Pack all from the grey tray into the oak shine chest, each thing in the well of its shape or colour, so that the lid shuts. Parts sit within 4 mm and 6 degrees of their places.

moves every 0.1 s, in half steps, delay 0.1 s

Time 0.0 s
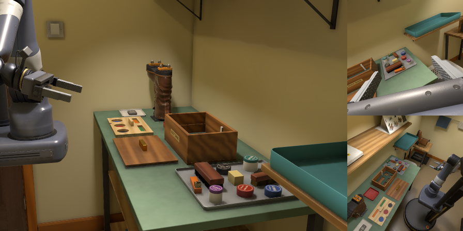C515 R431551515597525500500500400110e376467563

hold
B503496500
B510487500
B520475500
R506502496 B528465500
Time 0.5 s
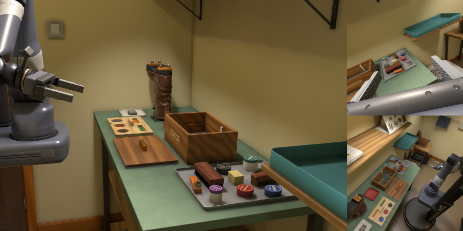C515 R436551511597525500500500400110e381467559

B533458500
B534457501
B532459501
B526467500
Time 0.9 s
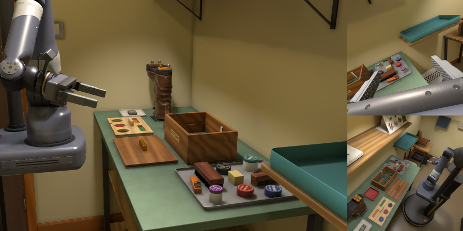C515 R456551497597526500500500400110e400467545

B519476500
B510488500
hold
hold
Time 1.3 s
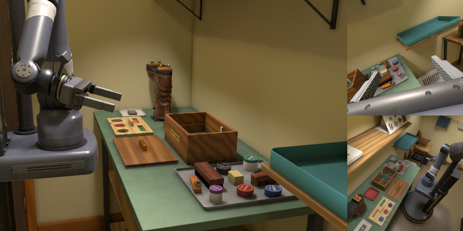C515 R463551492597526500500500400110e407467540

hold
hold
R515508506498500504460
R530518516497500507460
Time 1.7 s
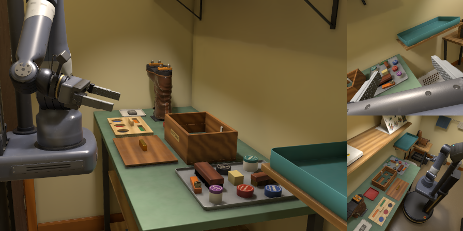C515 R463552492597526500500500400109e407467540

R555530529496498514460
R575538538494498519460
R584544543492496523467
R585546546491496526500
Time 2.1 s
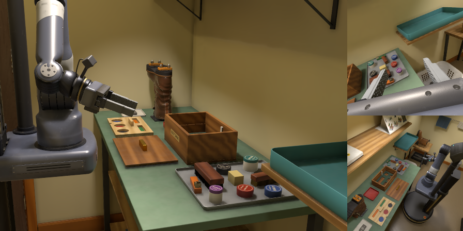C515 R476558499593536500501496400073e409467543

R586546547492496529500
R585544546492496529500
R585544544492494529500
R585544544491494531500
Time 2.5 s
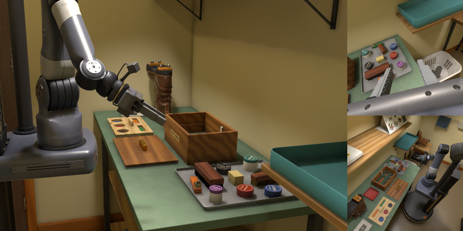C515 R495569509583555500506491401054e413467545

R587544545491492531500
R584542543491492531500
R574538539492492527500
R565530535494494524500
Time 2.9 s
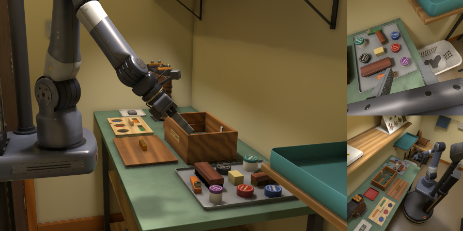C515 R515579520567575500516486402054e429470542

R559528530495494522500
R559530530495494522500
R560532533497492523500
R563534535496492524500
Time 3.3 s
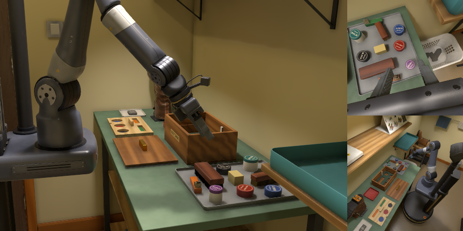C515 R529586527553585500523486404054e442474542

R573538539494492528500
R578542541495492531500
R577544543496490529500
R577546543496490529500
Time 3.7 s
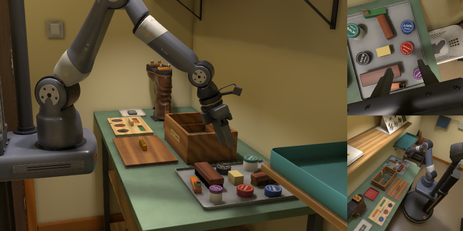C515 R546595536533595500533489406054e462486544

R579546544499490528500
R580548542499490526500
R578550541498490523500
R573552539499492522500
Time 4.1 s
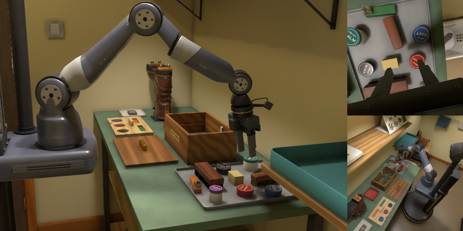C515 R563606545512599500541495409054e483507548

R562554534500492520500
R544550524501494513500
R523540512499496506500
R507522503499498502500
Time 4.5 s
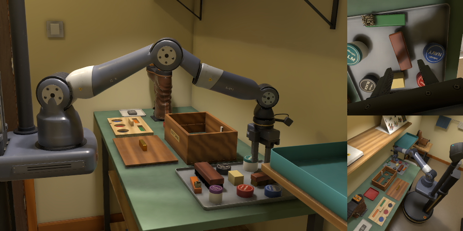C515 R573618551500600500546500411054e494529551

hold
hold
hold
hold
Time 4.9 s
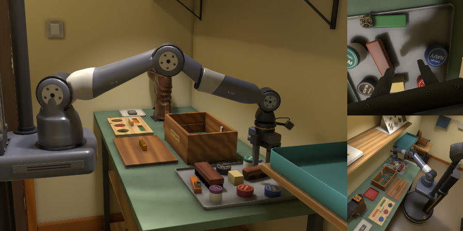C515 R573619551500600500546500411054e494531551

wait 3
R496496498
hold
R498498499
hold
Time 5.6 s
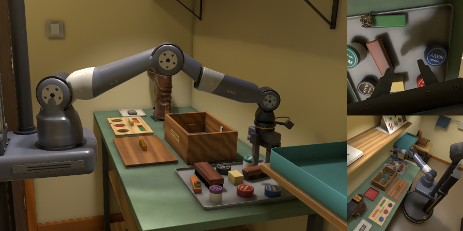C515 R573618551500600500546500411054e494530551

R497498503
R494496515
R490494528
R484494546
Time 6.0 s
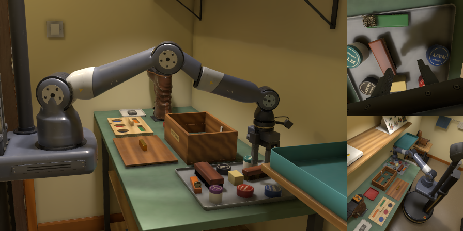C515 R572618554500600500546500411054e494529553

R479498558503498499500
R483516547
R489538524500498500500
R494542508
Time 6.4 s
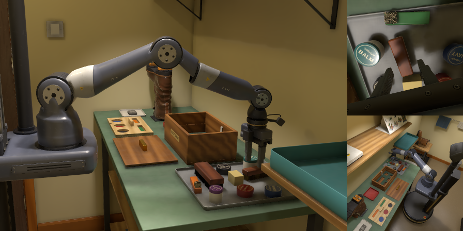C515 R569622563500600500547500412054e493527557

R497532501
R498516499
hold
hold
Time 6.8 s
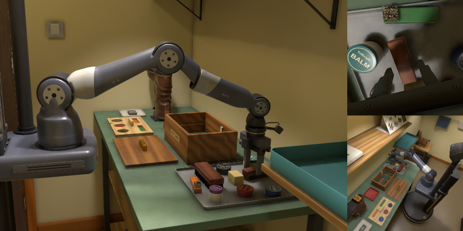C515 R569627564500600500547500412054e494530558

R500498500500500500472
hold
hold
hold
hold
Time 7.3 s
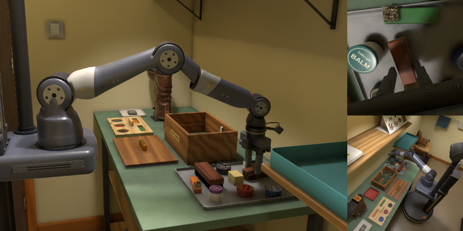C515 R569627564500600500547500412035e494530558

hold
hold
R498498499500500500493
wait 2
R498498499501500498504
hold
R498498499500500500500
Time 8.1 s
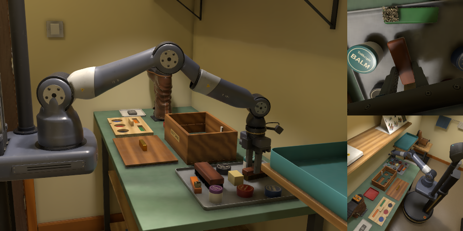C515 R569627564501600500547500412031e494529558

hold
hold
R498482499
R497462501500498500500
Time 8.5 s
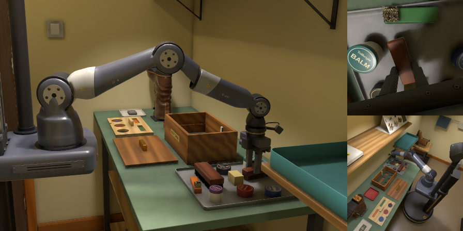C515 R569627564500600500547500412031e493529558

R492434508500490500500
R486414518500482500500
R477408533500476500500
R467416549500474500500
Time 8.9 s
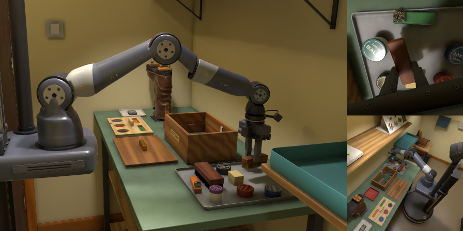C515 R568614566501600500554500416031e490521559

R457424562500472500500
R451436570500470500500
R449448576500470500500
R446456579501468503500
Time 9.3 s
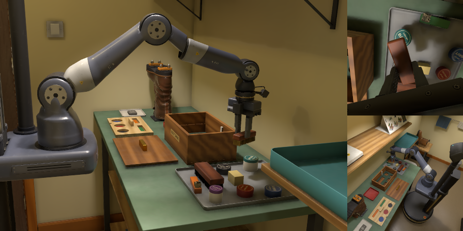C515 R558596581501600500572499431031e479504567

R445464581501468503500
R443470584500466500500
R442478586500466500500
R443484584502466501500
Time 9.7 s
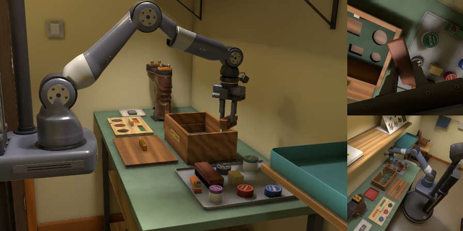C515 R547590597501600500586500449031e473498573

R442490586502466501500
R440494587500466500500
R441502585500466500500
R441508585502466501500
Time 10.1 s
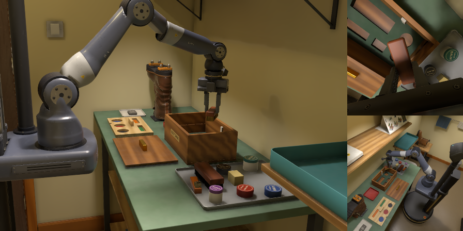C515 R535588616500600500596500473031e466495581

R441516585502468501500
R443524584500468500500
R446534579500470500500
R447546575502470501500
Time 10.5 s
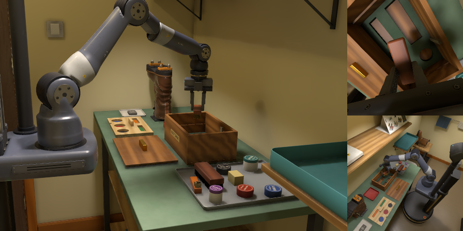C515 R521592638500600500600500500031e460496593

R453560567502472501500
R462570556502474501500
R471578540502476501500
R484576521501480498500
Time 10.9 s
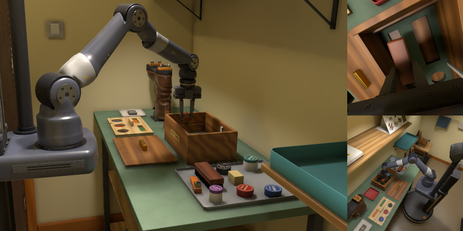C515 R511607652499600500598501521031e461504603

R492556508501488498500
R496534500
R499514497
hold
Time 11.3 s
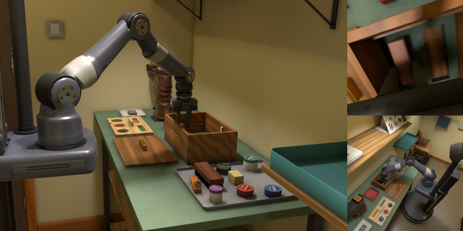C515 R510618654500600500596500529031e462509606

hold
hold
hold
R498504495
R497512492502498501500
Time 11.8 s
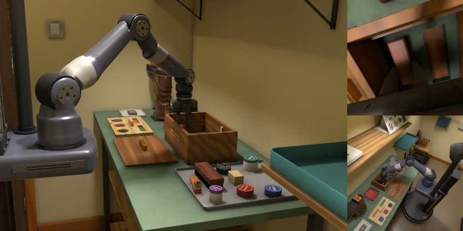C515 R510619654500600500596500529031e462509606

R497512492
R500506496
R501504498
R498506499
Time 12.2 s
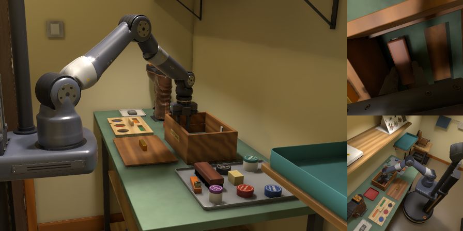C515 R510621653500600501596500529031e463510606

R498510499
R499516497
R499514497
R499512497
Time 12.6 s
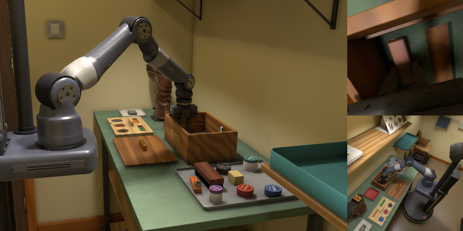C515 R510624653500600501596500529031e464512607

hold
hold
hold
R499498497500500500511
hold
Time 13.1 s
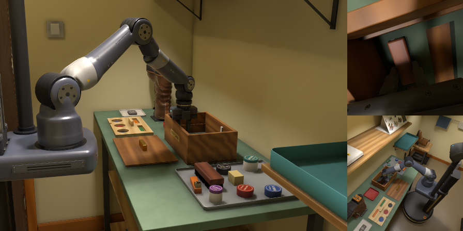C515 R510625653500600501596500529031e464513607

hold
hold
R499490497
R499474497
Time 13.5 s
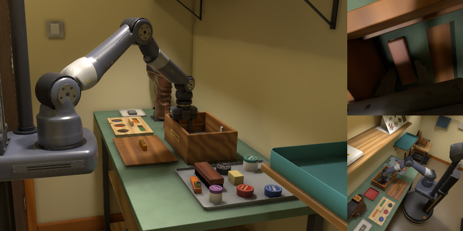C515 R510625653500600501596500529042e464513607

R500446496500496500500
R502418490500488500500
R509404475501478498532
R518406455500472500500
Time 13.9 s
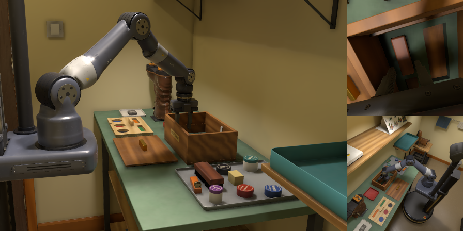C515 R510615652500600501594500533042e462506604

R526420435500468500500
R533438421500464500500
R535452411498462499500
R538464410498464499500
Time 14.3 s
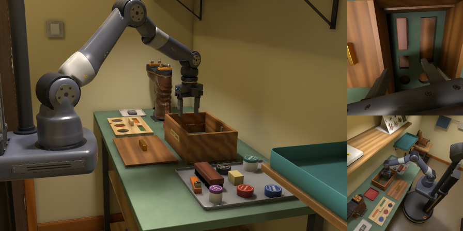C515 R517596637500600501581499558074e459494590

R537476411500464500500
R537484411500462500500
R534490412500462500500
R534494412498464499500
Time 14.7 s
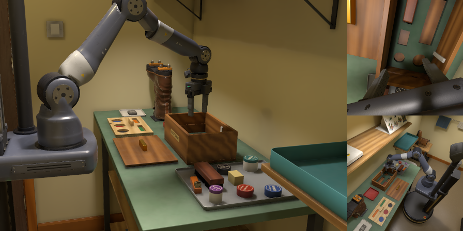C515 R524592620500600501565499576074e461491583

R536498413498464499500
R536502413500462500500
R535506415500462500500
R535510415498464499500
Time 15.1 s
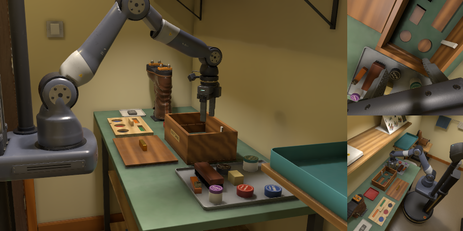C515 R532591601500600500541499591074e464490574

R537516411498464499500
R537520411500462500500
R537524411500462500500
R534530412498464499500
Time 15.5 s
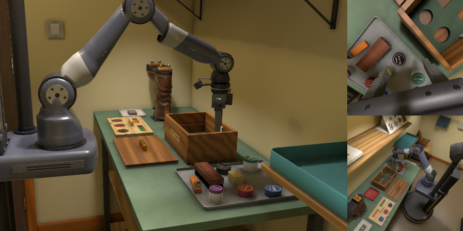C515 R542596580500600500510500599074e472495564

R536540413499464497500
R536552413500464500500
R531560424500466500500
R524568441498472499500
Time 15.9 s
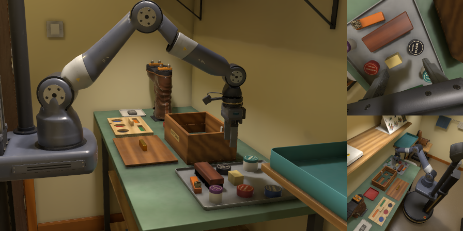C515 R549604563500600500486500599074e478500557

R514560463499480497500
R504544482501488498500
R500522496
R497510501498498499500
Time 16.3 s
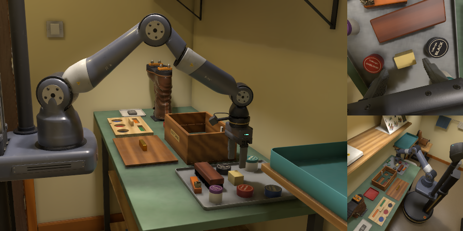C515 R553617554501600500470500595074e484509553

hold
R497498501500500500500
hold
R500502500
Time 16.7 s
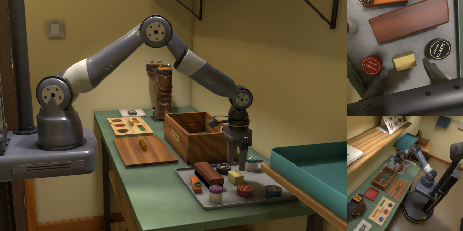C515 R553618554501600500469501595074e484509553

R500512500
R500526500
R500538500
R498538499
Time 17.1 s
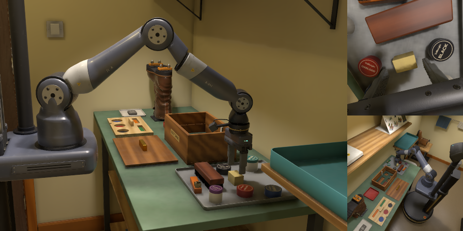C515 R553623554501600500470501595074e486512553

R498526499
R498514499
hold
R498500499
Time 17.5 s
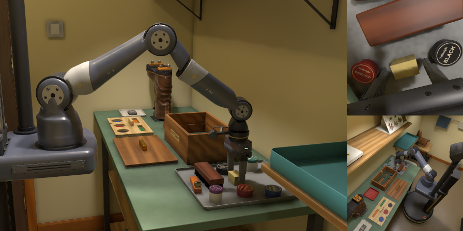C515 R553628554501600500470501595074e488515553

R498498499500500500471
hold
hold
hold
hold
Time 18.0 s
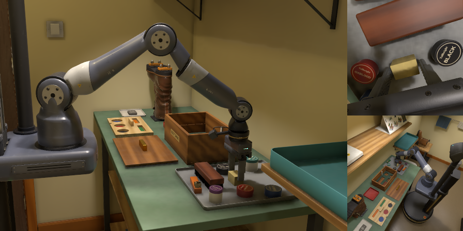C515 R553628554501600500470501595055e488515553

hold
hold
R498500499501500498494
hold
hold
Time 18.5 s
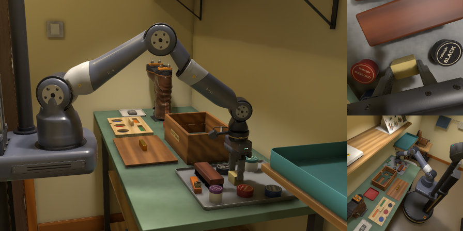C515 R553628554501600500470501595049e488515553

hold
hold
R498484499
R497466503
R493438512
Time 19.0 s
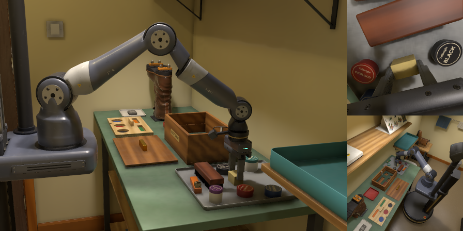C515 R553626554501600500470501595049e487513553

R486420527
R477416547
R469428561
R464438572501502503500
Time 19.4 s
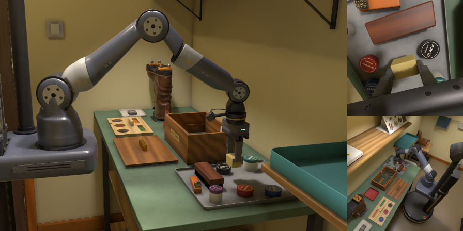C515 R549610562502600500470501595049e479501558

R461446579
R459454583500500500500
R456460585
R456468590
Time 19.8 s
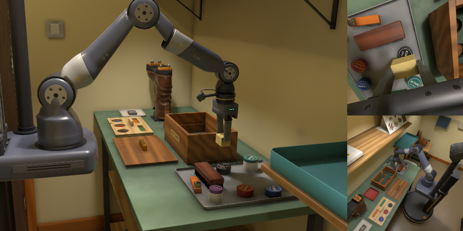C515 R542600577501600500470500596049e472495564

R456476590
R455482592
R455488592
R455500592502502501500
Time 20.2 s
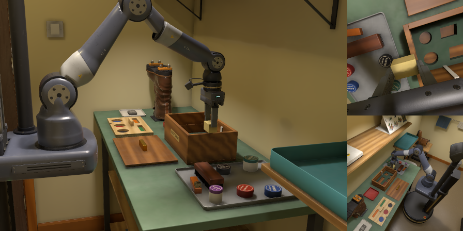C515 R532594600501600500470501595049e464490575

R456508590
R458522586
R457536584
R464554572
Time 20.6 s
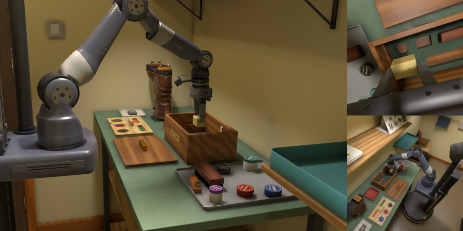C515 R522598620501600500471500596049e462493585

R470568559
R479576539
R489574519
R495554507
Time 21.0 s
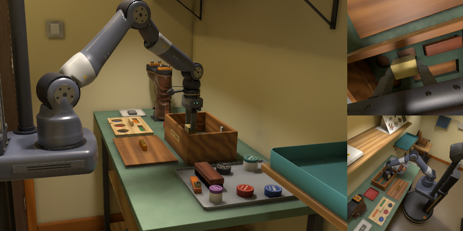C515 R517613632500600500471500596049e465501594

R498532499
R499512497
hold
hold
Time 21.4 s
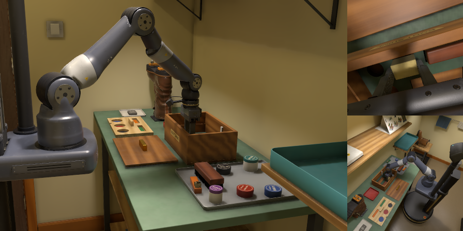C515 R516620632501600500471500596049e467504595

R500502496
R500508496498500499500
R498510495
R499510497500500500500
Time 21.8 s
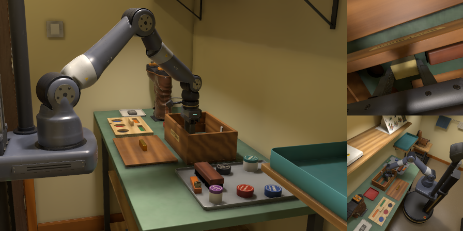C515 R516621632501600500471501596049e467504595

R499514497
R498518499
R498516499
R499510497
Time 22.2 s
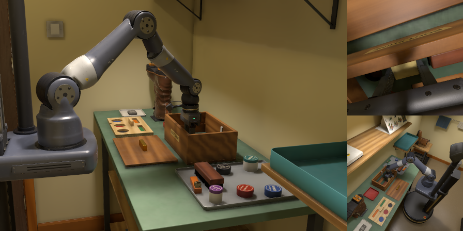C515 R516626632501600500471501596049e468507597

R499504497
hold
hold
hold
R499498497500500500512
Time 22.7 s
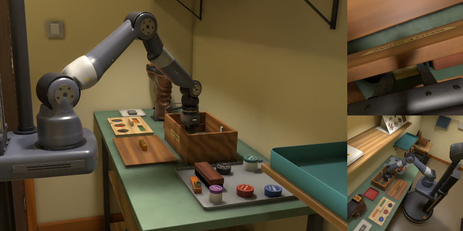C515 R516626632501600500471500596049e469507597

hold
hold
hold
R498488499
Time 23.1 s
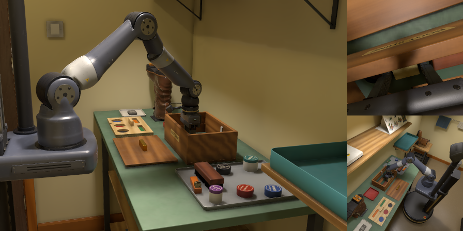C515 R516626632501600500471501596061e469508597

R498472499
R500446496500498500500
R501418487500492500500
R503406469500486500503
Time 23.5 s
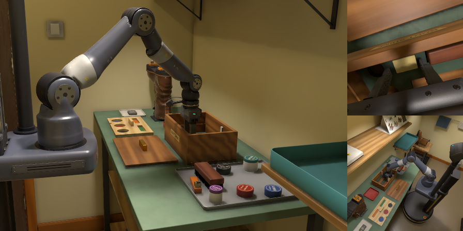C515 R517615631501600500469501595061e465501594

R505410445500480500500
R510426423500478500500
R513442407500476500500
R512460398500476500500
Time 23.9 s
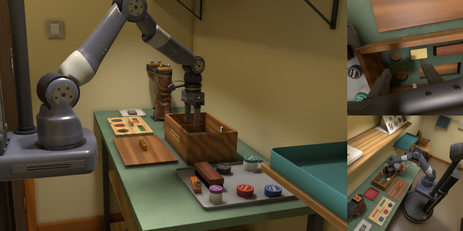C515 R519599616501600500453501589064e460490582

R515472393500474500500
R515482391499474502500
R514490388499472502500
R514496388498472499500
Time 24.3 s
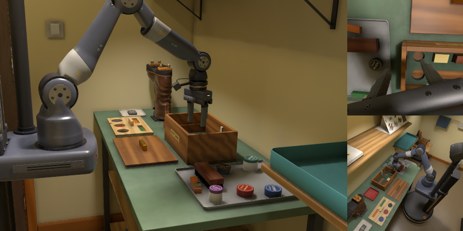C515 R522595592500600500437500577064e459485570

R514500390498472499500
R514504390500472500500
R514510388500472500500
R515514393498472499500
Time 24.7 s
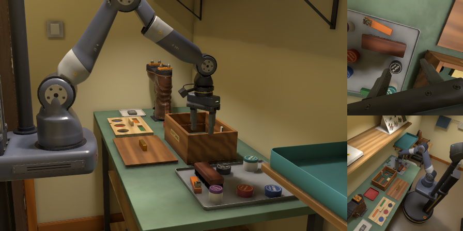C515 R525596571500600500423500564064e460484561

R515518393498472499500
R515520393498472499500
R514524395500474500500
R514530395500474500500
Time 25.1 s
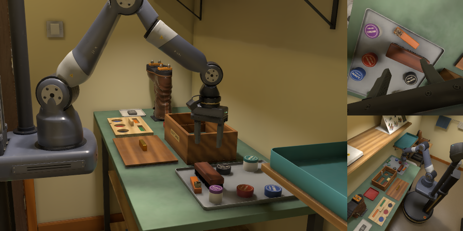C515 R529601544500600500410500545064e465487548

R513534396498476499500
R512542403498478499500
R510548417498482499500
R506546442498486499500
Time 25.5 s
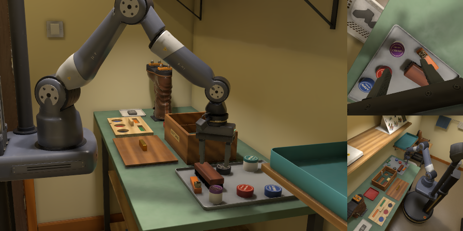C515 R532609525500600500405500531064e469492539

R501536472500492500500
R500522491
R499510497
hold
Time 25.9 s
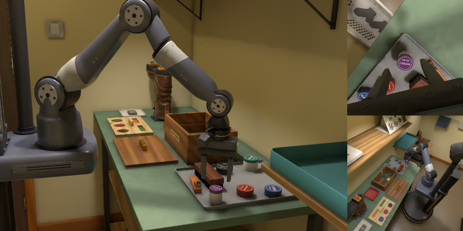C515 R532616519500600500403500526064e474498534

R499498502
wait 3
R497498501
hold
hold
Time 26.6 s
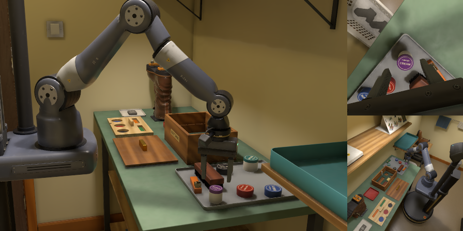C515 R532616519500600500403500526064e474498534

hold
R499510502
R499524502
R501536503500498500500
R501542503
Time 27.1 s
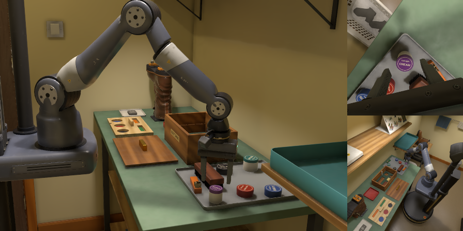C515 R533619520500600500403500526064e476501534

R499536502
R498524499
R498510499
hold
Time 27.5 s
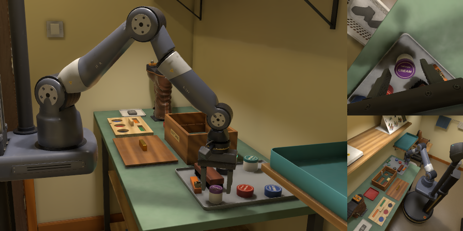C515 R533626520500600500403500525064e479504533

hold
R498498499499500497471
hold
R498498499500500500500
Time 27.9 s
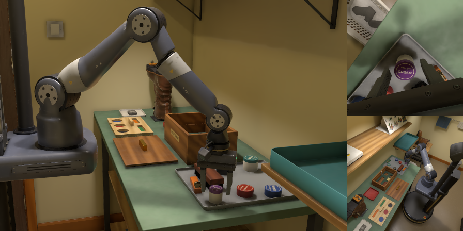C515 R533626520501600499403501525064e478504533

hold
hold
hold
hold
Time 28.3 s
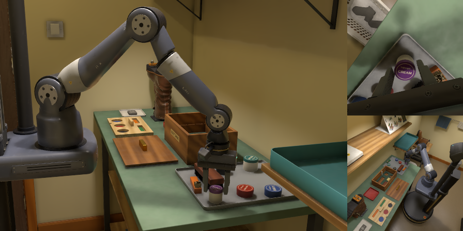C515 R533626520501600500403501525046e479504533

hold
hold
R499498502500500500493
R499498502500500500504
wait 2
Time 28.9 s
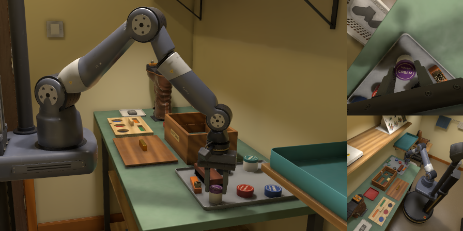C515 R533626520501600500403501525040e479504534

R498498499
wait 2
R498482499
R499464502500498500500
R497438516500492500500
R494420533500484500500
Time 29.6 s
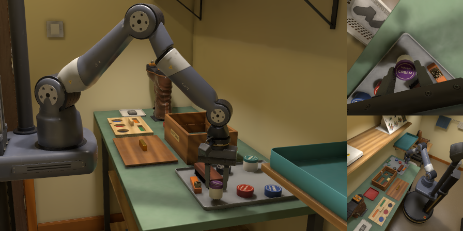C515 R533619521501600500403501522040e475500535

R492416553500478500500
R491422570500474500500
R490434583500474500500
R490442587502472501500
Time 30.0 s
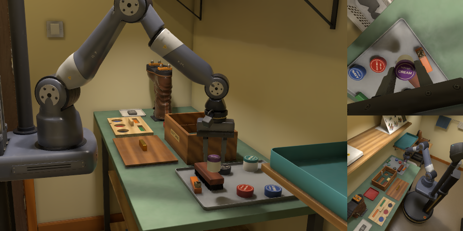C515 R531602536501600499400501504040e467489544

R488450591502470501500
R488454595500470500500
R487460599500470500500
R487466599502470501500
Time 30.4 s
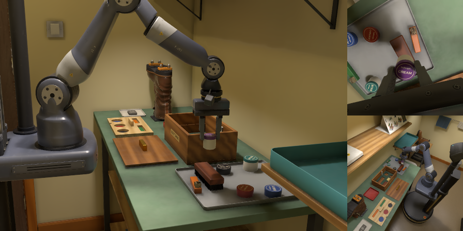C515 R529593554501600499401501484040e462485551

R486474601502468501500
R487480604500468500500
R487486604500470500500
R487492604503470499500
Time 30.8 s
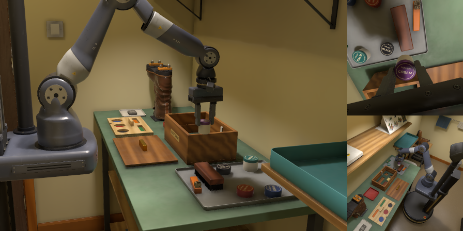C515 R526588577501600499408500461040e458482561

R488504602503470499500
R488516602500470500500
R489532594500472500500
R488550587502474501500
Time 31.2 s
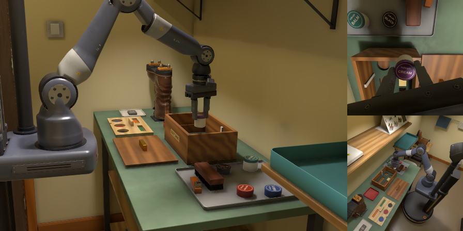C515 R524592602501600499421500439040e459486574

R491570566502476501500
R493588545501478498500
R497590523501484498500
R498580505
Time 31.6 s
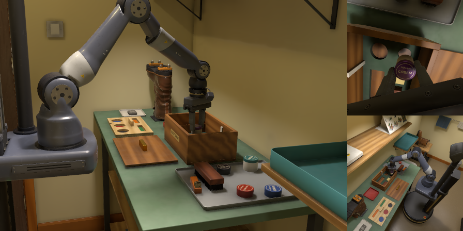C515 R522607613501600500430500428040e464493581

R499558497502498501500
R499536497
R499514497
hold
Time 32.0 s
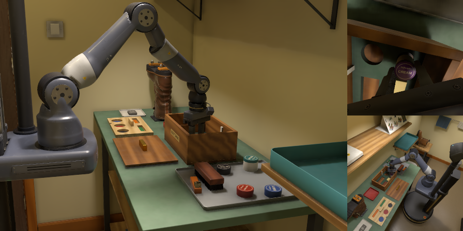C515 R522619613500600500432501427040e470500585

hold
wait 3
R499496497
hold
hold
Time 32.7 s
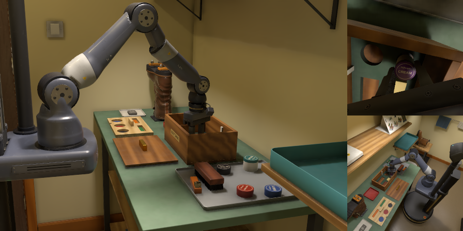C515 R522619613500600501432501427040e470500584

hold
R499502497
R500508496
R500510496
R499512497499500497500
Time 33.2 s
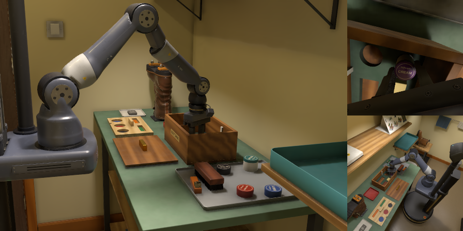C515 R523620612500600501432501427040e470501585

R498514499
R496518498500500500500
R499518497
R499512497
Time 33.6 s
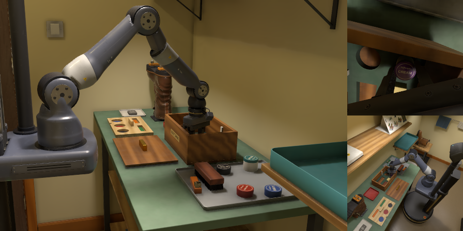C515 R522624612501600500432501427040e471502585

R498504499
hold
hold
R498500499500500500511
hold
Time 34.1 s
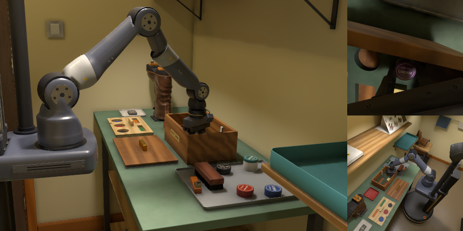C515 R523625612501600500432501427040e472504586

hold
hold
R499490497
R499474497
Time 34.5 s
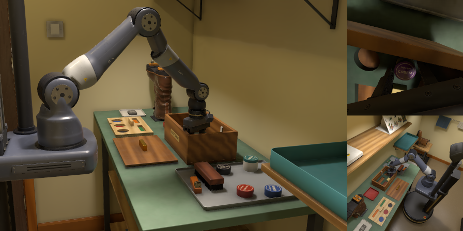C515 R522625612501600500432501427051e472504586

R499448497499496497500
R502418495494490493500
R512402488490484489513
R527400479488478484500
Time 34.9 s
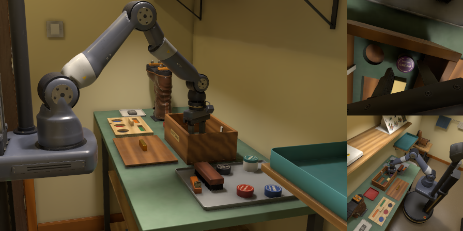C515 R523611612505600497436501423051e465494583

R542414468487474481500
R559434456487472481500
R569462447489474480500
R577486444490474478500
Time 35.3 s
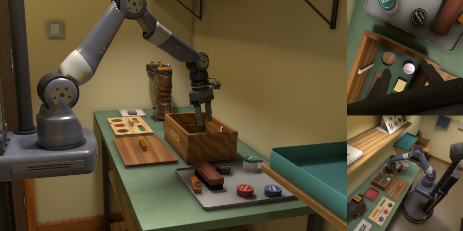C515 R532596606518598491450501413064e461489579

R579506445488472477500
R575522450491472476500
R574534452493472475500
R576546453493472475500
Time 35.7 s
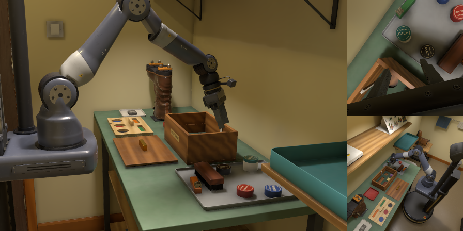C515 R549596594536593489469500405064e465491575

R571554459495476476500
R562560468498478479500
R544554480498484484500
R526542490500490491500
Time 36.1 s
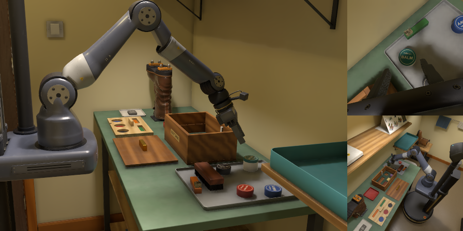C515 R565607585552585494488500401064e475500571

R512522499500496496500
R503508499
hold
hold
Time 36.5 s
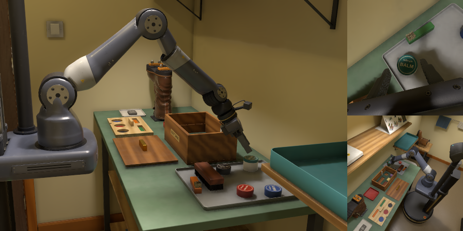C515 R569614584556582495492500400064e479505571

hold
R503510497
R509524495
R513536495
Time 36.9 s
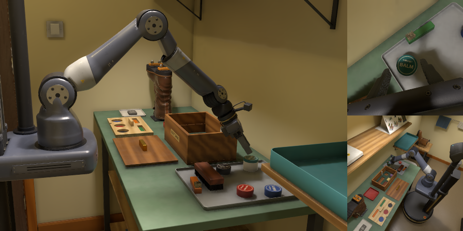C515 R570616584556583495492500400064e480507571

R517542497
R514536498
R510524498
R503510497
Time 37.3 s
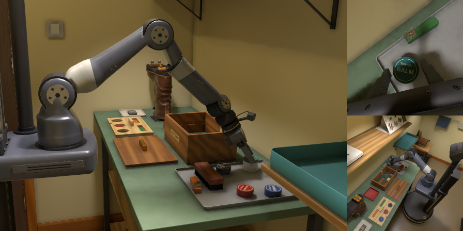C515 R573624583556582495492500400064e485514571

R499502497502500501500
hold
R498498499500500500483
hold
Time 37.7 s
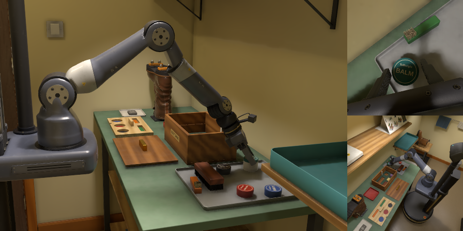C515 R573625583556583496492500400059e485514571

hold
hold
hold
R498498499501500498493
R498498499501500498504
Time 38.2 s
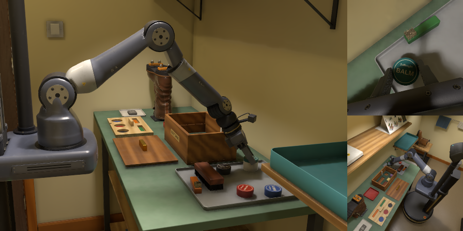C515 R573625583556583496492500400053e485514571

R499500497500500500500
hold
hold
hold
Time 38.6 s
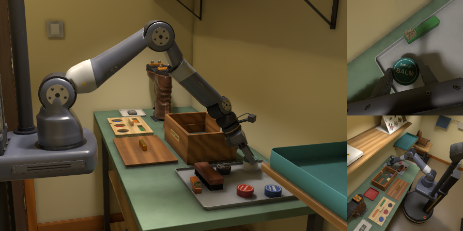C515 R573625583556583496492500400053e485514571

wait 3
R498484499
R498464499
R495436507
R489414515
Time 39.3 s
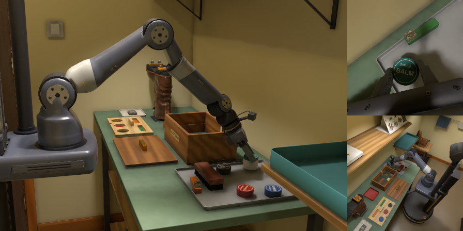C515 R573621583556583496492500400053e484512571

R478404525
R469408536500498500500
R462416547
R457424553
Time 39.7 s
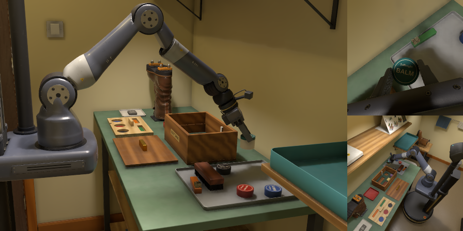C515 R569602589557582496493500400053e474499572

R449434561
R444446567500498500500
R440468572
R436490575
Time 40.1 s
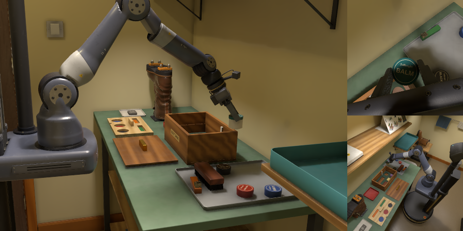C515 R558588602557582496494500400053e463490576

R444524567502498501500
R453554556
R469580536
R480592522
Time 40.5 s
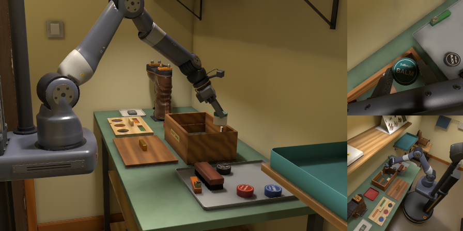C515 R545595618556582498495501400053e460492586

R490592509
R495580502500498500500
R499556497
R499534497
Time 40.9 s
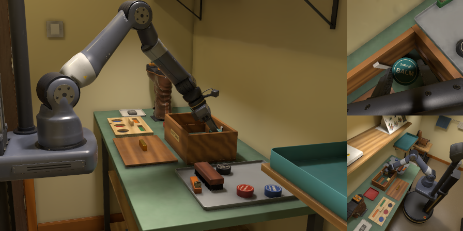C515 R544614620556583498495501400053e467501592

R499514497
hold
hold
R499498497
R500502496500502500500
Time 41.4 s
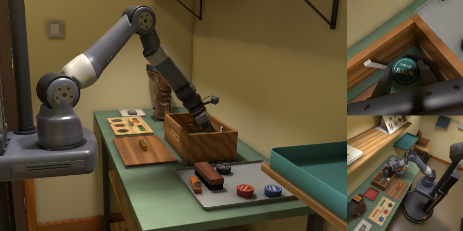C515 R544617620556583498495501400053e468503592

R500508496
R499510497
R498514499
R498518499
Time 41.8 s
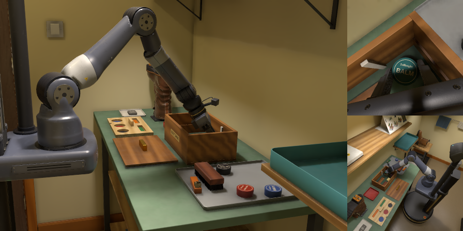C515 R544620620556583497494501400053e469504593

R499516497
R499510497
R499504497
hold
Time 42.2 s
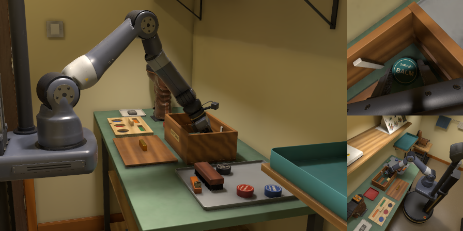C515 R544623620556583497494501400053e470506594

hold
R498498499501500498511
hold
R497498497500500500500
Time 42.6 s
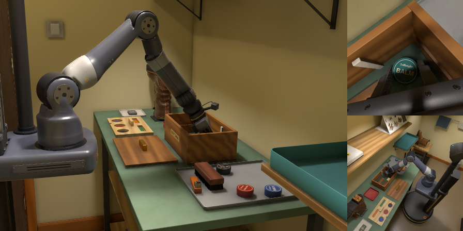C515 R544623620557582498494501400060e470506594

hold
R499496497
R498484499
R498464499
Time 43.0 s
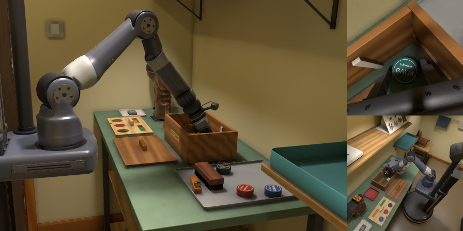C515 R544623620557582497494501400064e470506594

R499434497
R498408495499502502508
R497396488499512506500
R494398480501524512500
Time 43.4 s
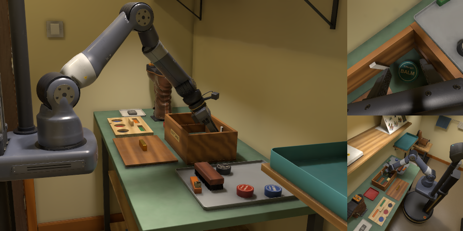C515 R544610620556583497494500400064e465498590

R490406463502530514500
R488416449504532515500
R485432434504532515500
R485444426504534515500
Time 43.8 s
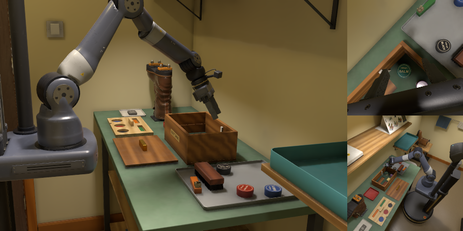C515 R541587611545589487470501404072e456486581

R483462420506532516500
R483474416507532514500
R483488416507534514500
R483498416510534513500
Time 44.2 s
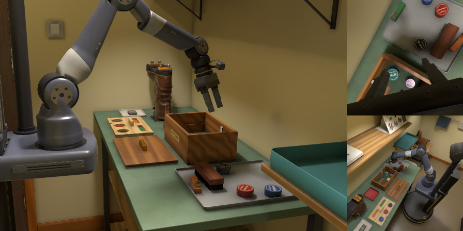C515 R538580593531594482448501415072e454482572

R482508418510532513500
R482516418510532513500
R484528423510532511500
R484538427511532509500
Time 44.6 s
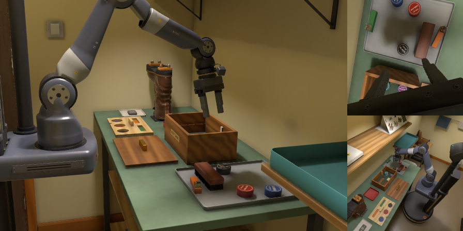C515 R535582577518597484430501428072e455481566

R484548432511532509500
R486560437513532510500
R487574444514532508500
R488584453512532507500
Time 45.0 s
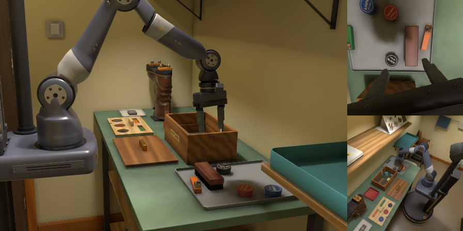C515 R532593563507599490415501447072e460484559

R491584470513528506500
R495580482512524503500
R497558492505516502500
R499536497502508501500
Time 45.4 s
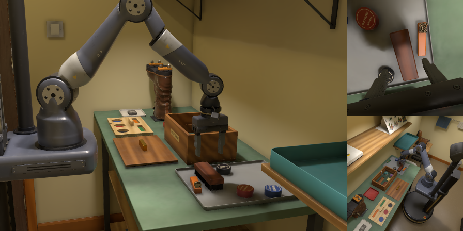C515 R530611555502600499406501467072e470492554

R500514500
R498502499
hold
hold
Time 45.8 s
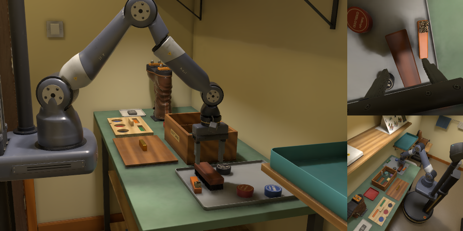C515 R530616555501600500404501471072e473495553

R497510501
R497522501502500501500
R499534502
R500540500
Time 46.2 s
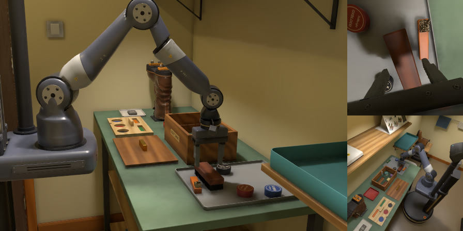C515 R530621555501600500404501471072e476498553

R498534499
R498522499
R498510499
hold
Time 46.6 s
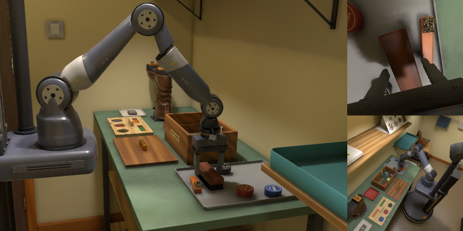C515 R530627555501600500404501471072e478501554

hold
R498498499500500500472
hold
hold
hold
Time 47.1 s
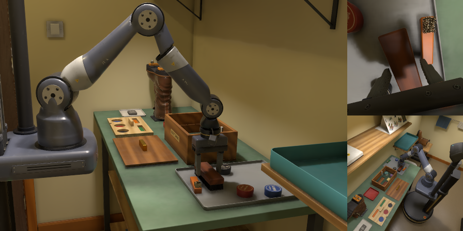C515 R530627555500600500404501471055e478501554

hold
hold
R498500499500500500492
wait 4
R500482500500500500504
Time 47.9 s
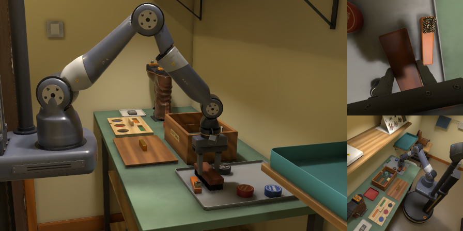C515 R530627555501600500404501471049e478501553

R500462500
R499430502
R498406505
R497396523
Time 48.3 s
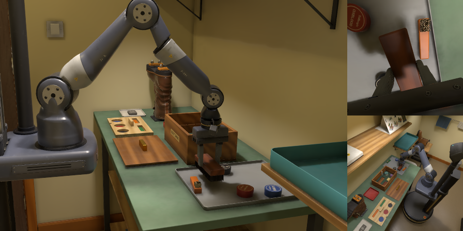C515 R530613556501600500404501471049e472493554

R498402543
R500418565
R499436581
R500452594
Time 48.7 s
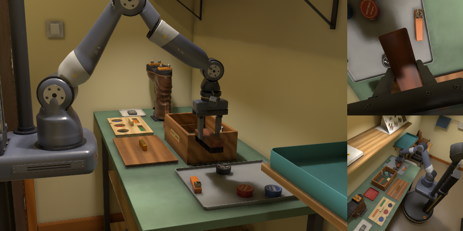C515 R530595570501600500404501471049e463486560

R501466601
R501478606
R500486609
R498494608
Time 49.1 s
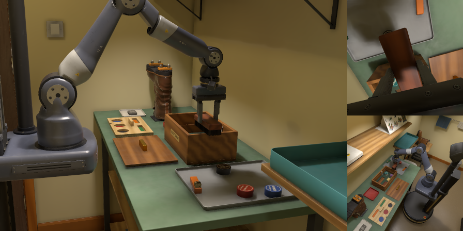C515 R530589593500600500404500471049e462487570

R500502605
R501508607
R501514607
R500520603
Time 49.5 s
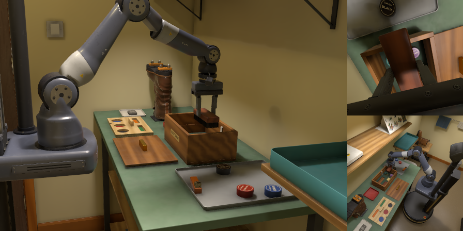C515 R531591614500600500404500471049e464491579

R501526601
R499532600
R498540598
R500550594
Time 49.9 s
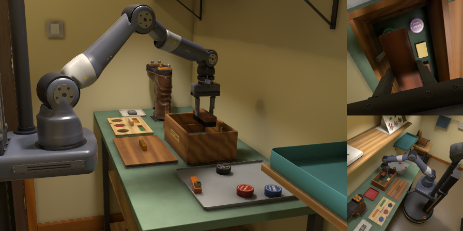C515 R531599639500600500404500471049e468505595

R500558583
R500566564
R499570541
R500554520
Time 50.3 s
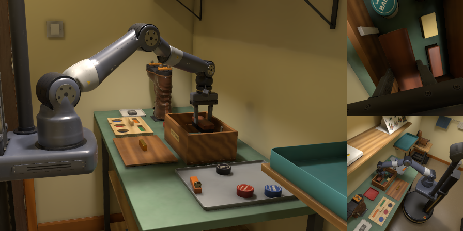C515 R531614655500600500404500471049e472521605

R500534504
R499514497
hold
hold
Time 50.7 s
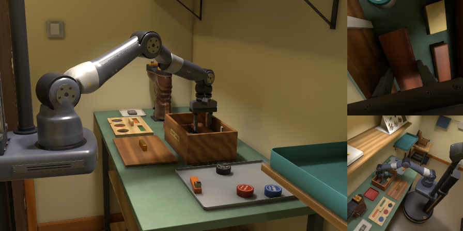C515 R531619655500600500404501471049e472524606

R499500497502502501500
R499506497
R499510497
R499510497
R499512497
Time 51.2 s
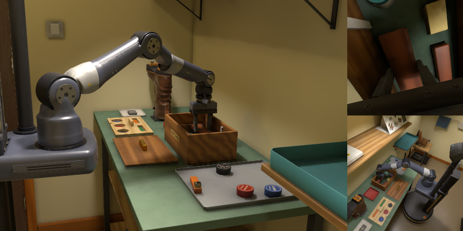C515 R531620655500600501404500471049e473525606

R499516497
R499516497
R499510497
R499504497
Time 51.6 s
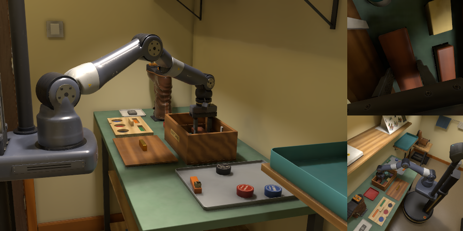C515 R531624655500600501404500471049e473527606

hold
hold
R499498497500500500511
hold
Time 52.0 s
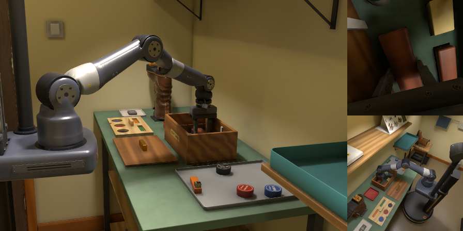C515 R531625655500600501404500471051e474527606

hold
hold
R498496499
R498482499
R498464499
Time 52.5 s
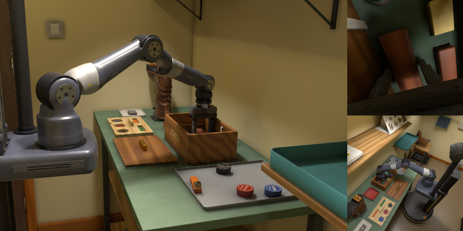C515 R531624655500600501404500471060e473526606

R493440501
R483420508500500500476
R463420525
R441432540
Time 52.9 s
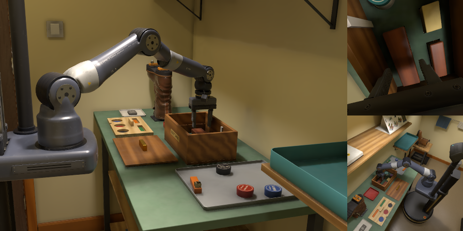C515 R529610657500600501404501472051e469517606

R428444549
R423458551
R419468554
R418474558
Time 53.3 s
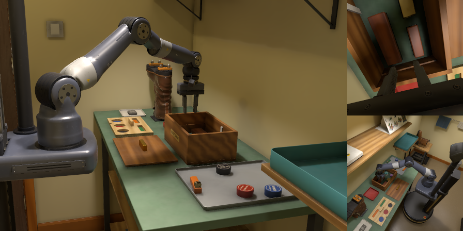C515 R515601667500600501404501471036e461511609

R416480557
R416486557
R413490558
R415494559
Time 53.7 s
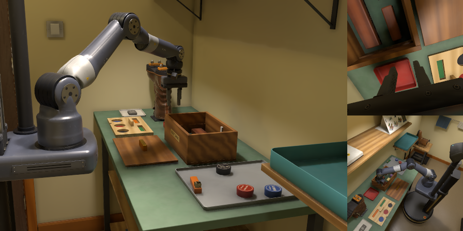C515 R497596680500600501404500471036e451508614

R415498559
R418502558
R418506558
R417512555
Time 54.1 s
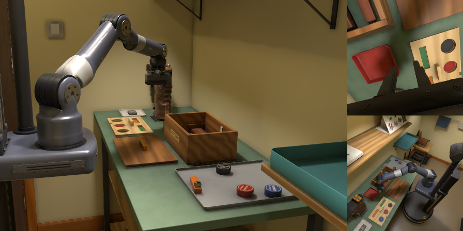C515 R478596693500600501404500471036e443510621

R417520555
R419524556
R424534554
R428544549
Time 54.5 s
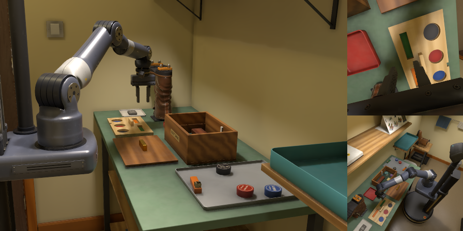C515 R460600706500600501404500471036e434517629

R441556540
R460560526
R479550513
R494532504
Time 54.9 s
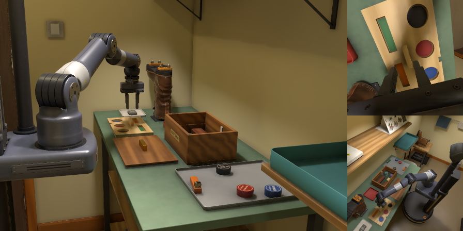C515 R447614716500600501404500472036e428531637

R500512500
hold
R499498497
hold
R500500496
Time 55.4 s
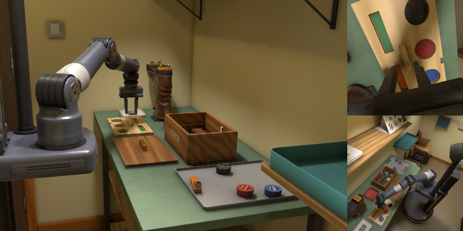C515 R447617716500600501404500471036e428532637

R499512493
R499526488
R499542488499498497500
R500550491
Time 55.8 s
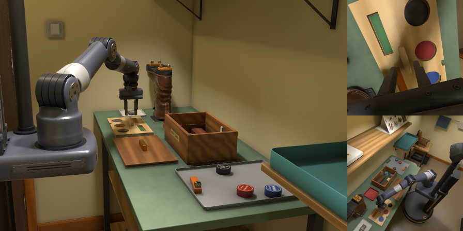C515 R447621715500600501404500471036e428533637

R498544495
R499528497
R499512497
hold
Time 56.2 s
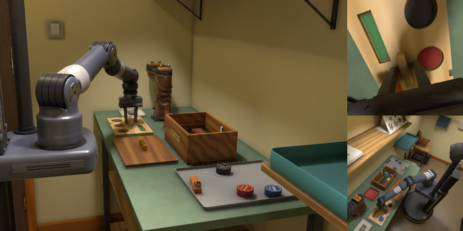C515 R447629714501600501404501471036e428537638

hold
R501498498500500500464
hold
hold
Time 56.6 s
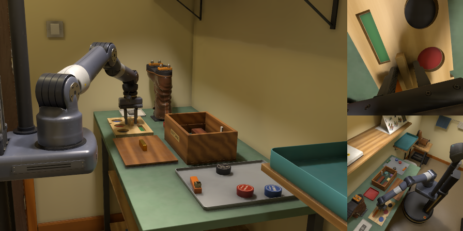C515 R447630714501600501404501471031e428537638

hold
hold
hold
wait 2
R499482497
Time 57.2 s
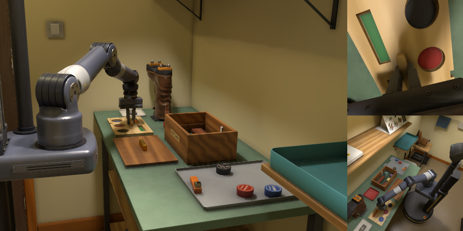C515 R447630714501600500404501471013e428537638

R497464497500504500500
R493444490500516500500
R492432479500528500500
R490432467502534501500
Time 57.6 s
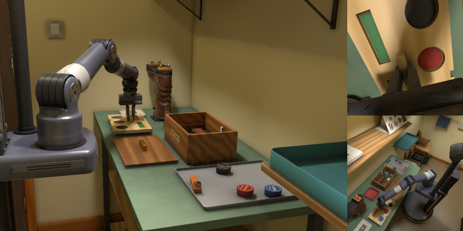C515 R446624714501600500403501476013e428532637

R487438459502536501500
R487444455500538500500
R490448454498536499500
R494454454499536502500
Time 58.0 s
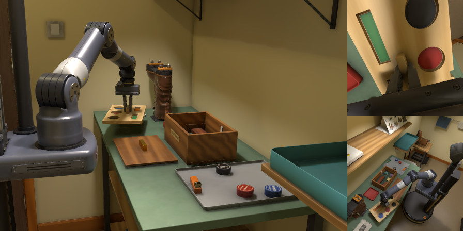C515 R444611706501600501400501504013e426515631

R497458453499536502500
R499460452500536500500
R501460452500536500500
R506462452500536500500
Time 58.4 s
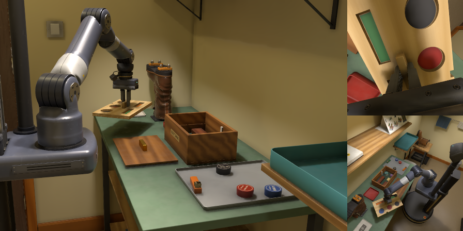C515 R443602695501600501405501531013e425503623

R508464453500538500500
R510466452500538500500
R512468453500536500500
R515470456500536500500
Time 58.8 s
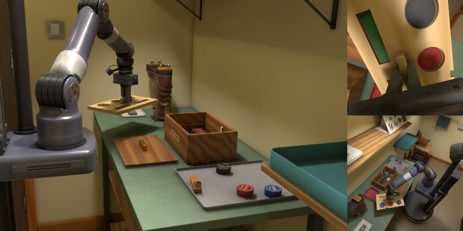C515 R445595685501600501418500557013e425494614

R517472457499536502500
R519474456499536502500
R521474457500536500500
R523474458500538500500
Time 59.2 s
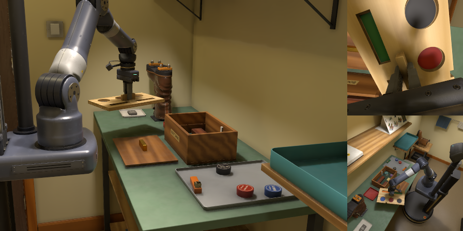C515 R449589675500600500440500580013e426486605

R525476459500536500500
R529478460500536500500
R530478461500536500500
R530480463500536500500
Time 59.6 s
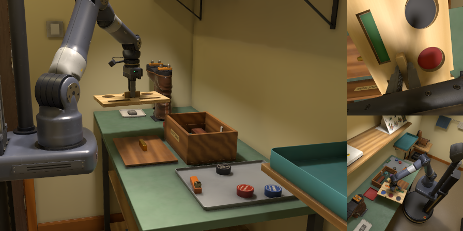C515 R455584666500600500465500594013e427482598

R531482464500538500500
R536482463500538500500
R538484464500536500500
R537486466500536500500
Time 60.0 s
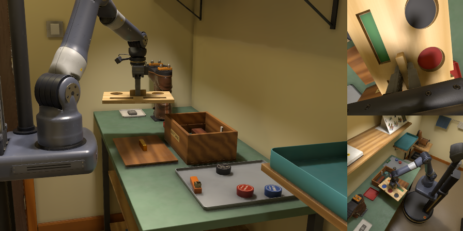C515 R461581660500600500490500600013e429480594

R537486466501536498500
R541488468501536498500
R542490468500536500500
R544492469500538500500
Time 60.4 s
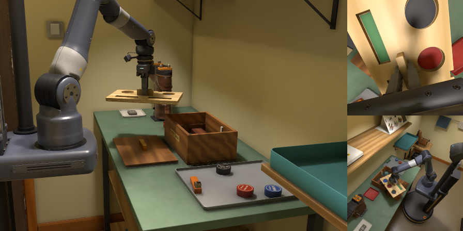C515 R470579653500600500518500598013e431479590

R544492469500538500500
R546494470500536500500
R549496473500536500500
R549500473500536500500
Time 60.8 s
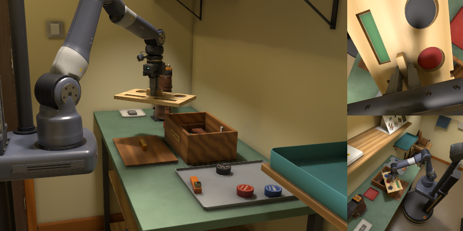C515 R481578645500600500549500587013e436479587

R552502472500536500500
R551506474501536498500
R553510475501538498500
R554514476500536500500
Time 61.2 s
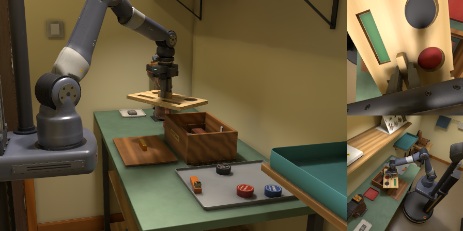C515 R493580640500600500571500570013e442481587

R555520479500536500500
R553530480500538500500
R547536482501536498500
R539546487501534498500
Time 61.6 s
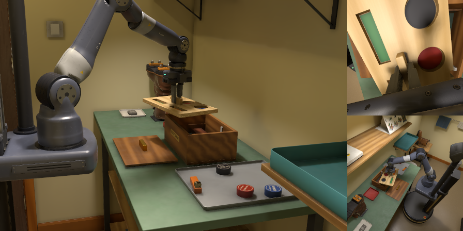C515 R504585636499600500587501550013e449485588

R524550491500530500500
R511542496500518500500
R503528497501508498500
R499510497
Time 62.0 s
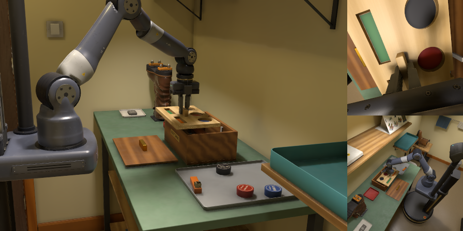C515 R510597635500600500596500530013e456491591

R497500497
hold
hold
R508496501
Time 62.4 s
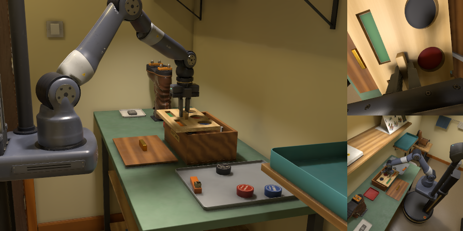C515 R510598635500600500596500529013e456491591

R520496504
R530496507
R535496509
R537498510
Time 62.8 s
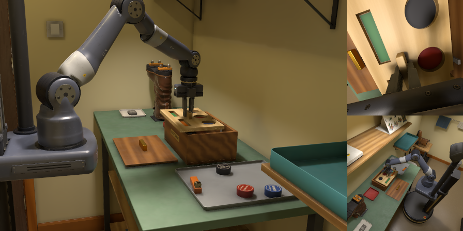C515 R515598636500600500596500529013e458494592

R537500510
R530500507
R518500504
R508500501
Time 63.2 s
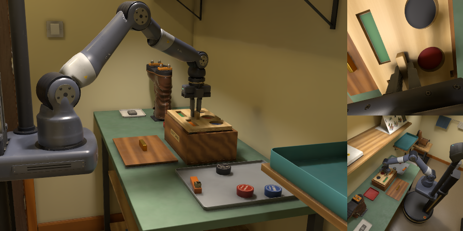C515 R522599639500600500596500529013e463499593

R503502499
R499502497
R499504497
R499508497
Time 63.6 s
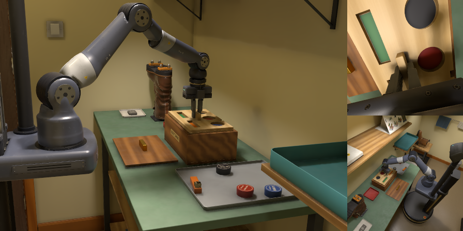C515 R523600639500600500596500529013e464500594

R499508497
R499504497
hold
hold
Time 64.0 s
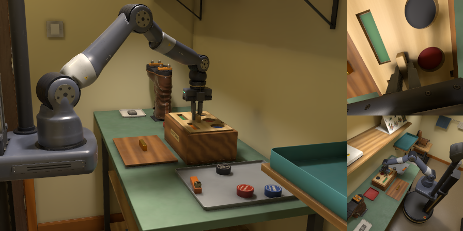C515 R523602639500600500596500529013e465501594

hold
R498508499
R498522499
R497530497
R499532497
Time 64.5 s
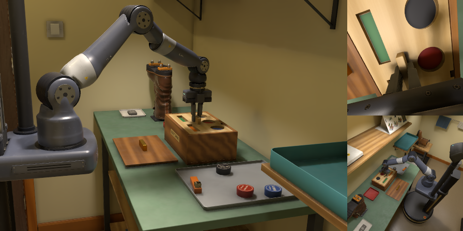C515 R523606639500600500596500529013e466503595

R499528497
R499522497
R497514497
R499508497
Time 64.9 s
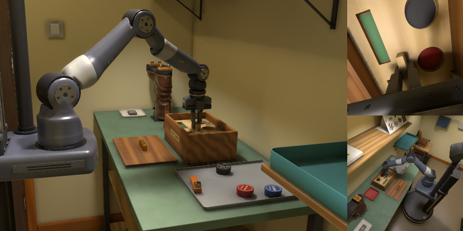C515 R523612639500600500596500529013e467506596

R498502499
hold
hold
hold
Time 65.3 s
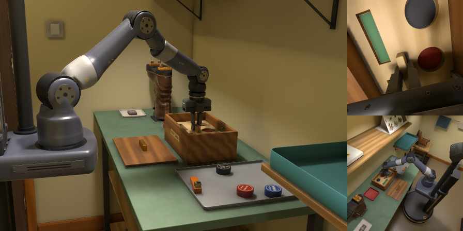C515 R523613639500600500596500529013e468506597

R499498497500500500510
hold
hold
hold
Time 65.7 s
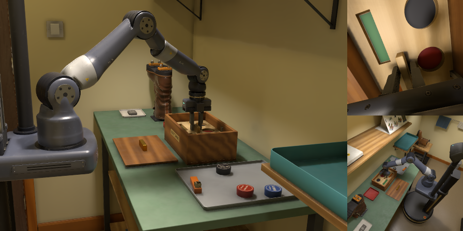C515 R523613639500600500596500529023e468506597

R499490497
R499474497
R499450493
R497428483504502502500
R495424461510502502522
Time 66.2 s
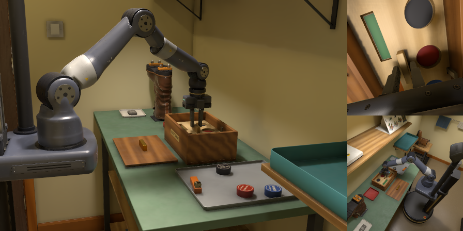C515 R523606638500600501596500529023e465501594

R497440429514502504500
R496462406515504505500
R495478397515504505500
R494490395515504505500
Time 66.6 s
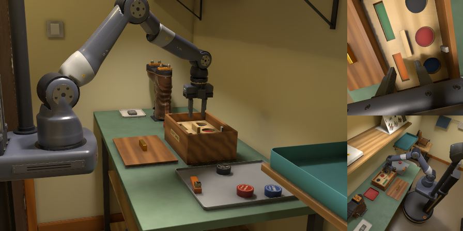C515 R523595625498600510596499527045e462492583

R495500393517504505500
R495506393519504506500
R495510393520506504500
R494512395520506504500
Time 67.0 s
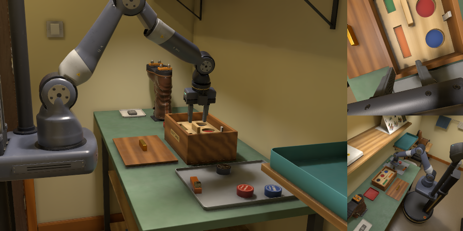C515 R522595602495597523597500524045e461486568

R495516397518504504500
R495522397518504504500
R493524396520504504500
R495526397518504504500
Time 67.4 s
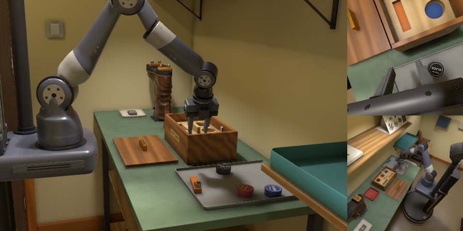C515 R521599579493592537598499520045e464486554

R495530397518504504500
R495534402518504504500
R494538404515504505500
R493544412514504504500
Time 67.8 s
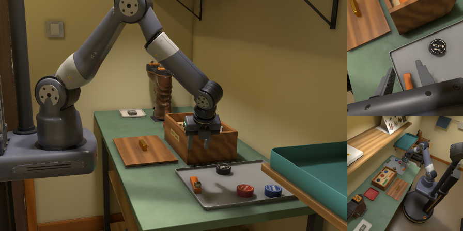C515 R520607554492585552599499517045e471495534

R493550427513502501500
R495550452508502501500
R497538483504502502500
R497522501
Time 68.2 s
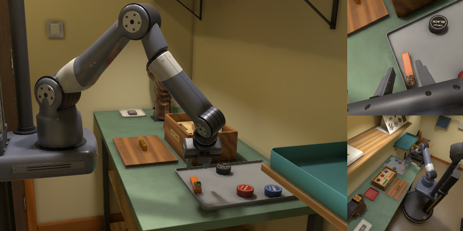C515 R519617540491580559599500515045e476504524

R498508504
hold
hold
hold
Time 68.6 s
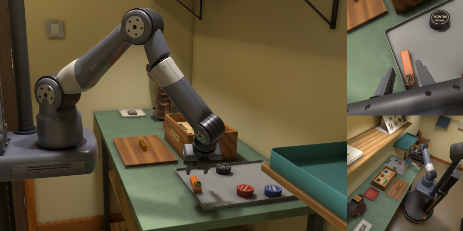C515 R519619541491580559599500514045e476505524

R498500499
hold
R497500501
hold
R499500502
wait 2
R498510504501502498500
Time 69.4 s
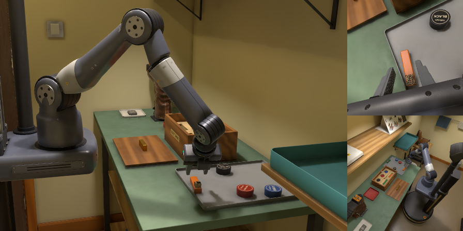C515 R519620541491580559599500514045e476505524

R498522510
R497534516500504500500
R498540519500504500500
R497534516
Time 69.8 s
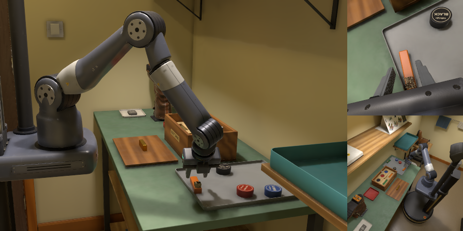C515 R519625544493580560599500512045e479509525

R495524511
R498510505
hold
hold
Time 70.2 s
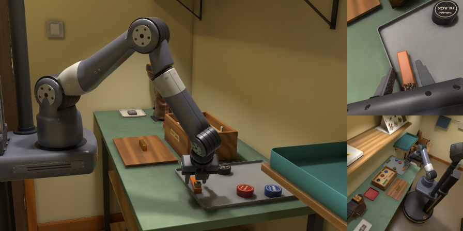C515 R518630546493580560599500512046e481511525

R498500499500500500472
hold
hold
hold
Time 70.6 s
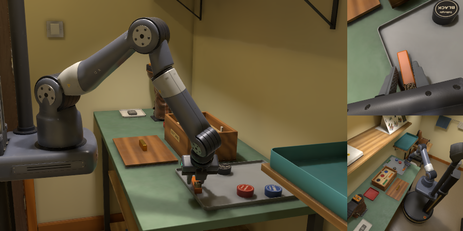C515 R518630545493580560599500512024e481511525

hold
hold
R500498500500500500493
R500498500500500500504
R497498501
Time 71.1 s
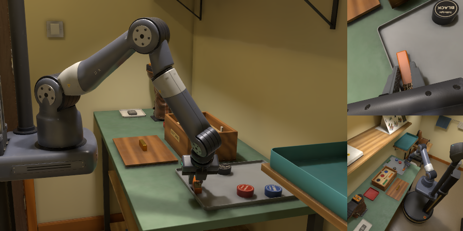C515 R519630545493580560599500512023e481511525

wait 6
R500498500
hold
hold
hold
R497480501
R498460504
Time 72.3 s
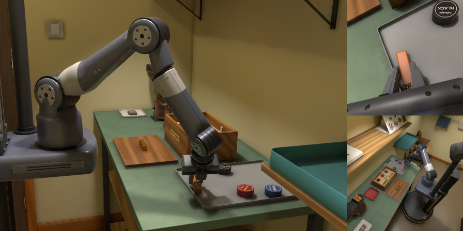C515 R519630546493580560599500512023e481511525

R499434517501498498500
R498414534501496498500
R497412556500494500500
R498420574500494500500
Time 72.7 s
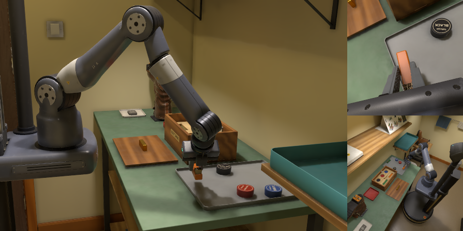C515 R518616549493580560599499513023e475501529

R499432587502494501500
R498442593502494501500
R499450600500494500500
R499456602500494500500
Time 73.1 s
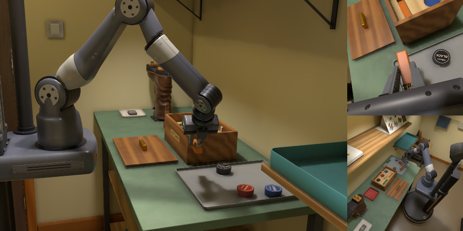C515 R518600570490580559598499518023e468490545

R499466602502494501500
R500474605502492501500
R501482606501492498500
R501492607501494498500
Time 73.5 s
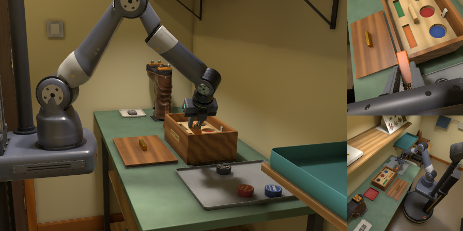C515 R518594591486580559597500523023e466488554

R499508607500496500500
R499526600502496501500
R499548576503494499500
R499562552
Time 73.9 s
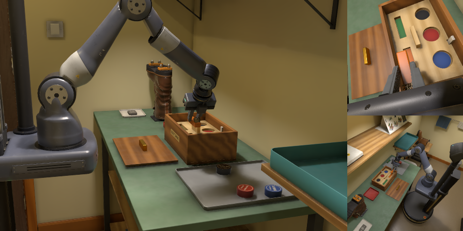C515 R519597616484580558596500528023e470494568

R498554523500498500500
R499536506
R499518497
hold
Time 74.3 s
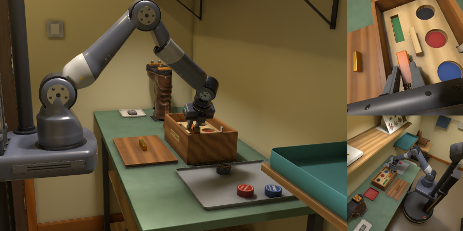C515 R519607622483580558596500529023e474499571

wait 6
R499498497
hold
hold
hold
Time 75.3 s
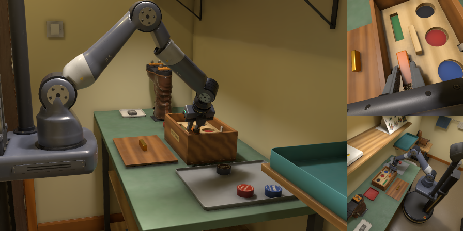C515 R519608621483580558596500529023e474499571

R498502499
R497506501500502500500
R497508501
R496510498
R499516497
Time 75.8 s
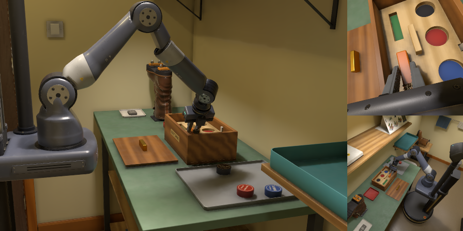C515 R519609621483580558596500528023e475499571

R499518497
R498510499
R498502499
hold
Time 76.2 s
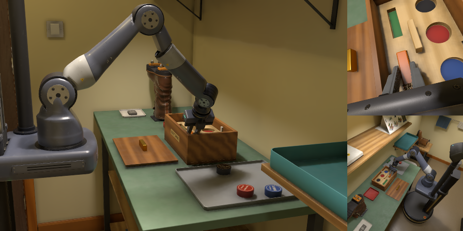C515 R518613621483580558596500528023e476501572

hold
R498498499500500500511
hold
hold
R499498497
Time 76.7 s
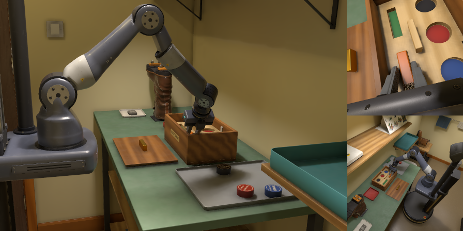C515 R518613621483580558596500528032e476501572

R499496497
R499480497
R498460499500502500540
R500430496501510498540
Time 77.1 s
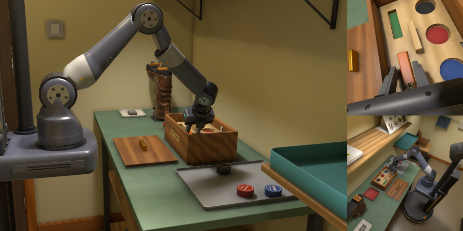C515 R519610621483580558596500528034e475501571

R502406490501520498538
R505400474502528501500
R508406458502534501500
R509426440502538501500
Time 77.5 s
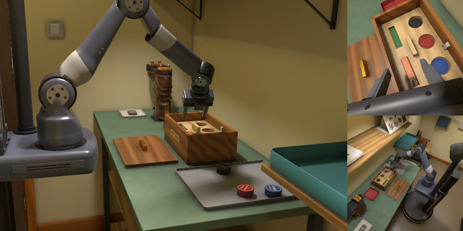C515 R520588616496579561600499508074e461486565

R511446426502538501500
R515470417502538501500
R518490414501538498500
R520508415501538498500
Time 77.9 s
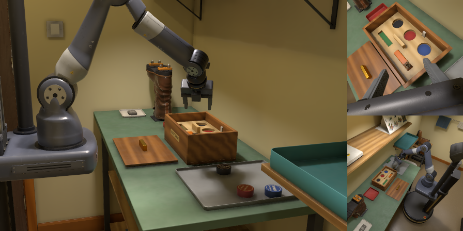C515 R523581601511578561598499482076e454480558

R521522418502538501500
R525536424502538501500
R526546431501538498500
R529558439501536498500
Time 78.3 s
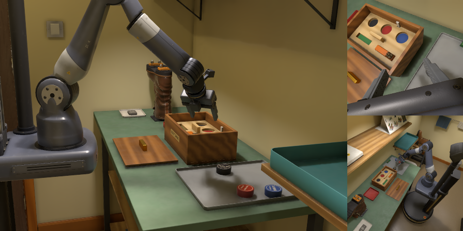C515 R528587584529577556589500455076e453479552

R532566447501536498500
R536576459501538498500
R537584470500538500500
R537588486500534500500
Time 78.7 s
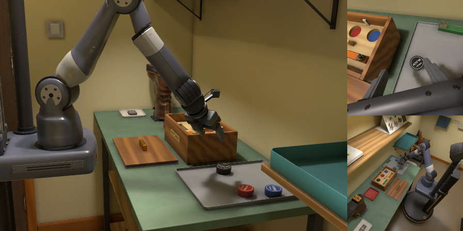C515 R537604573545577546571500429076e466488548

R534582497499530497500
R526560505499520497500
R515536506500510500500
R507516505500504500500
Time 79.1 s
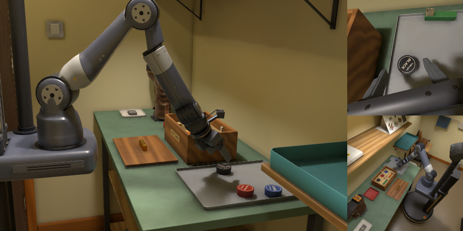C515 R543619573552576538559500419076e476498551

hold
hold
hold
hold
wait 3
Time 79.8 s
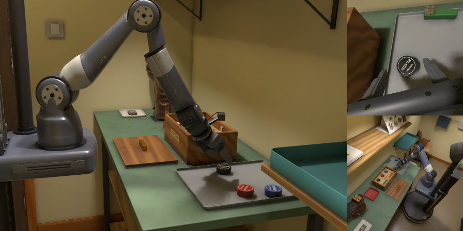C515 R543619573553576537558500419076e476498551

R503508503
R508520506
R513534510
R515540511
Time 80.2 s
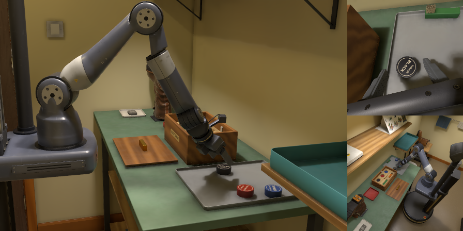C515 R544622574553576537558500419076e478500552

R513532510
R508520506
R503508503
R500502500
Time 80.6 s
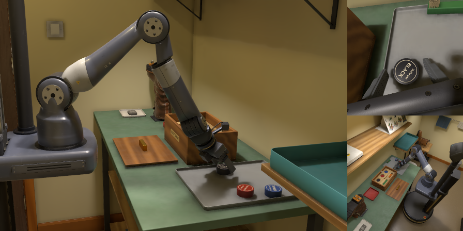C515 R547629576553576537558500419076e483507553

hold
R498498499501500498471
R498498499
hold
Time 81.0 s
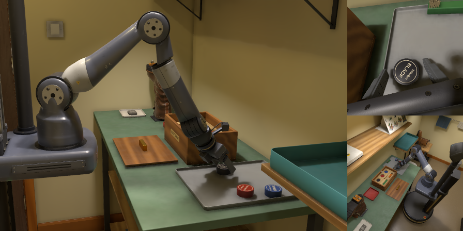C515 R547629576553576538558499419066e483507553

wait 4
R498498499500500500493
R498498499500500500504
hold
hold
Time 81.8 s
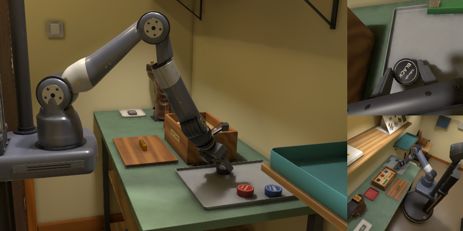C515 R547629576553576538558499419053e483507553

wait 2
R500482500
R500462500
R497432501
R496408505500498500500
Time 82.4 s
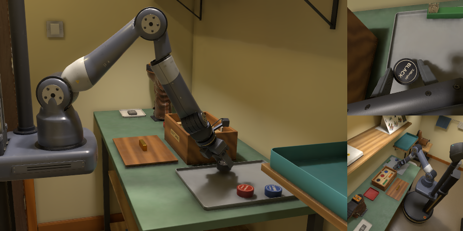C515 R547621576553576538558499419053e478501553

R494400519500494500500
R491404535500492500500
R488416558500490500500
R485430579500490500500
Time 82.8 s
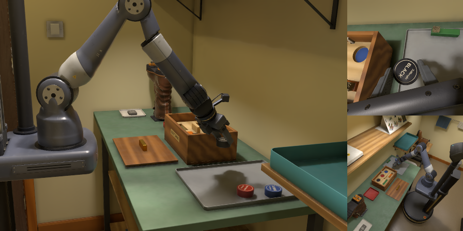C515 R546602582551576540562499421053e468490555

R484444591502490501500
R481458599502488501500
R481472603500488500500
R482480606501488498500
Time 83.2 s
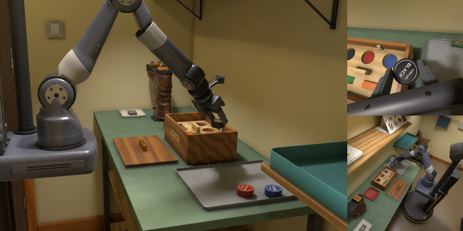C515 R542592603548576544568499427053e460484563

R480488605503488499500
R480496605502488501500
R480502605500488500500
R480506605500488500500
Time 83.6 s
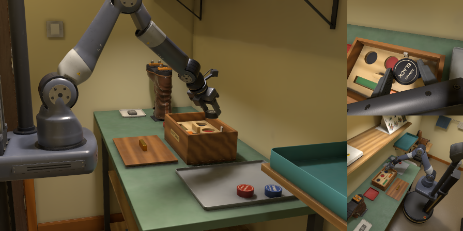C515 R538590629543576548575499434053e458486575

R479512602500488500500
R481518603501488498500
R482526599503488499500
R481534597502490501500
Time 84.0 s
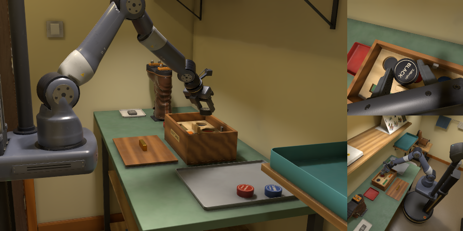C515 R533595652539576552581499441053e460492587

R484542580500492500500
R485548563501492498500
R491542535
R498530510
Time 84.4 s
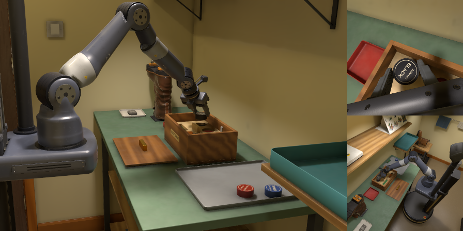C515 R531605667536576554584499445053e463501597

R499512497
hold
R499496497
hold
R499498497
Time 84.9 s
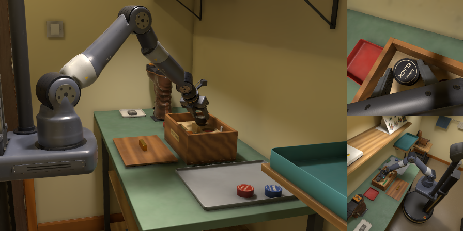C515 R531607667536576554584499446053e464502597

R497502497499500502500
R498506495
R500508496
R499512497
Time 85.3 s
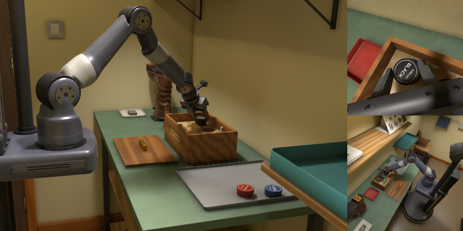C515 R531608666535576554584500446053e464503597

R499516497
R499518497
R499510497
hold
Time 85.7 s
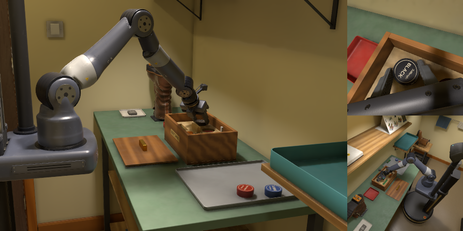C515 R531612666536576554584500445053e466505598

hold
hold
R496500498500498500511
hold
R499498497
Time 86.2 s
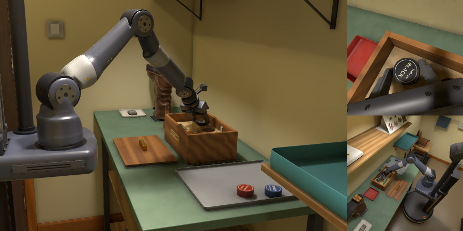C515 R531612666535576554584499446064e466505598

hold
R501494498
R501480498
R500462496
R502448490500504500500
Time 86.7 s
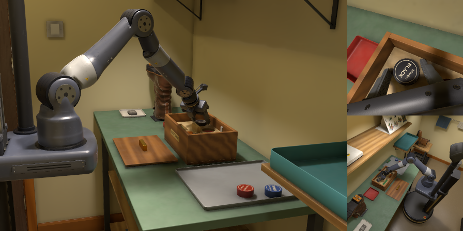C515 R531610666535576554584500446064e464503597

R508444477499506502540
R525450448499510502540
R542460420497514503540
R549472404497516503500
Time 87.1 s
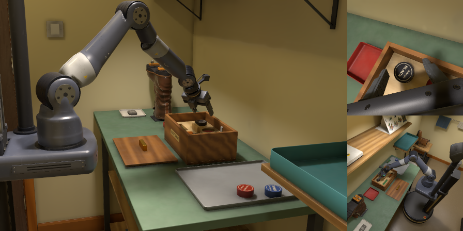C515 R534600661537577552582500442079e462498593

R551482400497518503500
R553488399497520503500
R553492399497520503500
R553496399496520505500
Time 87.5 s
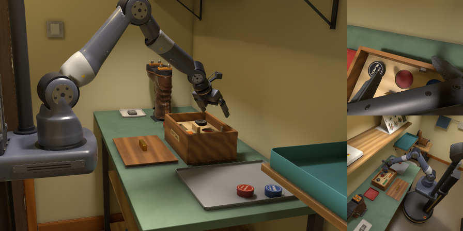C515 R547595637542579544572500430110e466494580

R553500399496522505500
R553504399496524505500
R553506401496522505500
R553508401496522505500
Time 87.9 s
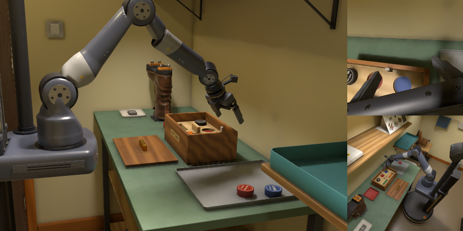C515 R559596615545582534559501420110e471495572

R553512399496522505500
R554514402496522505500
R556518402496522505500
R555522406498522504500
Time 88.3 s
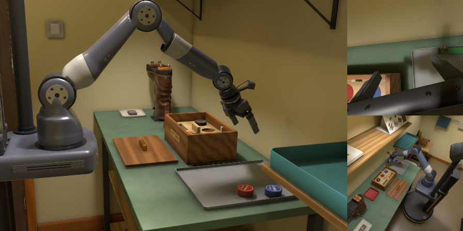C515 R569599596547585525547500412110e476499566

R556528407498522504500
R556534413498518504500
R553544419498518504500
R549554434498516504500
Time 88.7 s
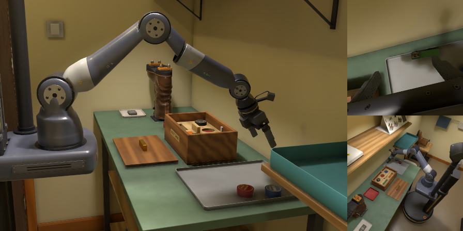C515 R582605576547587517533501406110e484509559

R542558455497512503500
R528548475497508501500
R514532493500506500500
R504514500
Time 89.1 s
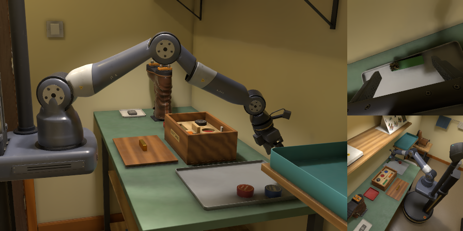C515 R592617565546588511524500403110e491523555

hold
hold
hold
R501508503
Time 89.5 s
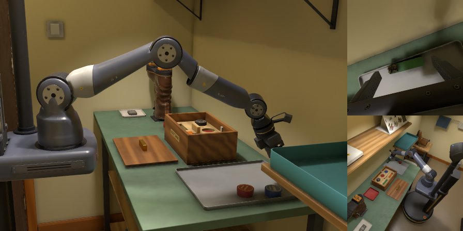C515 R592619565546588511522500402110e492525555

R506520507
R510534507
R511540505
R509534504
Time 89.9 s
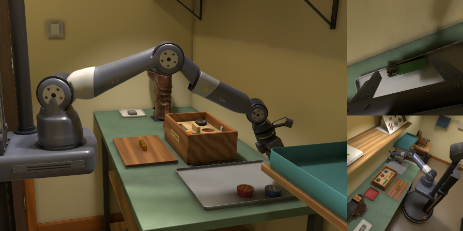C515 R595626566546588511522500403110e495532556

R505522502
R503510499
hold
R498498499
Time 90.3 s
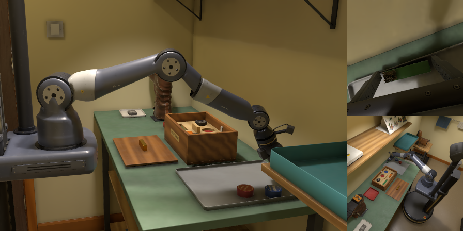C515 R596629567546588511522500403110e496536556

R498498499498500499480
hold
hold
hold
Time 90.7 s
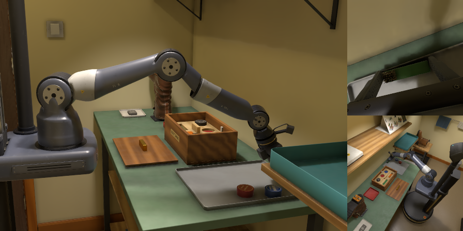C515 R596629567546588510522499403096e495536556

hold
hold
R498498499500500500493
R498498499500500500504
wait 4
R497482501
R497464501501496498500
R493444506500484500500
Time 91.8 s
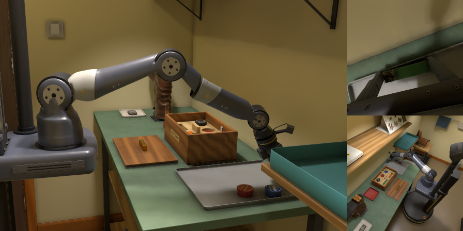C515 R596627567546588510523499403095e495533556

R489432510502472501500
R482430521502466501500
R475436526500464500500
R470442533500462500500
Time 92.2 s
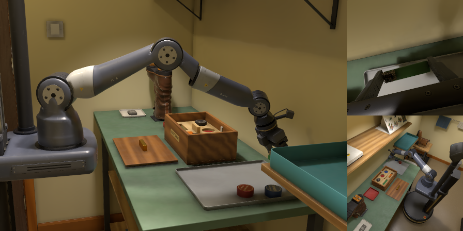C515 R593613570543588520543500410095e491523555

R468448534500462500500
R464454537500464500500
R462458538502464501500
R462462538502464501500
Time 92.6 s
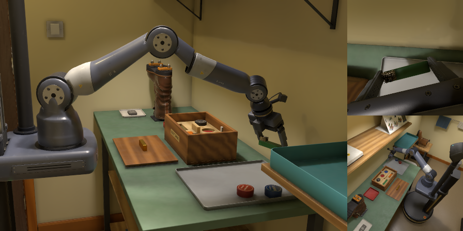C515 R586603578536588531566499425095e487515556

R462466538500464500500
R462468538500462500500
R462470538500462500500
R460474537499464502500
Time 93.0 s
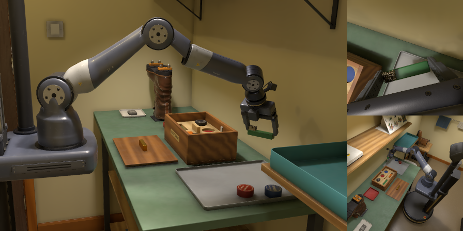C515 R579596586527588539583499444095e485511557

R460476537499464502500
R460476537502464501500
R460478537502464501500
R460480537500462500500
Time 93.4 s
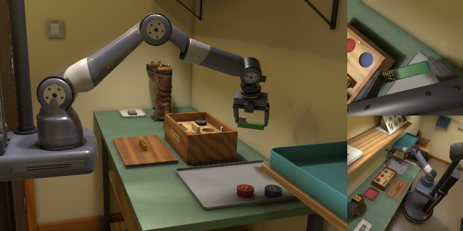C515 R570591594515588545595500468095e483508559

R460482537500462500500
R460482535500464500500
R460484535500464500500
R460486535500464500500
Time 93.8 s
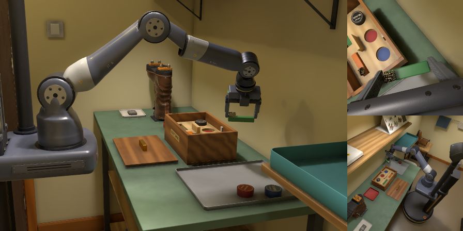C515 R560587603501588547600499500095e481506564

R459486534502464501500
R459486534502464501500
R459488534500464500500
R459490534500464500500
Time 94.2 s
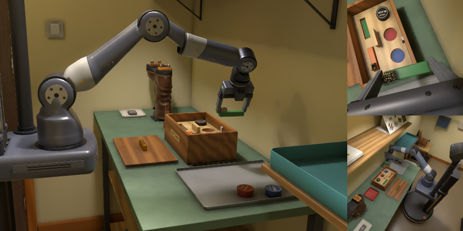C515 R552584611488588545596499527095e481506568

R458492536500462500500
R459494534500462500500
R461494533500464500500
R459494534500464500500
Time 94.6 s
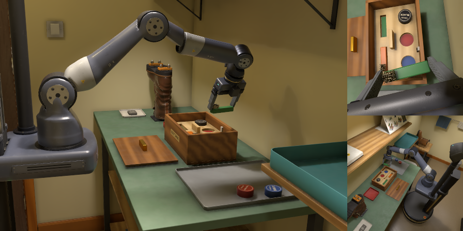C515 R543583619476588540585499553095e480507573

R459494534500464500500
R459496534500464500500
R459498532500464500500
R459500534502464501500
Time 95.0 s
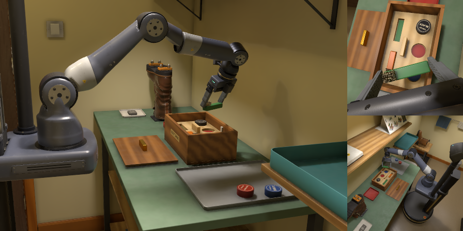C515 R535582626467589533569499572095e479508578

R459500534500464500500
R459504534500464500500
R459506534500464500500
R459510534500464500500
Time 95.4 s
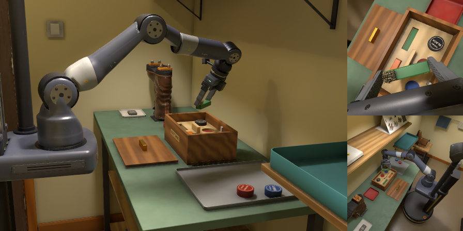C515 R527583634459589522547499588095e477509585

R458510536500464500500
R456516535500462500500
R459520534502464501500
R461526533500464500500
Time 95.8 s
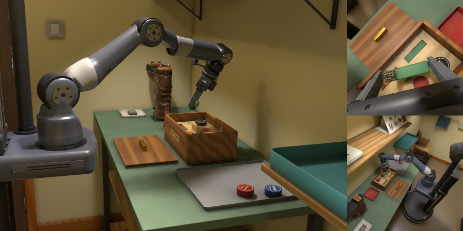C515 R518586642455589510520500598095e475513593

R462534531500464500500
R465544530500464500500
R470552524500464500500
R478558514500466500500
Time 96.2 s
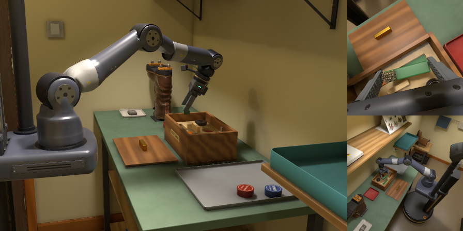C515 R509595650454588495489500599095e472521604

R488556508503472499500
R495544502503482499500
R496530498500492500500
R499512497
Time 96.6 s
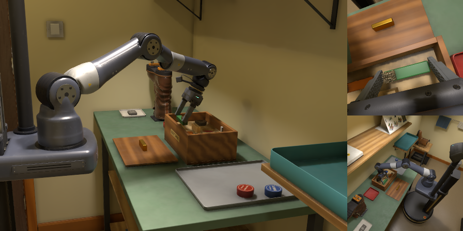C515 R507607652455589487471499596095e473527608

R499502497
R499498497501500498500
hold
hold
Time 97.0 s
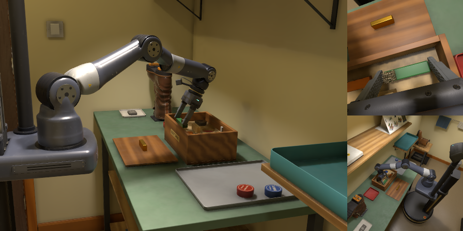C515 R507608652456589487471500596095e473527608

R501500498
R501504498
R501508498
R499512497
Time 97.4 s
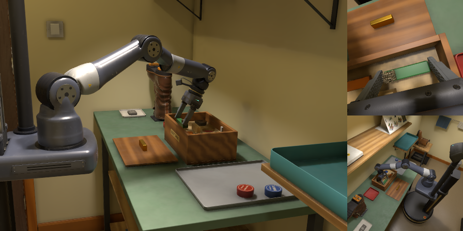C515 R507609652456589487470500596095e473528608

R499516497
R499516497
R499510497
hold
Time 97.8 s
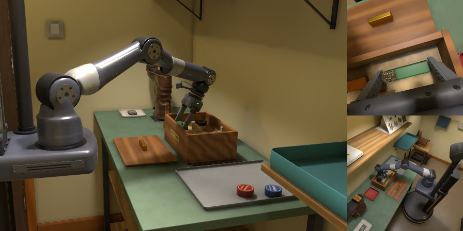C515 R507612652456589487471500596095e473530608

hold
hold
hold
R498498499499500502511
hold
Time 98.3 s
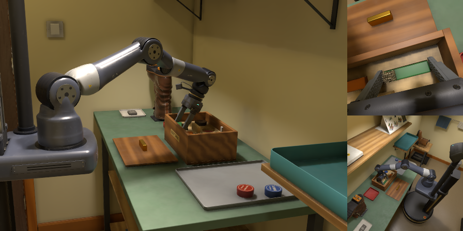C515 R507613652455588487471500596097e473530608

R499498497
hold
R499494497
R499480497
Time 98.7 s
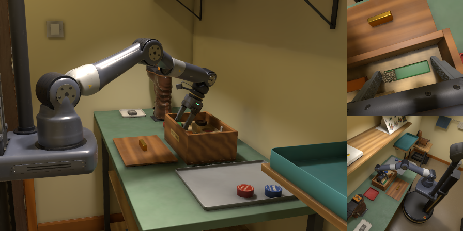C515 R507613652455588486471500596106e474531608

R500462496501498498470
R504436486500492500500
R508416473499484502500
R520420445498478504500
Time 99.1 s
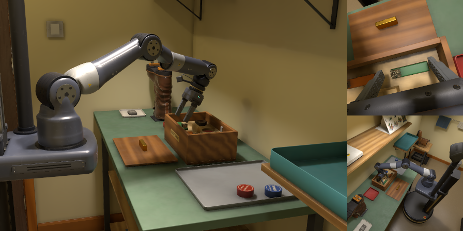C515 R508600649456588484465500594086e472524606

R530434417498472504500
R540452400498468504500
R540464395496464505500
R541478393496464505500
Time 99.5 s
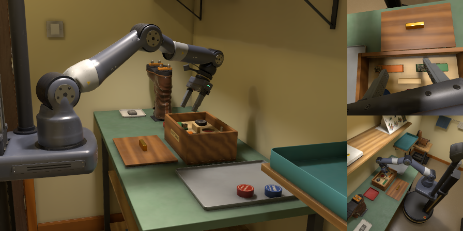C515 R516589630459587472444500583076e474516599

R542486394497464503500
R542492394497462503500
R542496396494462504500
R541502398495462502500
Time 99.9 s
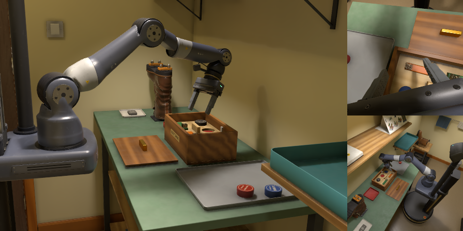C515 R524587610465585461425500567076e475513592

R541506398495462502500
R542508400495462502500
R543512403495462502500
R541518402495462502500
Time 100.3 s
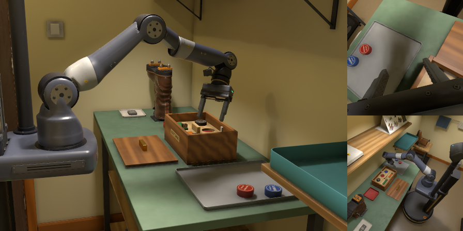C515 R534589588476583449410500543076e477509585

R541522402494462499500
R541526402494462499500
R540532404494464499500
R542540405496464500500
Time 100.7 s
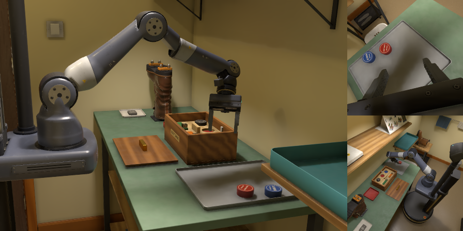C515 R543594566491580440401500516076e478507577

R541546407496464498500
R537554411495466498500
R535560417495468498500
R530568428496470498500
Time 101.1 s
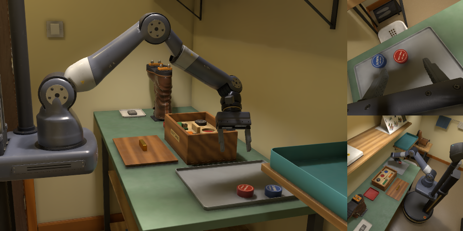C515 R553607544509577437401500486076e483509567

R521568442498476499500
R514552464499484497500
R506532481499492497500
R501516492
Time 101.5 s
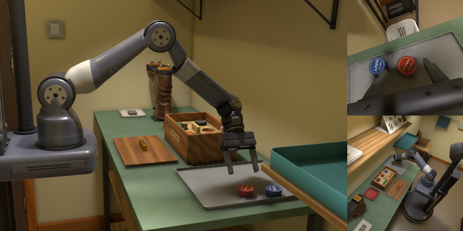C515 R557617535517576437403501474076e486514563

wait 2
R498498499
R498500499
R500510496
R500520489
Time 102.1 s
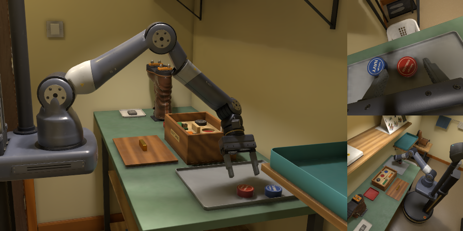C515 R557619535518576437404501474076e487515563

R503532484
R503538479
R503532484
R500520489
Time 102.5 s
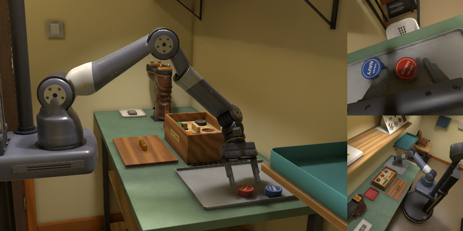C515 R558627531517576437403501474076e490521561

R499510493
R499502497
hold
R498498499500500500472
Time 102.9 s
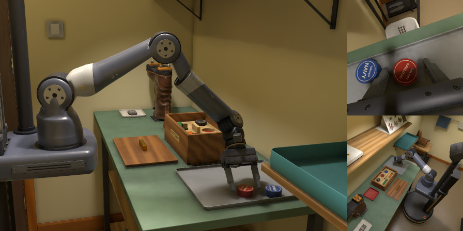C515 R558629530518576437404501474076e491522560

R498498499
hold
hold
hold
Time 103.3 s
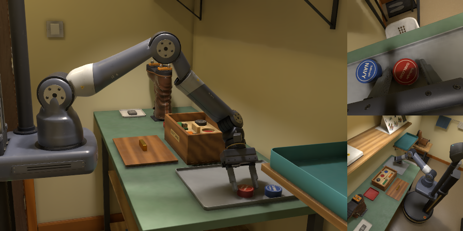C515 R558629530518576437404501474056e491522560

hold
hold
R498498499500500500493
R498498499500500500504
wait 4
R500482500
R499460502500496500500
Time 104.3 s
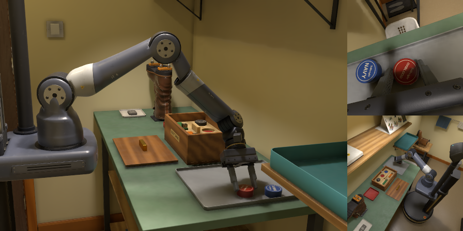C515 R558628530517576437404500474052e491522560

R497432512500488500500
R495414526500478500500
R493410550500472500500
R489418569500470500500
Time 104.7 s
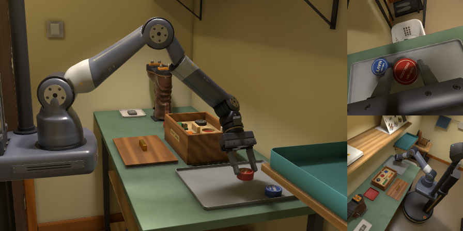C515 R558613534525576440407501462052e485511561

R485434583500468500500
R486446592500466500500
R482456599500464500500
R482466601500462500500
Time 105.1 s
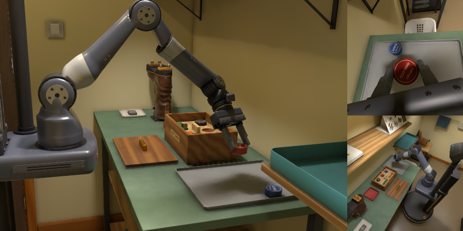C515 R554598557541575449422500437052e471496570

R482474599500462500500
R483480602502464501500
R482486601502464501500
R482488601500462500500
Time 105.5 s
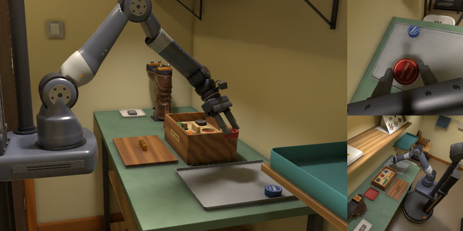C515 R551594576552576461440500420052e465492575

R481492603500462500500
R481496603500464500500
R480500605500464500500
R479504607503464499500
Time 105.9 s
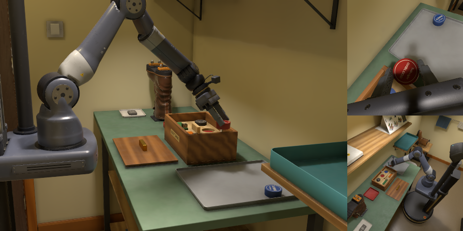C515 R547593599561575476464499407052e460490582

R478508608503464499500
R476510608500464500500
R477518608500466500500
R479526602502468501500
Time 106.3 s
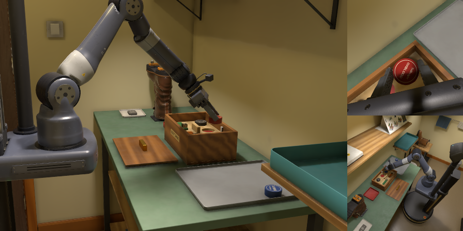C515 R542595624566575494491500400052e457491589

R480534590502472501500
R483540573500476500500
R490538542500486500500
R496530514503494499500
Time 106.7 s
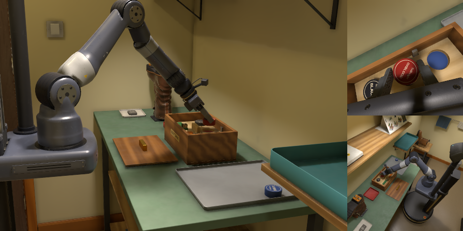C515 R538605643565576507511499401052e458499599

R498516499
R497504497500500500500
hold
hold
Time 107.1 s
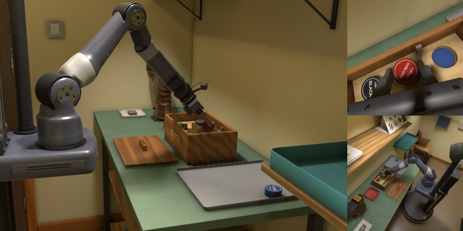C515 R538607644565575508512500401052e459500600

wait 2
R500496496
hold
R500498496
hold
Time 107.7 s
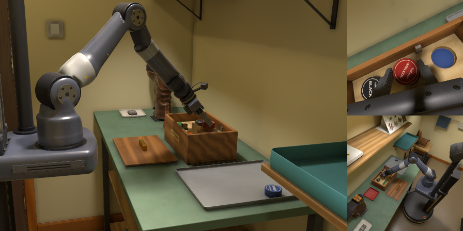C515 R538607643565575508512500401052e459500600

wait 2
R499502497
R499506497
R499508497
R499510497
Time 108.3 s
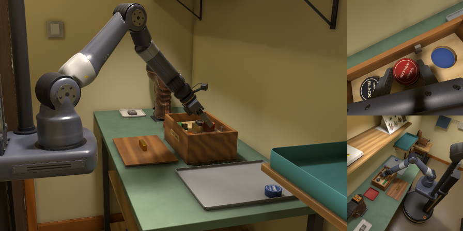C515 R538608643565575508512500401052e459501600

R499516497
R499518497
R497510497
R497502497502498501500
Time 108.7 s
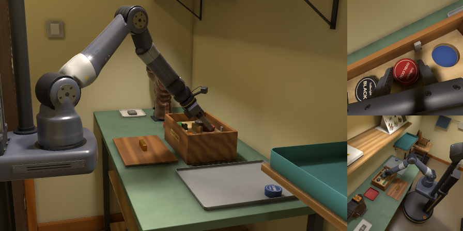C515 R539612643565575508512500401052e461503601

hold
R499498497
R498498499500500500512
hold
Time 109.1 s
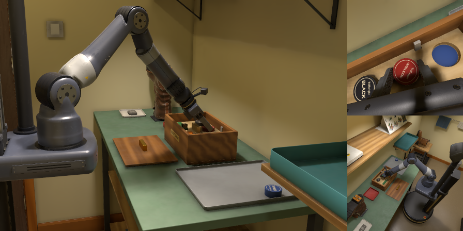C515 R538612643565576509513501401052e461503601

hold
R501498498
R501496498
R499482497
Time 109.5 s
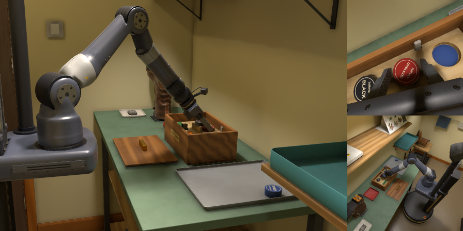C515 R538612643565576509513500401064e461503601

R500464496500502500500
R500442489500504500500
R504426476500506500511
R514430447500510500500
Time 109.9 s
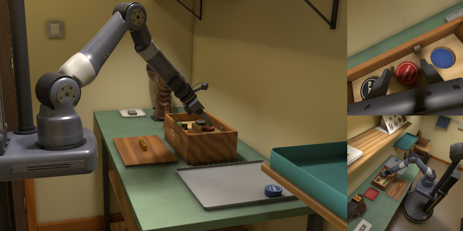C515 R539605642565576508511500401064e458499599

R525450419500514500500
R530470402500516500500
R533484396501518498500
R533494395499520497500
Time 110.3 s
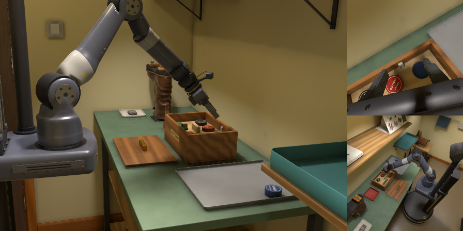C515 R544593624566576500500501400075e457490587

R533500396498520499500
R531508396500520500500
R531510396501520498500
R532514394499520497500
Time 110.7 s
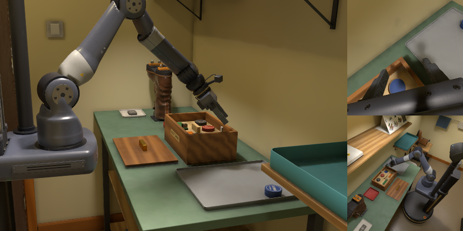C515 R552594601565575490485501401075e462490578

R532518398498520499500
R532520398500520500500
R532522398500520500500
R532522398499520497500
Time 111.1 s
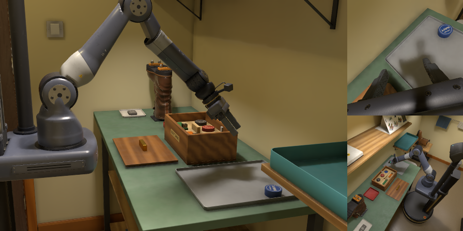C515 R559599578563575481470501405075e469493571

R532526398499522497500
R532528403500520500500
R532532403500518500500
R534536403499518497500
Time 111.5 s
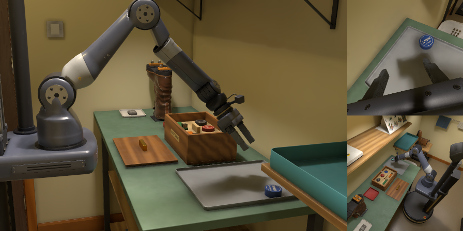C515 R566604559561574472457501409075e475498565

R534538408499516497500
R532542418498514499500
R527542433500512500500
R520534459500508500500
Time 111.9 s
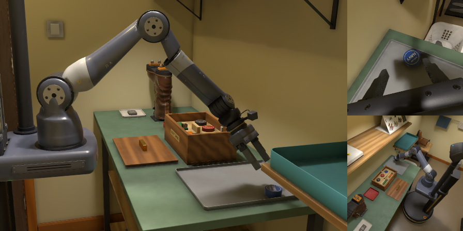C515 R574614537557574464446500416075e485510555

R513522481
R503512493
hold
hold
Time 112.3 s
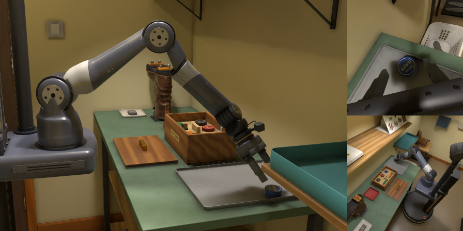C515 R577619533556574462444500417075e487513553

hold
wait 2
R499498502
R498500504
hold
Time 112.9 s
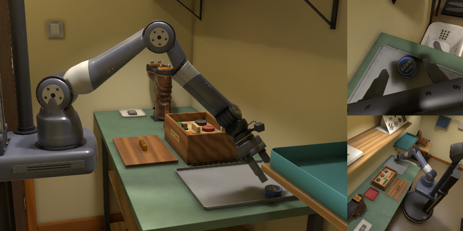C515 R577619534556574462444500417075e487513554

hold
hold
R502508496
R506520492500502500500
R512530488
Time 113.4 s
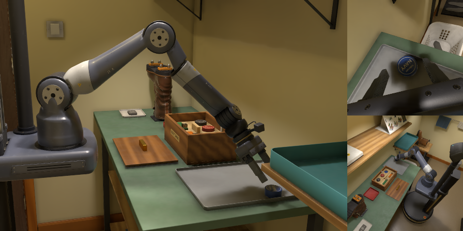C515 R577620534556574462444500417075e487514554

R516534488
R513532490
R508522492
hold
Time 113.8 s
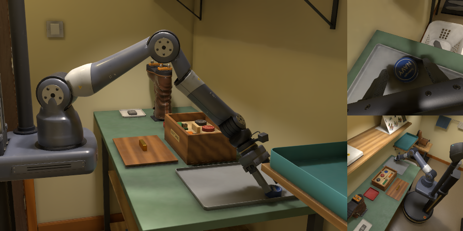C515 R581628531555574462443500418075e491522552

R501500498
R500498500
R498498499501500498472
hold
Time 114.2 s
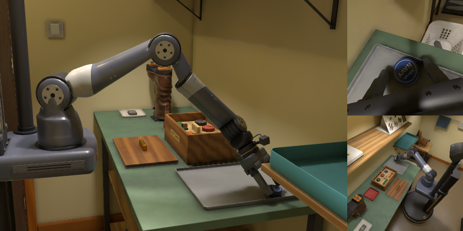C515 R581628531555574462443500418075e491523552

R498498499
hold
hold
hold
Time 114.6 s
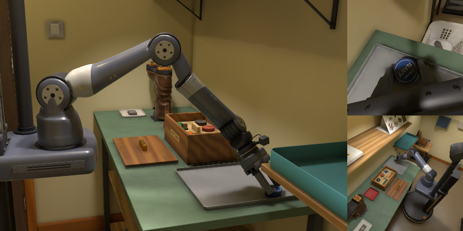C515 R581628531556574462443501418053e491523552

hold
R498498499500500500493
R498498499500500500504
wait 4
R497482501
R498464505
R489444526500494500500
R478434549500486500500
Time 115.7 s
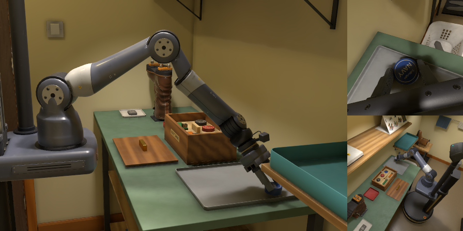C515 R580623532556574462444501417053e489517553

R470432572500482500500
R465438585500482500500
R461448592500480500500
R462452597500478500500
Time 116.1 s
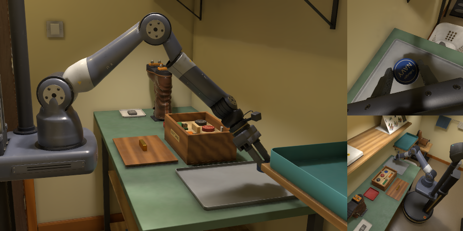C515 R575611546560574469453501412053e482506558

R462458597500476500500
R459460598500476500500
R459464598502476501500
R458468600502476501500
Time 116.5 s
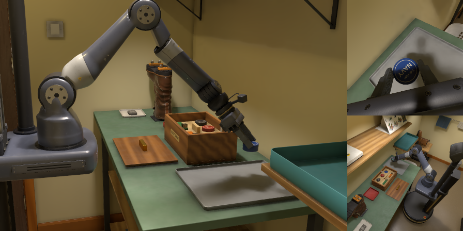C515 R565600570565573481472500404053e471494568

R457472603500476500500
R457476603500476500500
R457482603500476500500
R455490602500476500500
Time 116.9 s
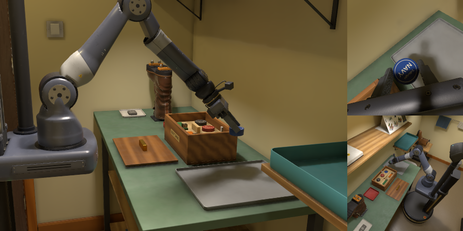C515 R556595593567574493490500401053e463490576

R457500603502478501500
R456514599502480501500
R466538577500482500500
R476554555500486500500
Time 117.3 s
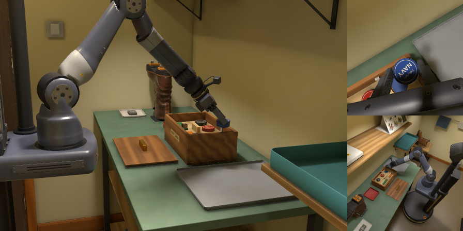C515 R547597615568574504506501400053e460491585

R487550529502490501500
R494534508
R496516498
R499504497
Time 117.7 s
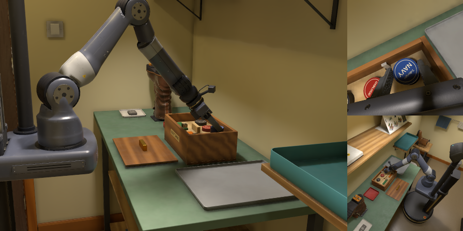C515 R545606621567574509512501401053e463495588

hold
hold
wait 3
R500498496
hold
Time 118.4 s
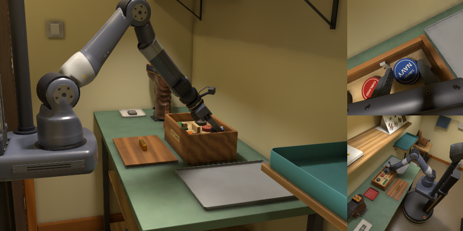C515 R545607621567574509512501401053e464496588

hold
hold
R498502499
R498506499
R498508499
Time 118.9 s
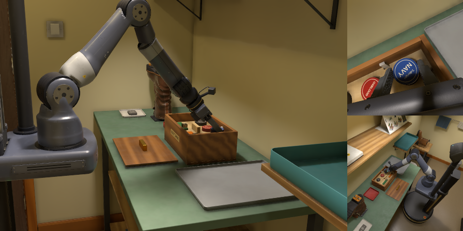C515 R545607621567574509512501401053e464496588

R498510499
R499516497
R499518497
R499512497
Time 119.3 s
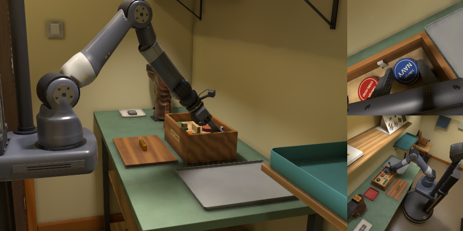C515 R545610621567574509512501401053e465498589

R498502499
hold
hold
R499498497500498500511
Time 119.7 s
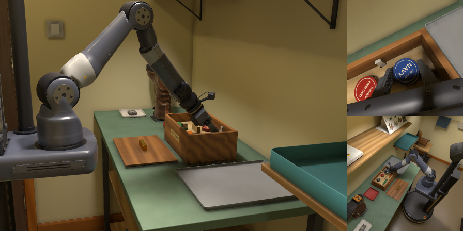C515 R545612621567574509512501401053e466499590

hold
hold
hold
R498496499
R498482499
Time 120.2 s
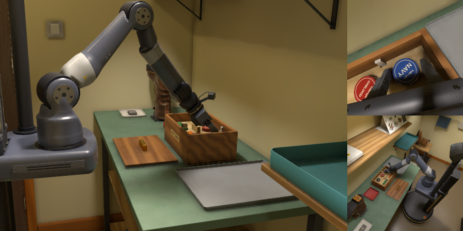C515 R545612621567574509512501401064e466499589

R496464498
R488448497
R475442498500500500538
R445452502499498502500
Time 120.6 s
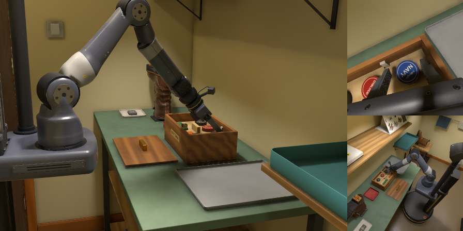C515 R543603621567574509512501401065e460492587

R411466504498494504500
R393480505500494504500
R390492506500494504500
R390502506498494504500
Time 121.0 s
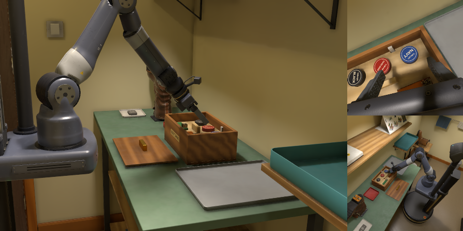C515 R527597622565575511516501401097e450485585

R388506507498492505500
R388510507499492506500
R390516506499492506500
R392520507499492506500
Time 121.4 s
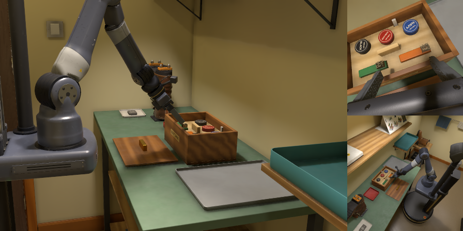C515 R503598624562577514521501402102e439479586

R394522508499494506500
R391528509498494505500
R397536509498494504500
R413546510500494504500
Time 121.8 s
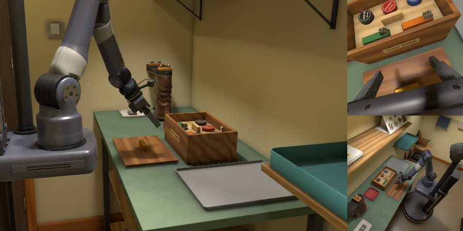C515 R476604627558580516527500404102e428479593

R433550508500494504500
R464544506
R492532503
R502516501
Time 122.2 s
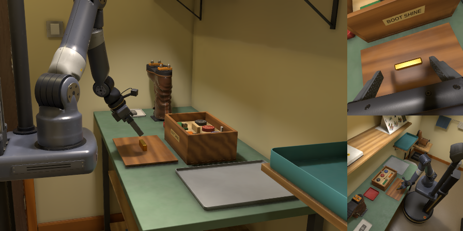C515 R464614629556581518530501404102e426485603

R503504499
hold
hold
hold
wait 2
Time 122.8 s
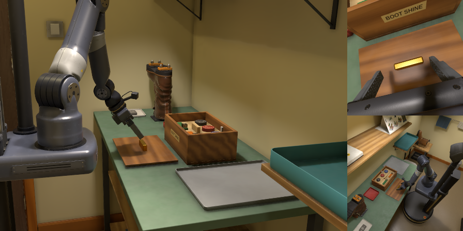C515 R465616629556581518530501404102e427485604

R501500498
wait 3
R507514494499500502500
R514530493
R521542498
R522548501
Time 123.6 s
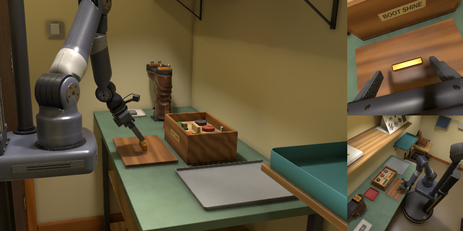C515 R467620628555582518530501404102e431490608

R517542501
R513530501
R506514501
hold
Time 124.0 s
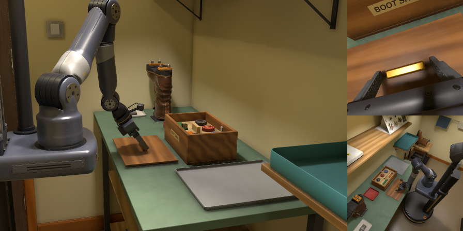C515 R470628629555582518530501405102e436496613

hold
R499498497500500500460
R499498497500500500460
R501500498500500500460
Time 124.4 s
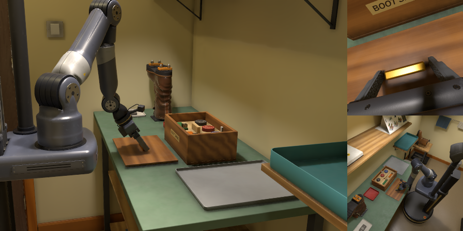C515 R470629629555582518530501404088e436497613

R501500498500500500460
R499498497500500500460
R499498497500500500490
R499498497500500500490
R501498498500500500490
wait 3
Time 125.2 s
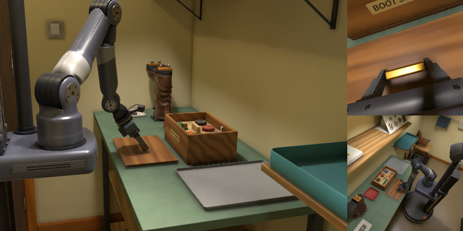C515 R470629629555582518530501405080e436497613

hold
R501482498
R499462497
R499432497
R499404497
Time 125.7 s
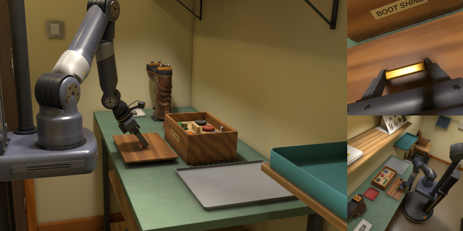C515 R470624629555582517530500404080e435493610

R505390498
R514392498
R536400494
R557410490
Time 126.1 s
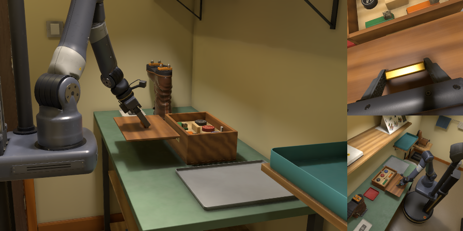C515 R474599628555582517530500404080e425475585

R577426488
R589444487
R599460485
R601474484
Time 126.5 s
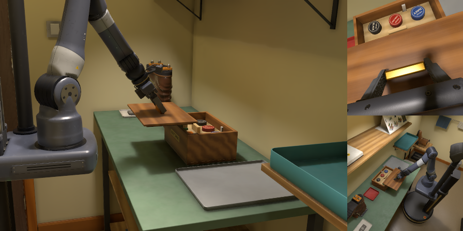C515 R493587625554582517530501404080e428472576

R602490482
R599506483
R585528485
R561542490
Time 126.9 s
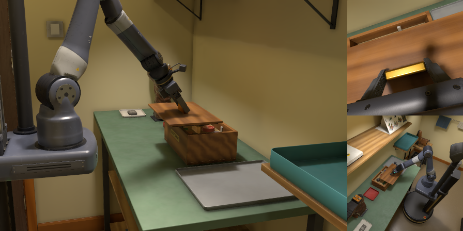C515 R513588622555582517529501404080e436475577

R531540494500500500500
R508530497
R496514498
hold
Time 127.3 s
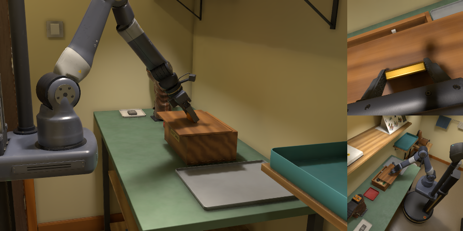C515 R519596621555582517529501404080e446481581

hold
R496496498
R497496501
R502496510
R507496518
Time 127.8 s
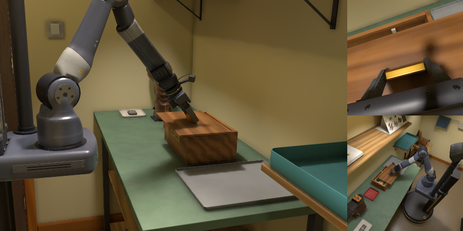C515 R519597622554582517529500404080e447481581

R513496530
R516494538501500498500
R517496540
R516496538
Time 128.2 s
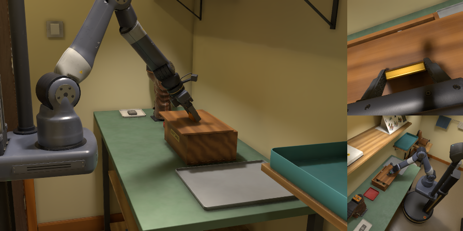C515 R522597629555582517529500404080e449484586

R518496539
R516496538
R511498529
R508498521
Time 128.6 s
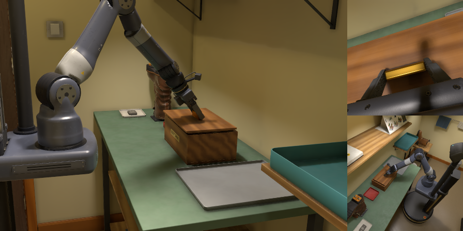C515 R526597637555582517529500404080e451487589

R503498508
R500498500
R497500497
R497504497
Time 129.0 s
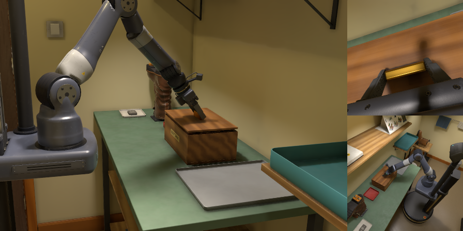C515 R527598640555582517529500404080e452489591

R497506497
R499506497
hold
hold
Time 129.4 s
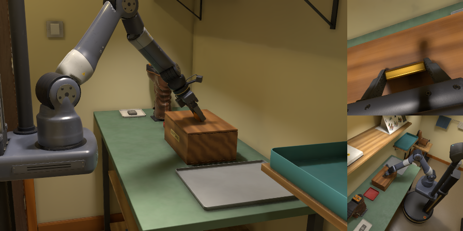C515 R527600640555582517529500404080e453490592

R497496497
hold
R499500497500500500522
hold
hold
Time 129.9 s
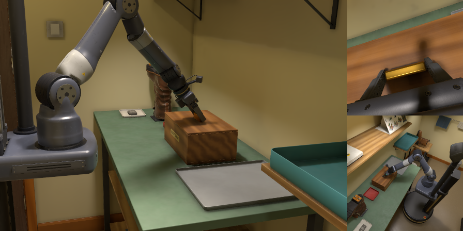C515 R527600640555582517529500404087e453490592

hold
hold
hold
R499496497
R499482497
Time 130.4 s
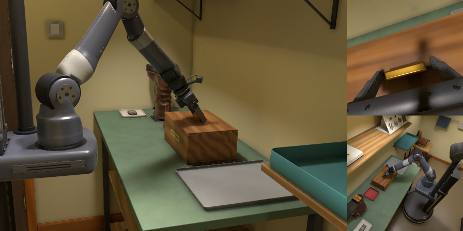C515 R527600640555582517529500404102e453490592

R497464497
R489440491
R478422481
R461418470
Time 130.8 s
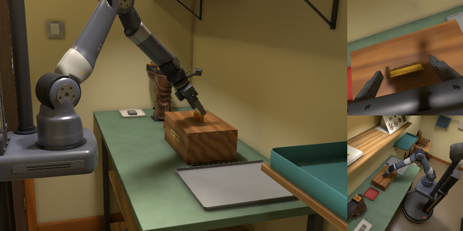C515 R525589638555582517529500404102e447483587

R446426459
R440446454
R442464457
R456482465
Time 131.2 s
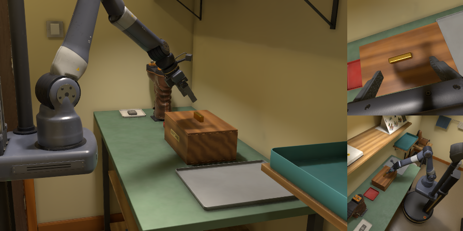C515 R514577630555582517529500404102e436475578

R471492476
R487498490
hold
hold
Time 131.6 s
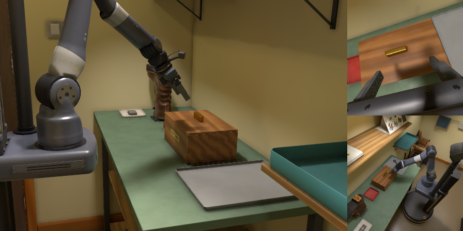C515 R509575626555582517529500404102e430472573

hold
hold
hold
hold
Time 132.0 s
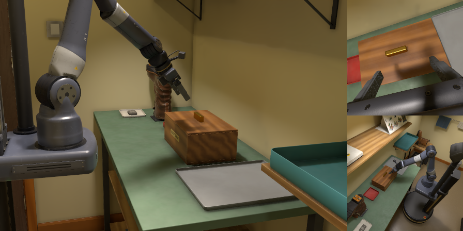C515 R509575627555582517529500404102e430472573

hold
hold
hold
hold
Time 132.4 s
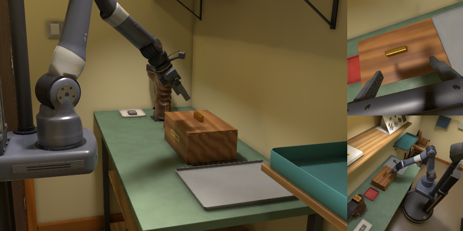C515 R509575627555582517529500404102e430472573

done
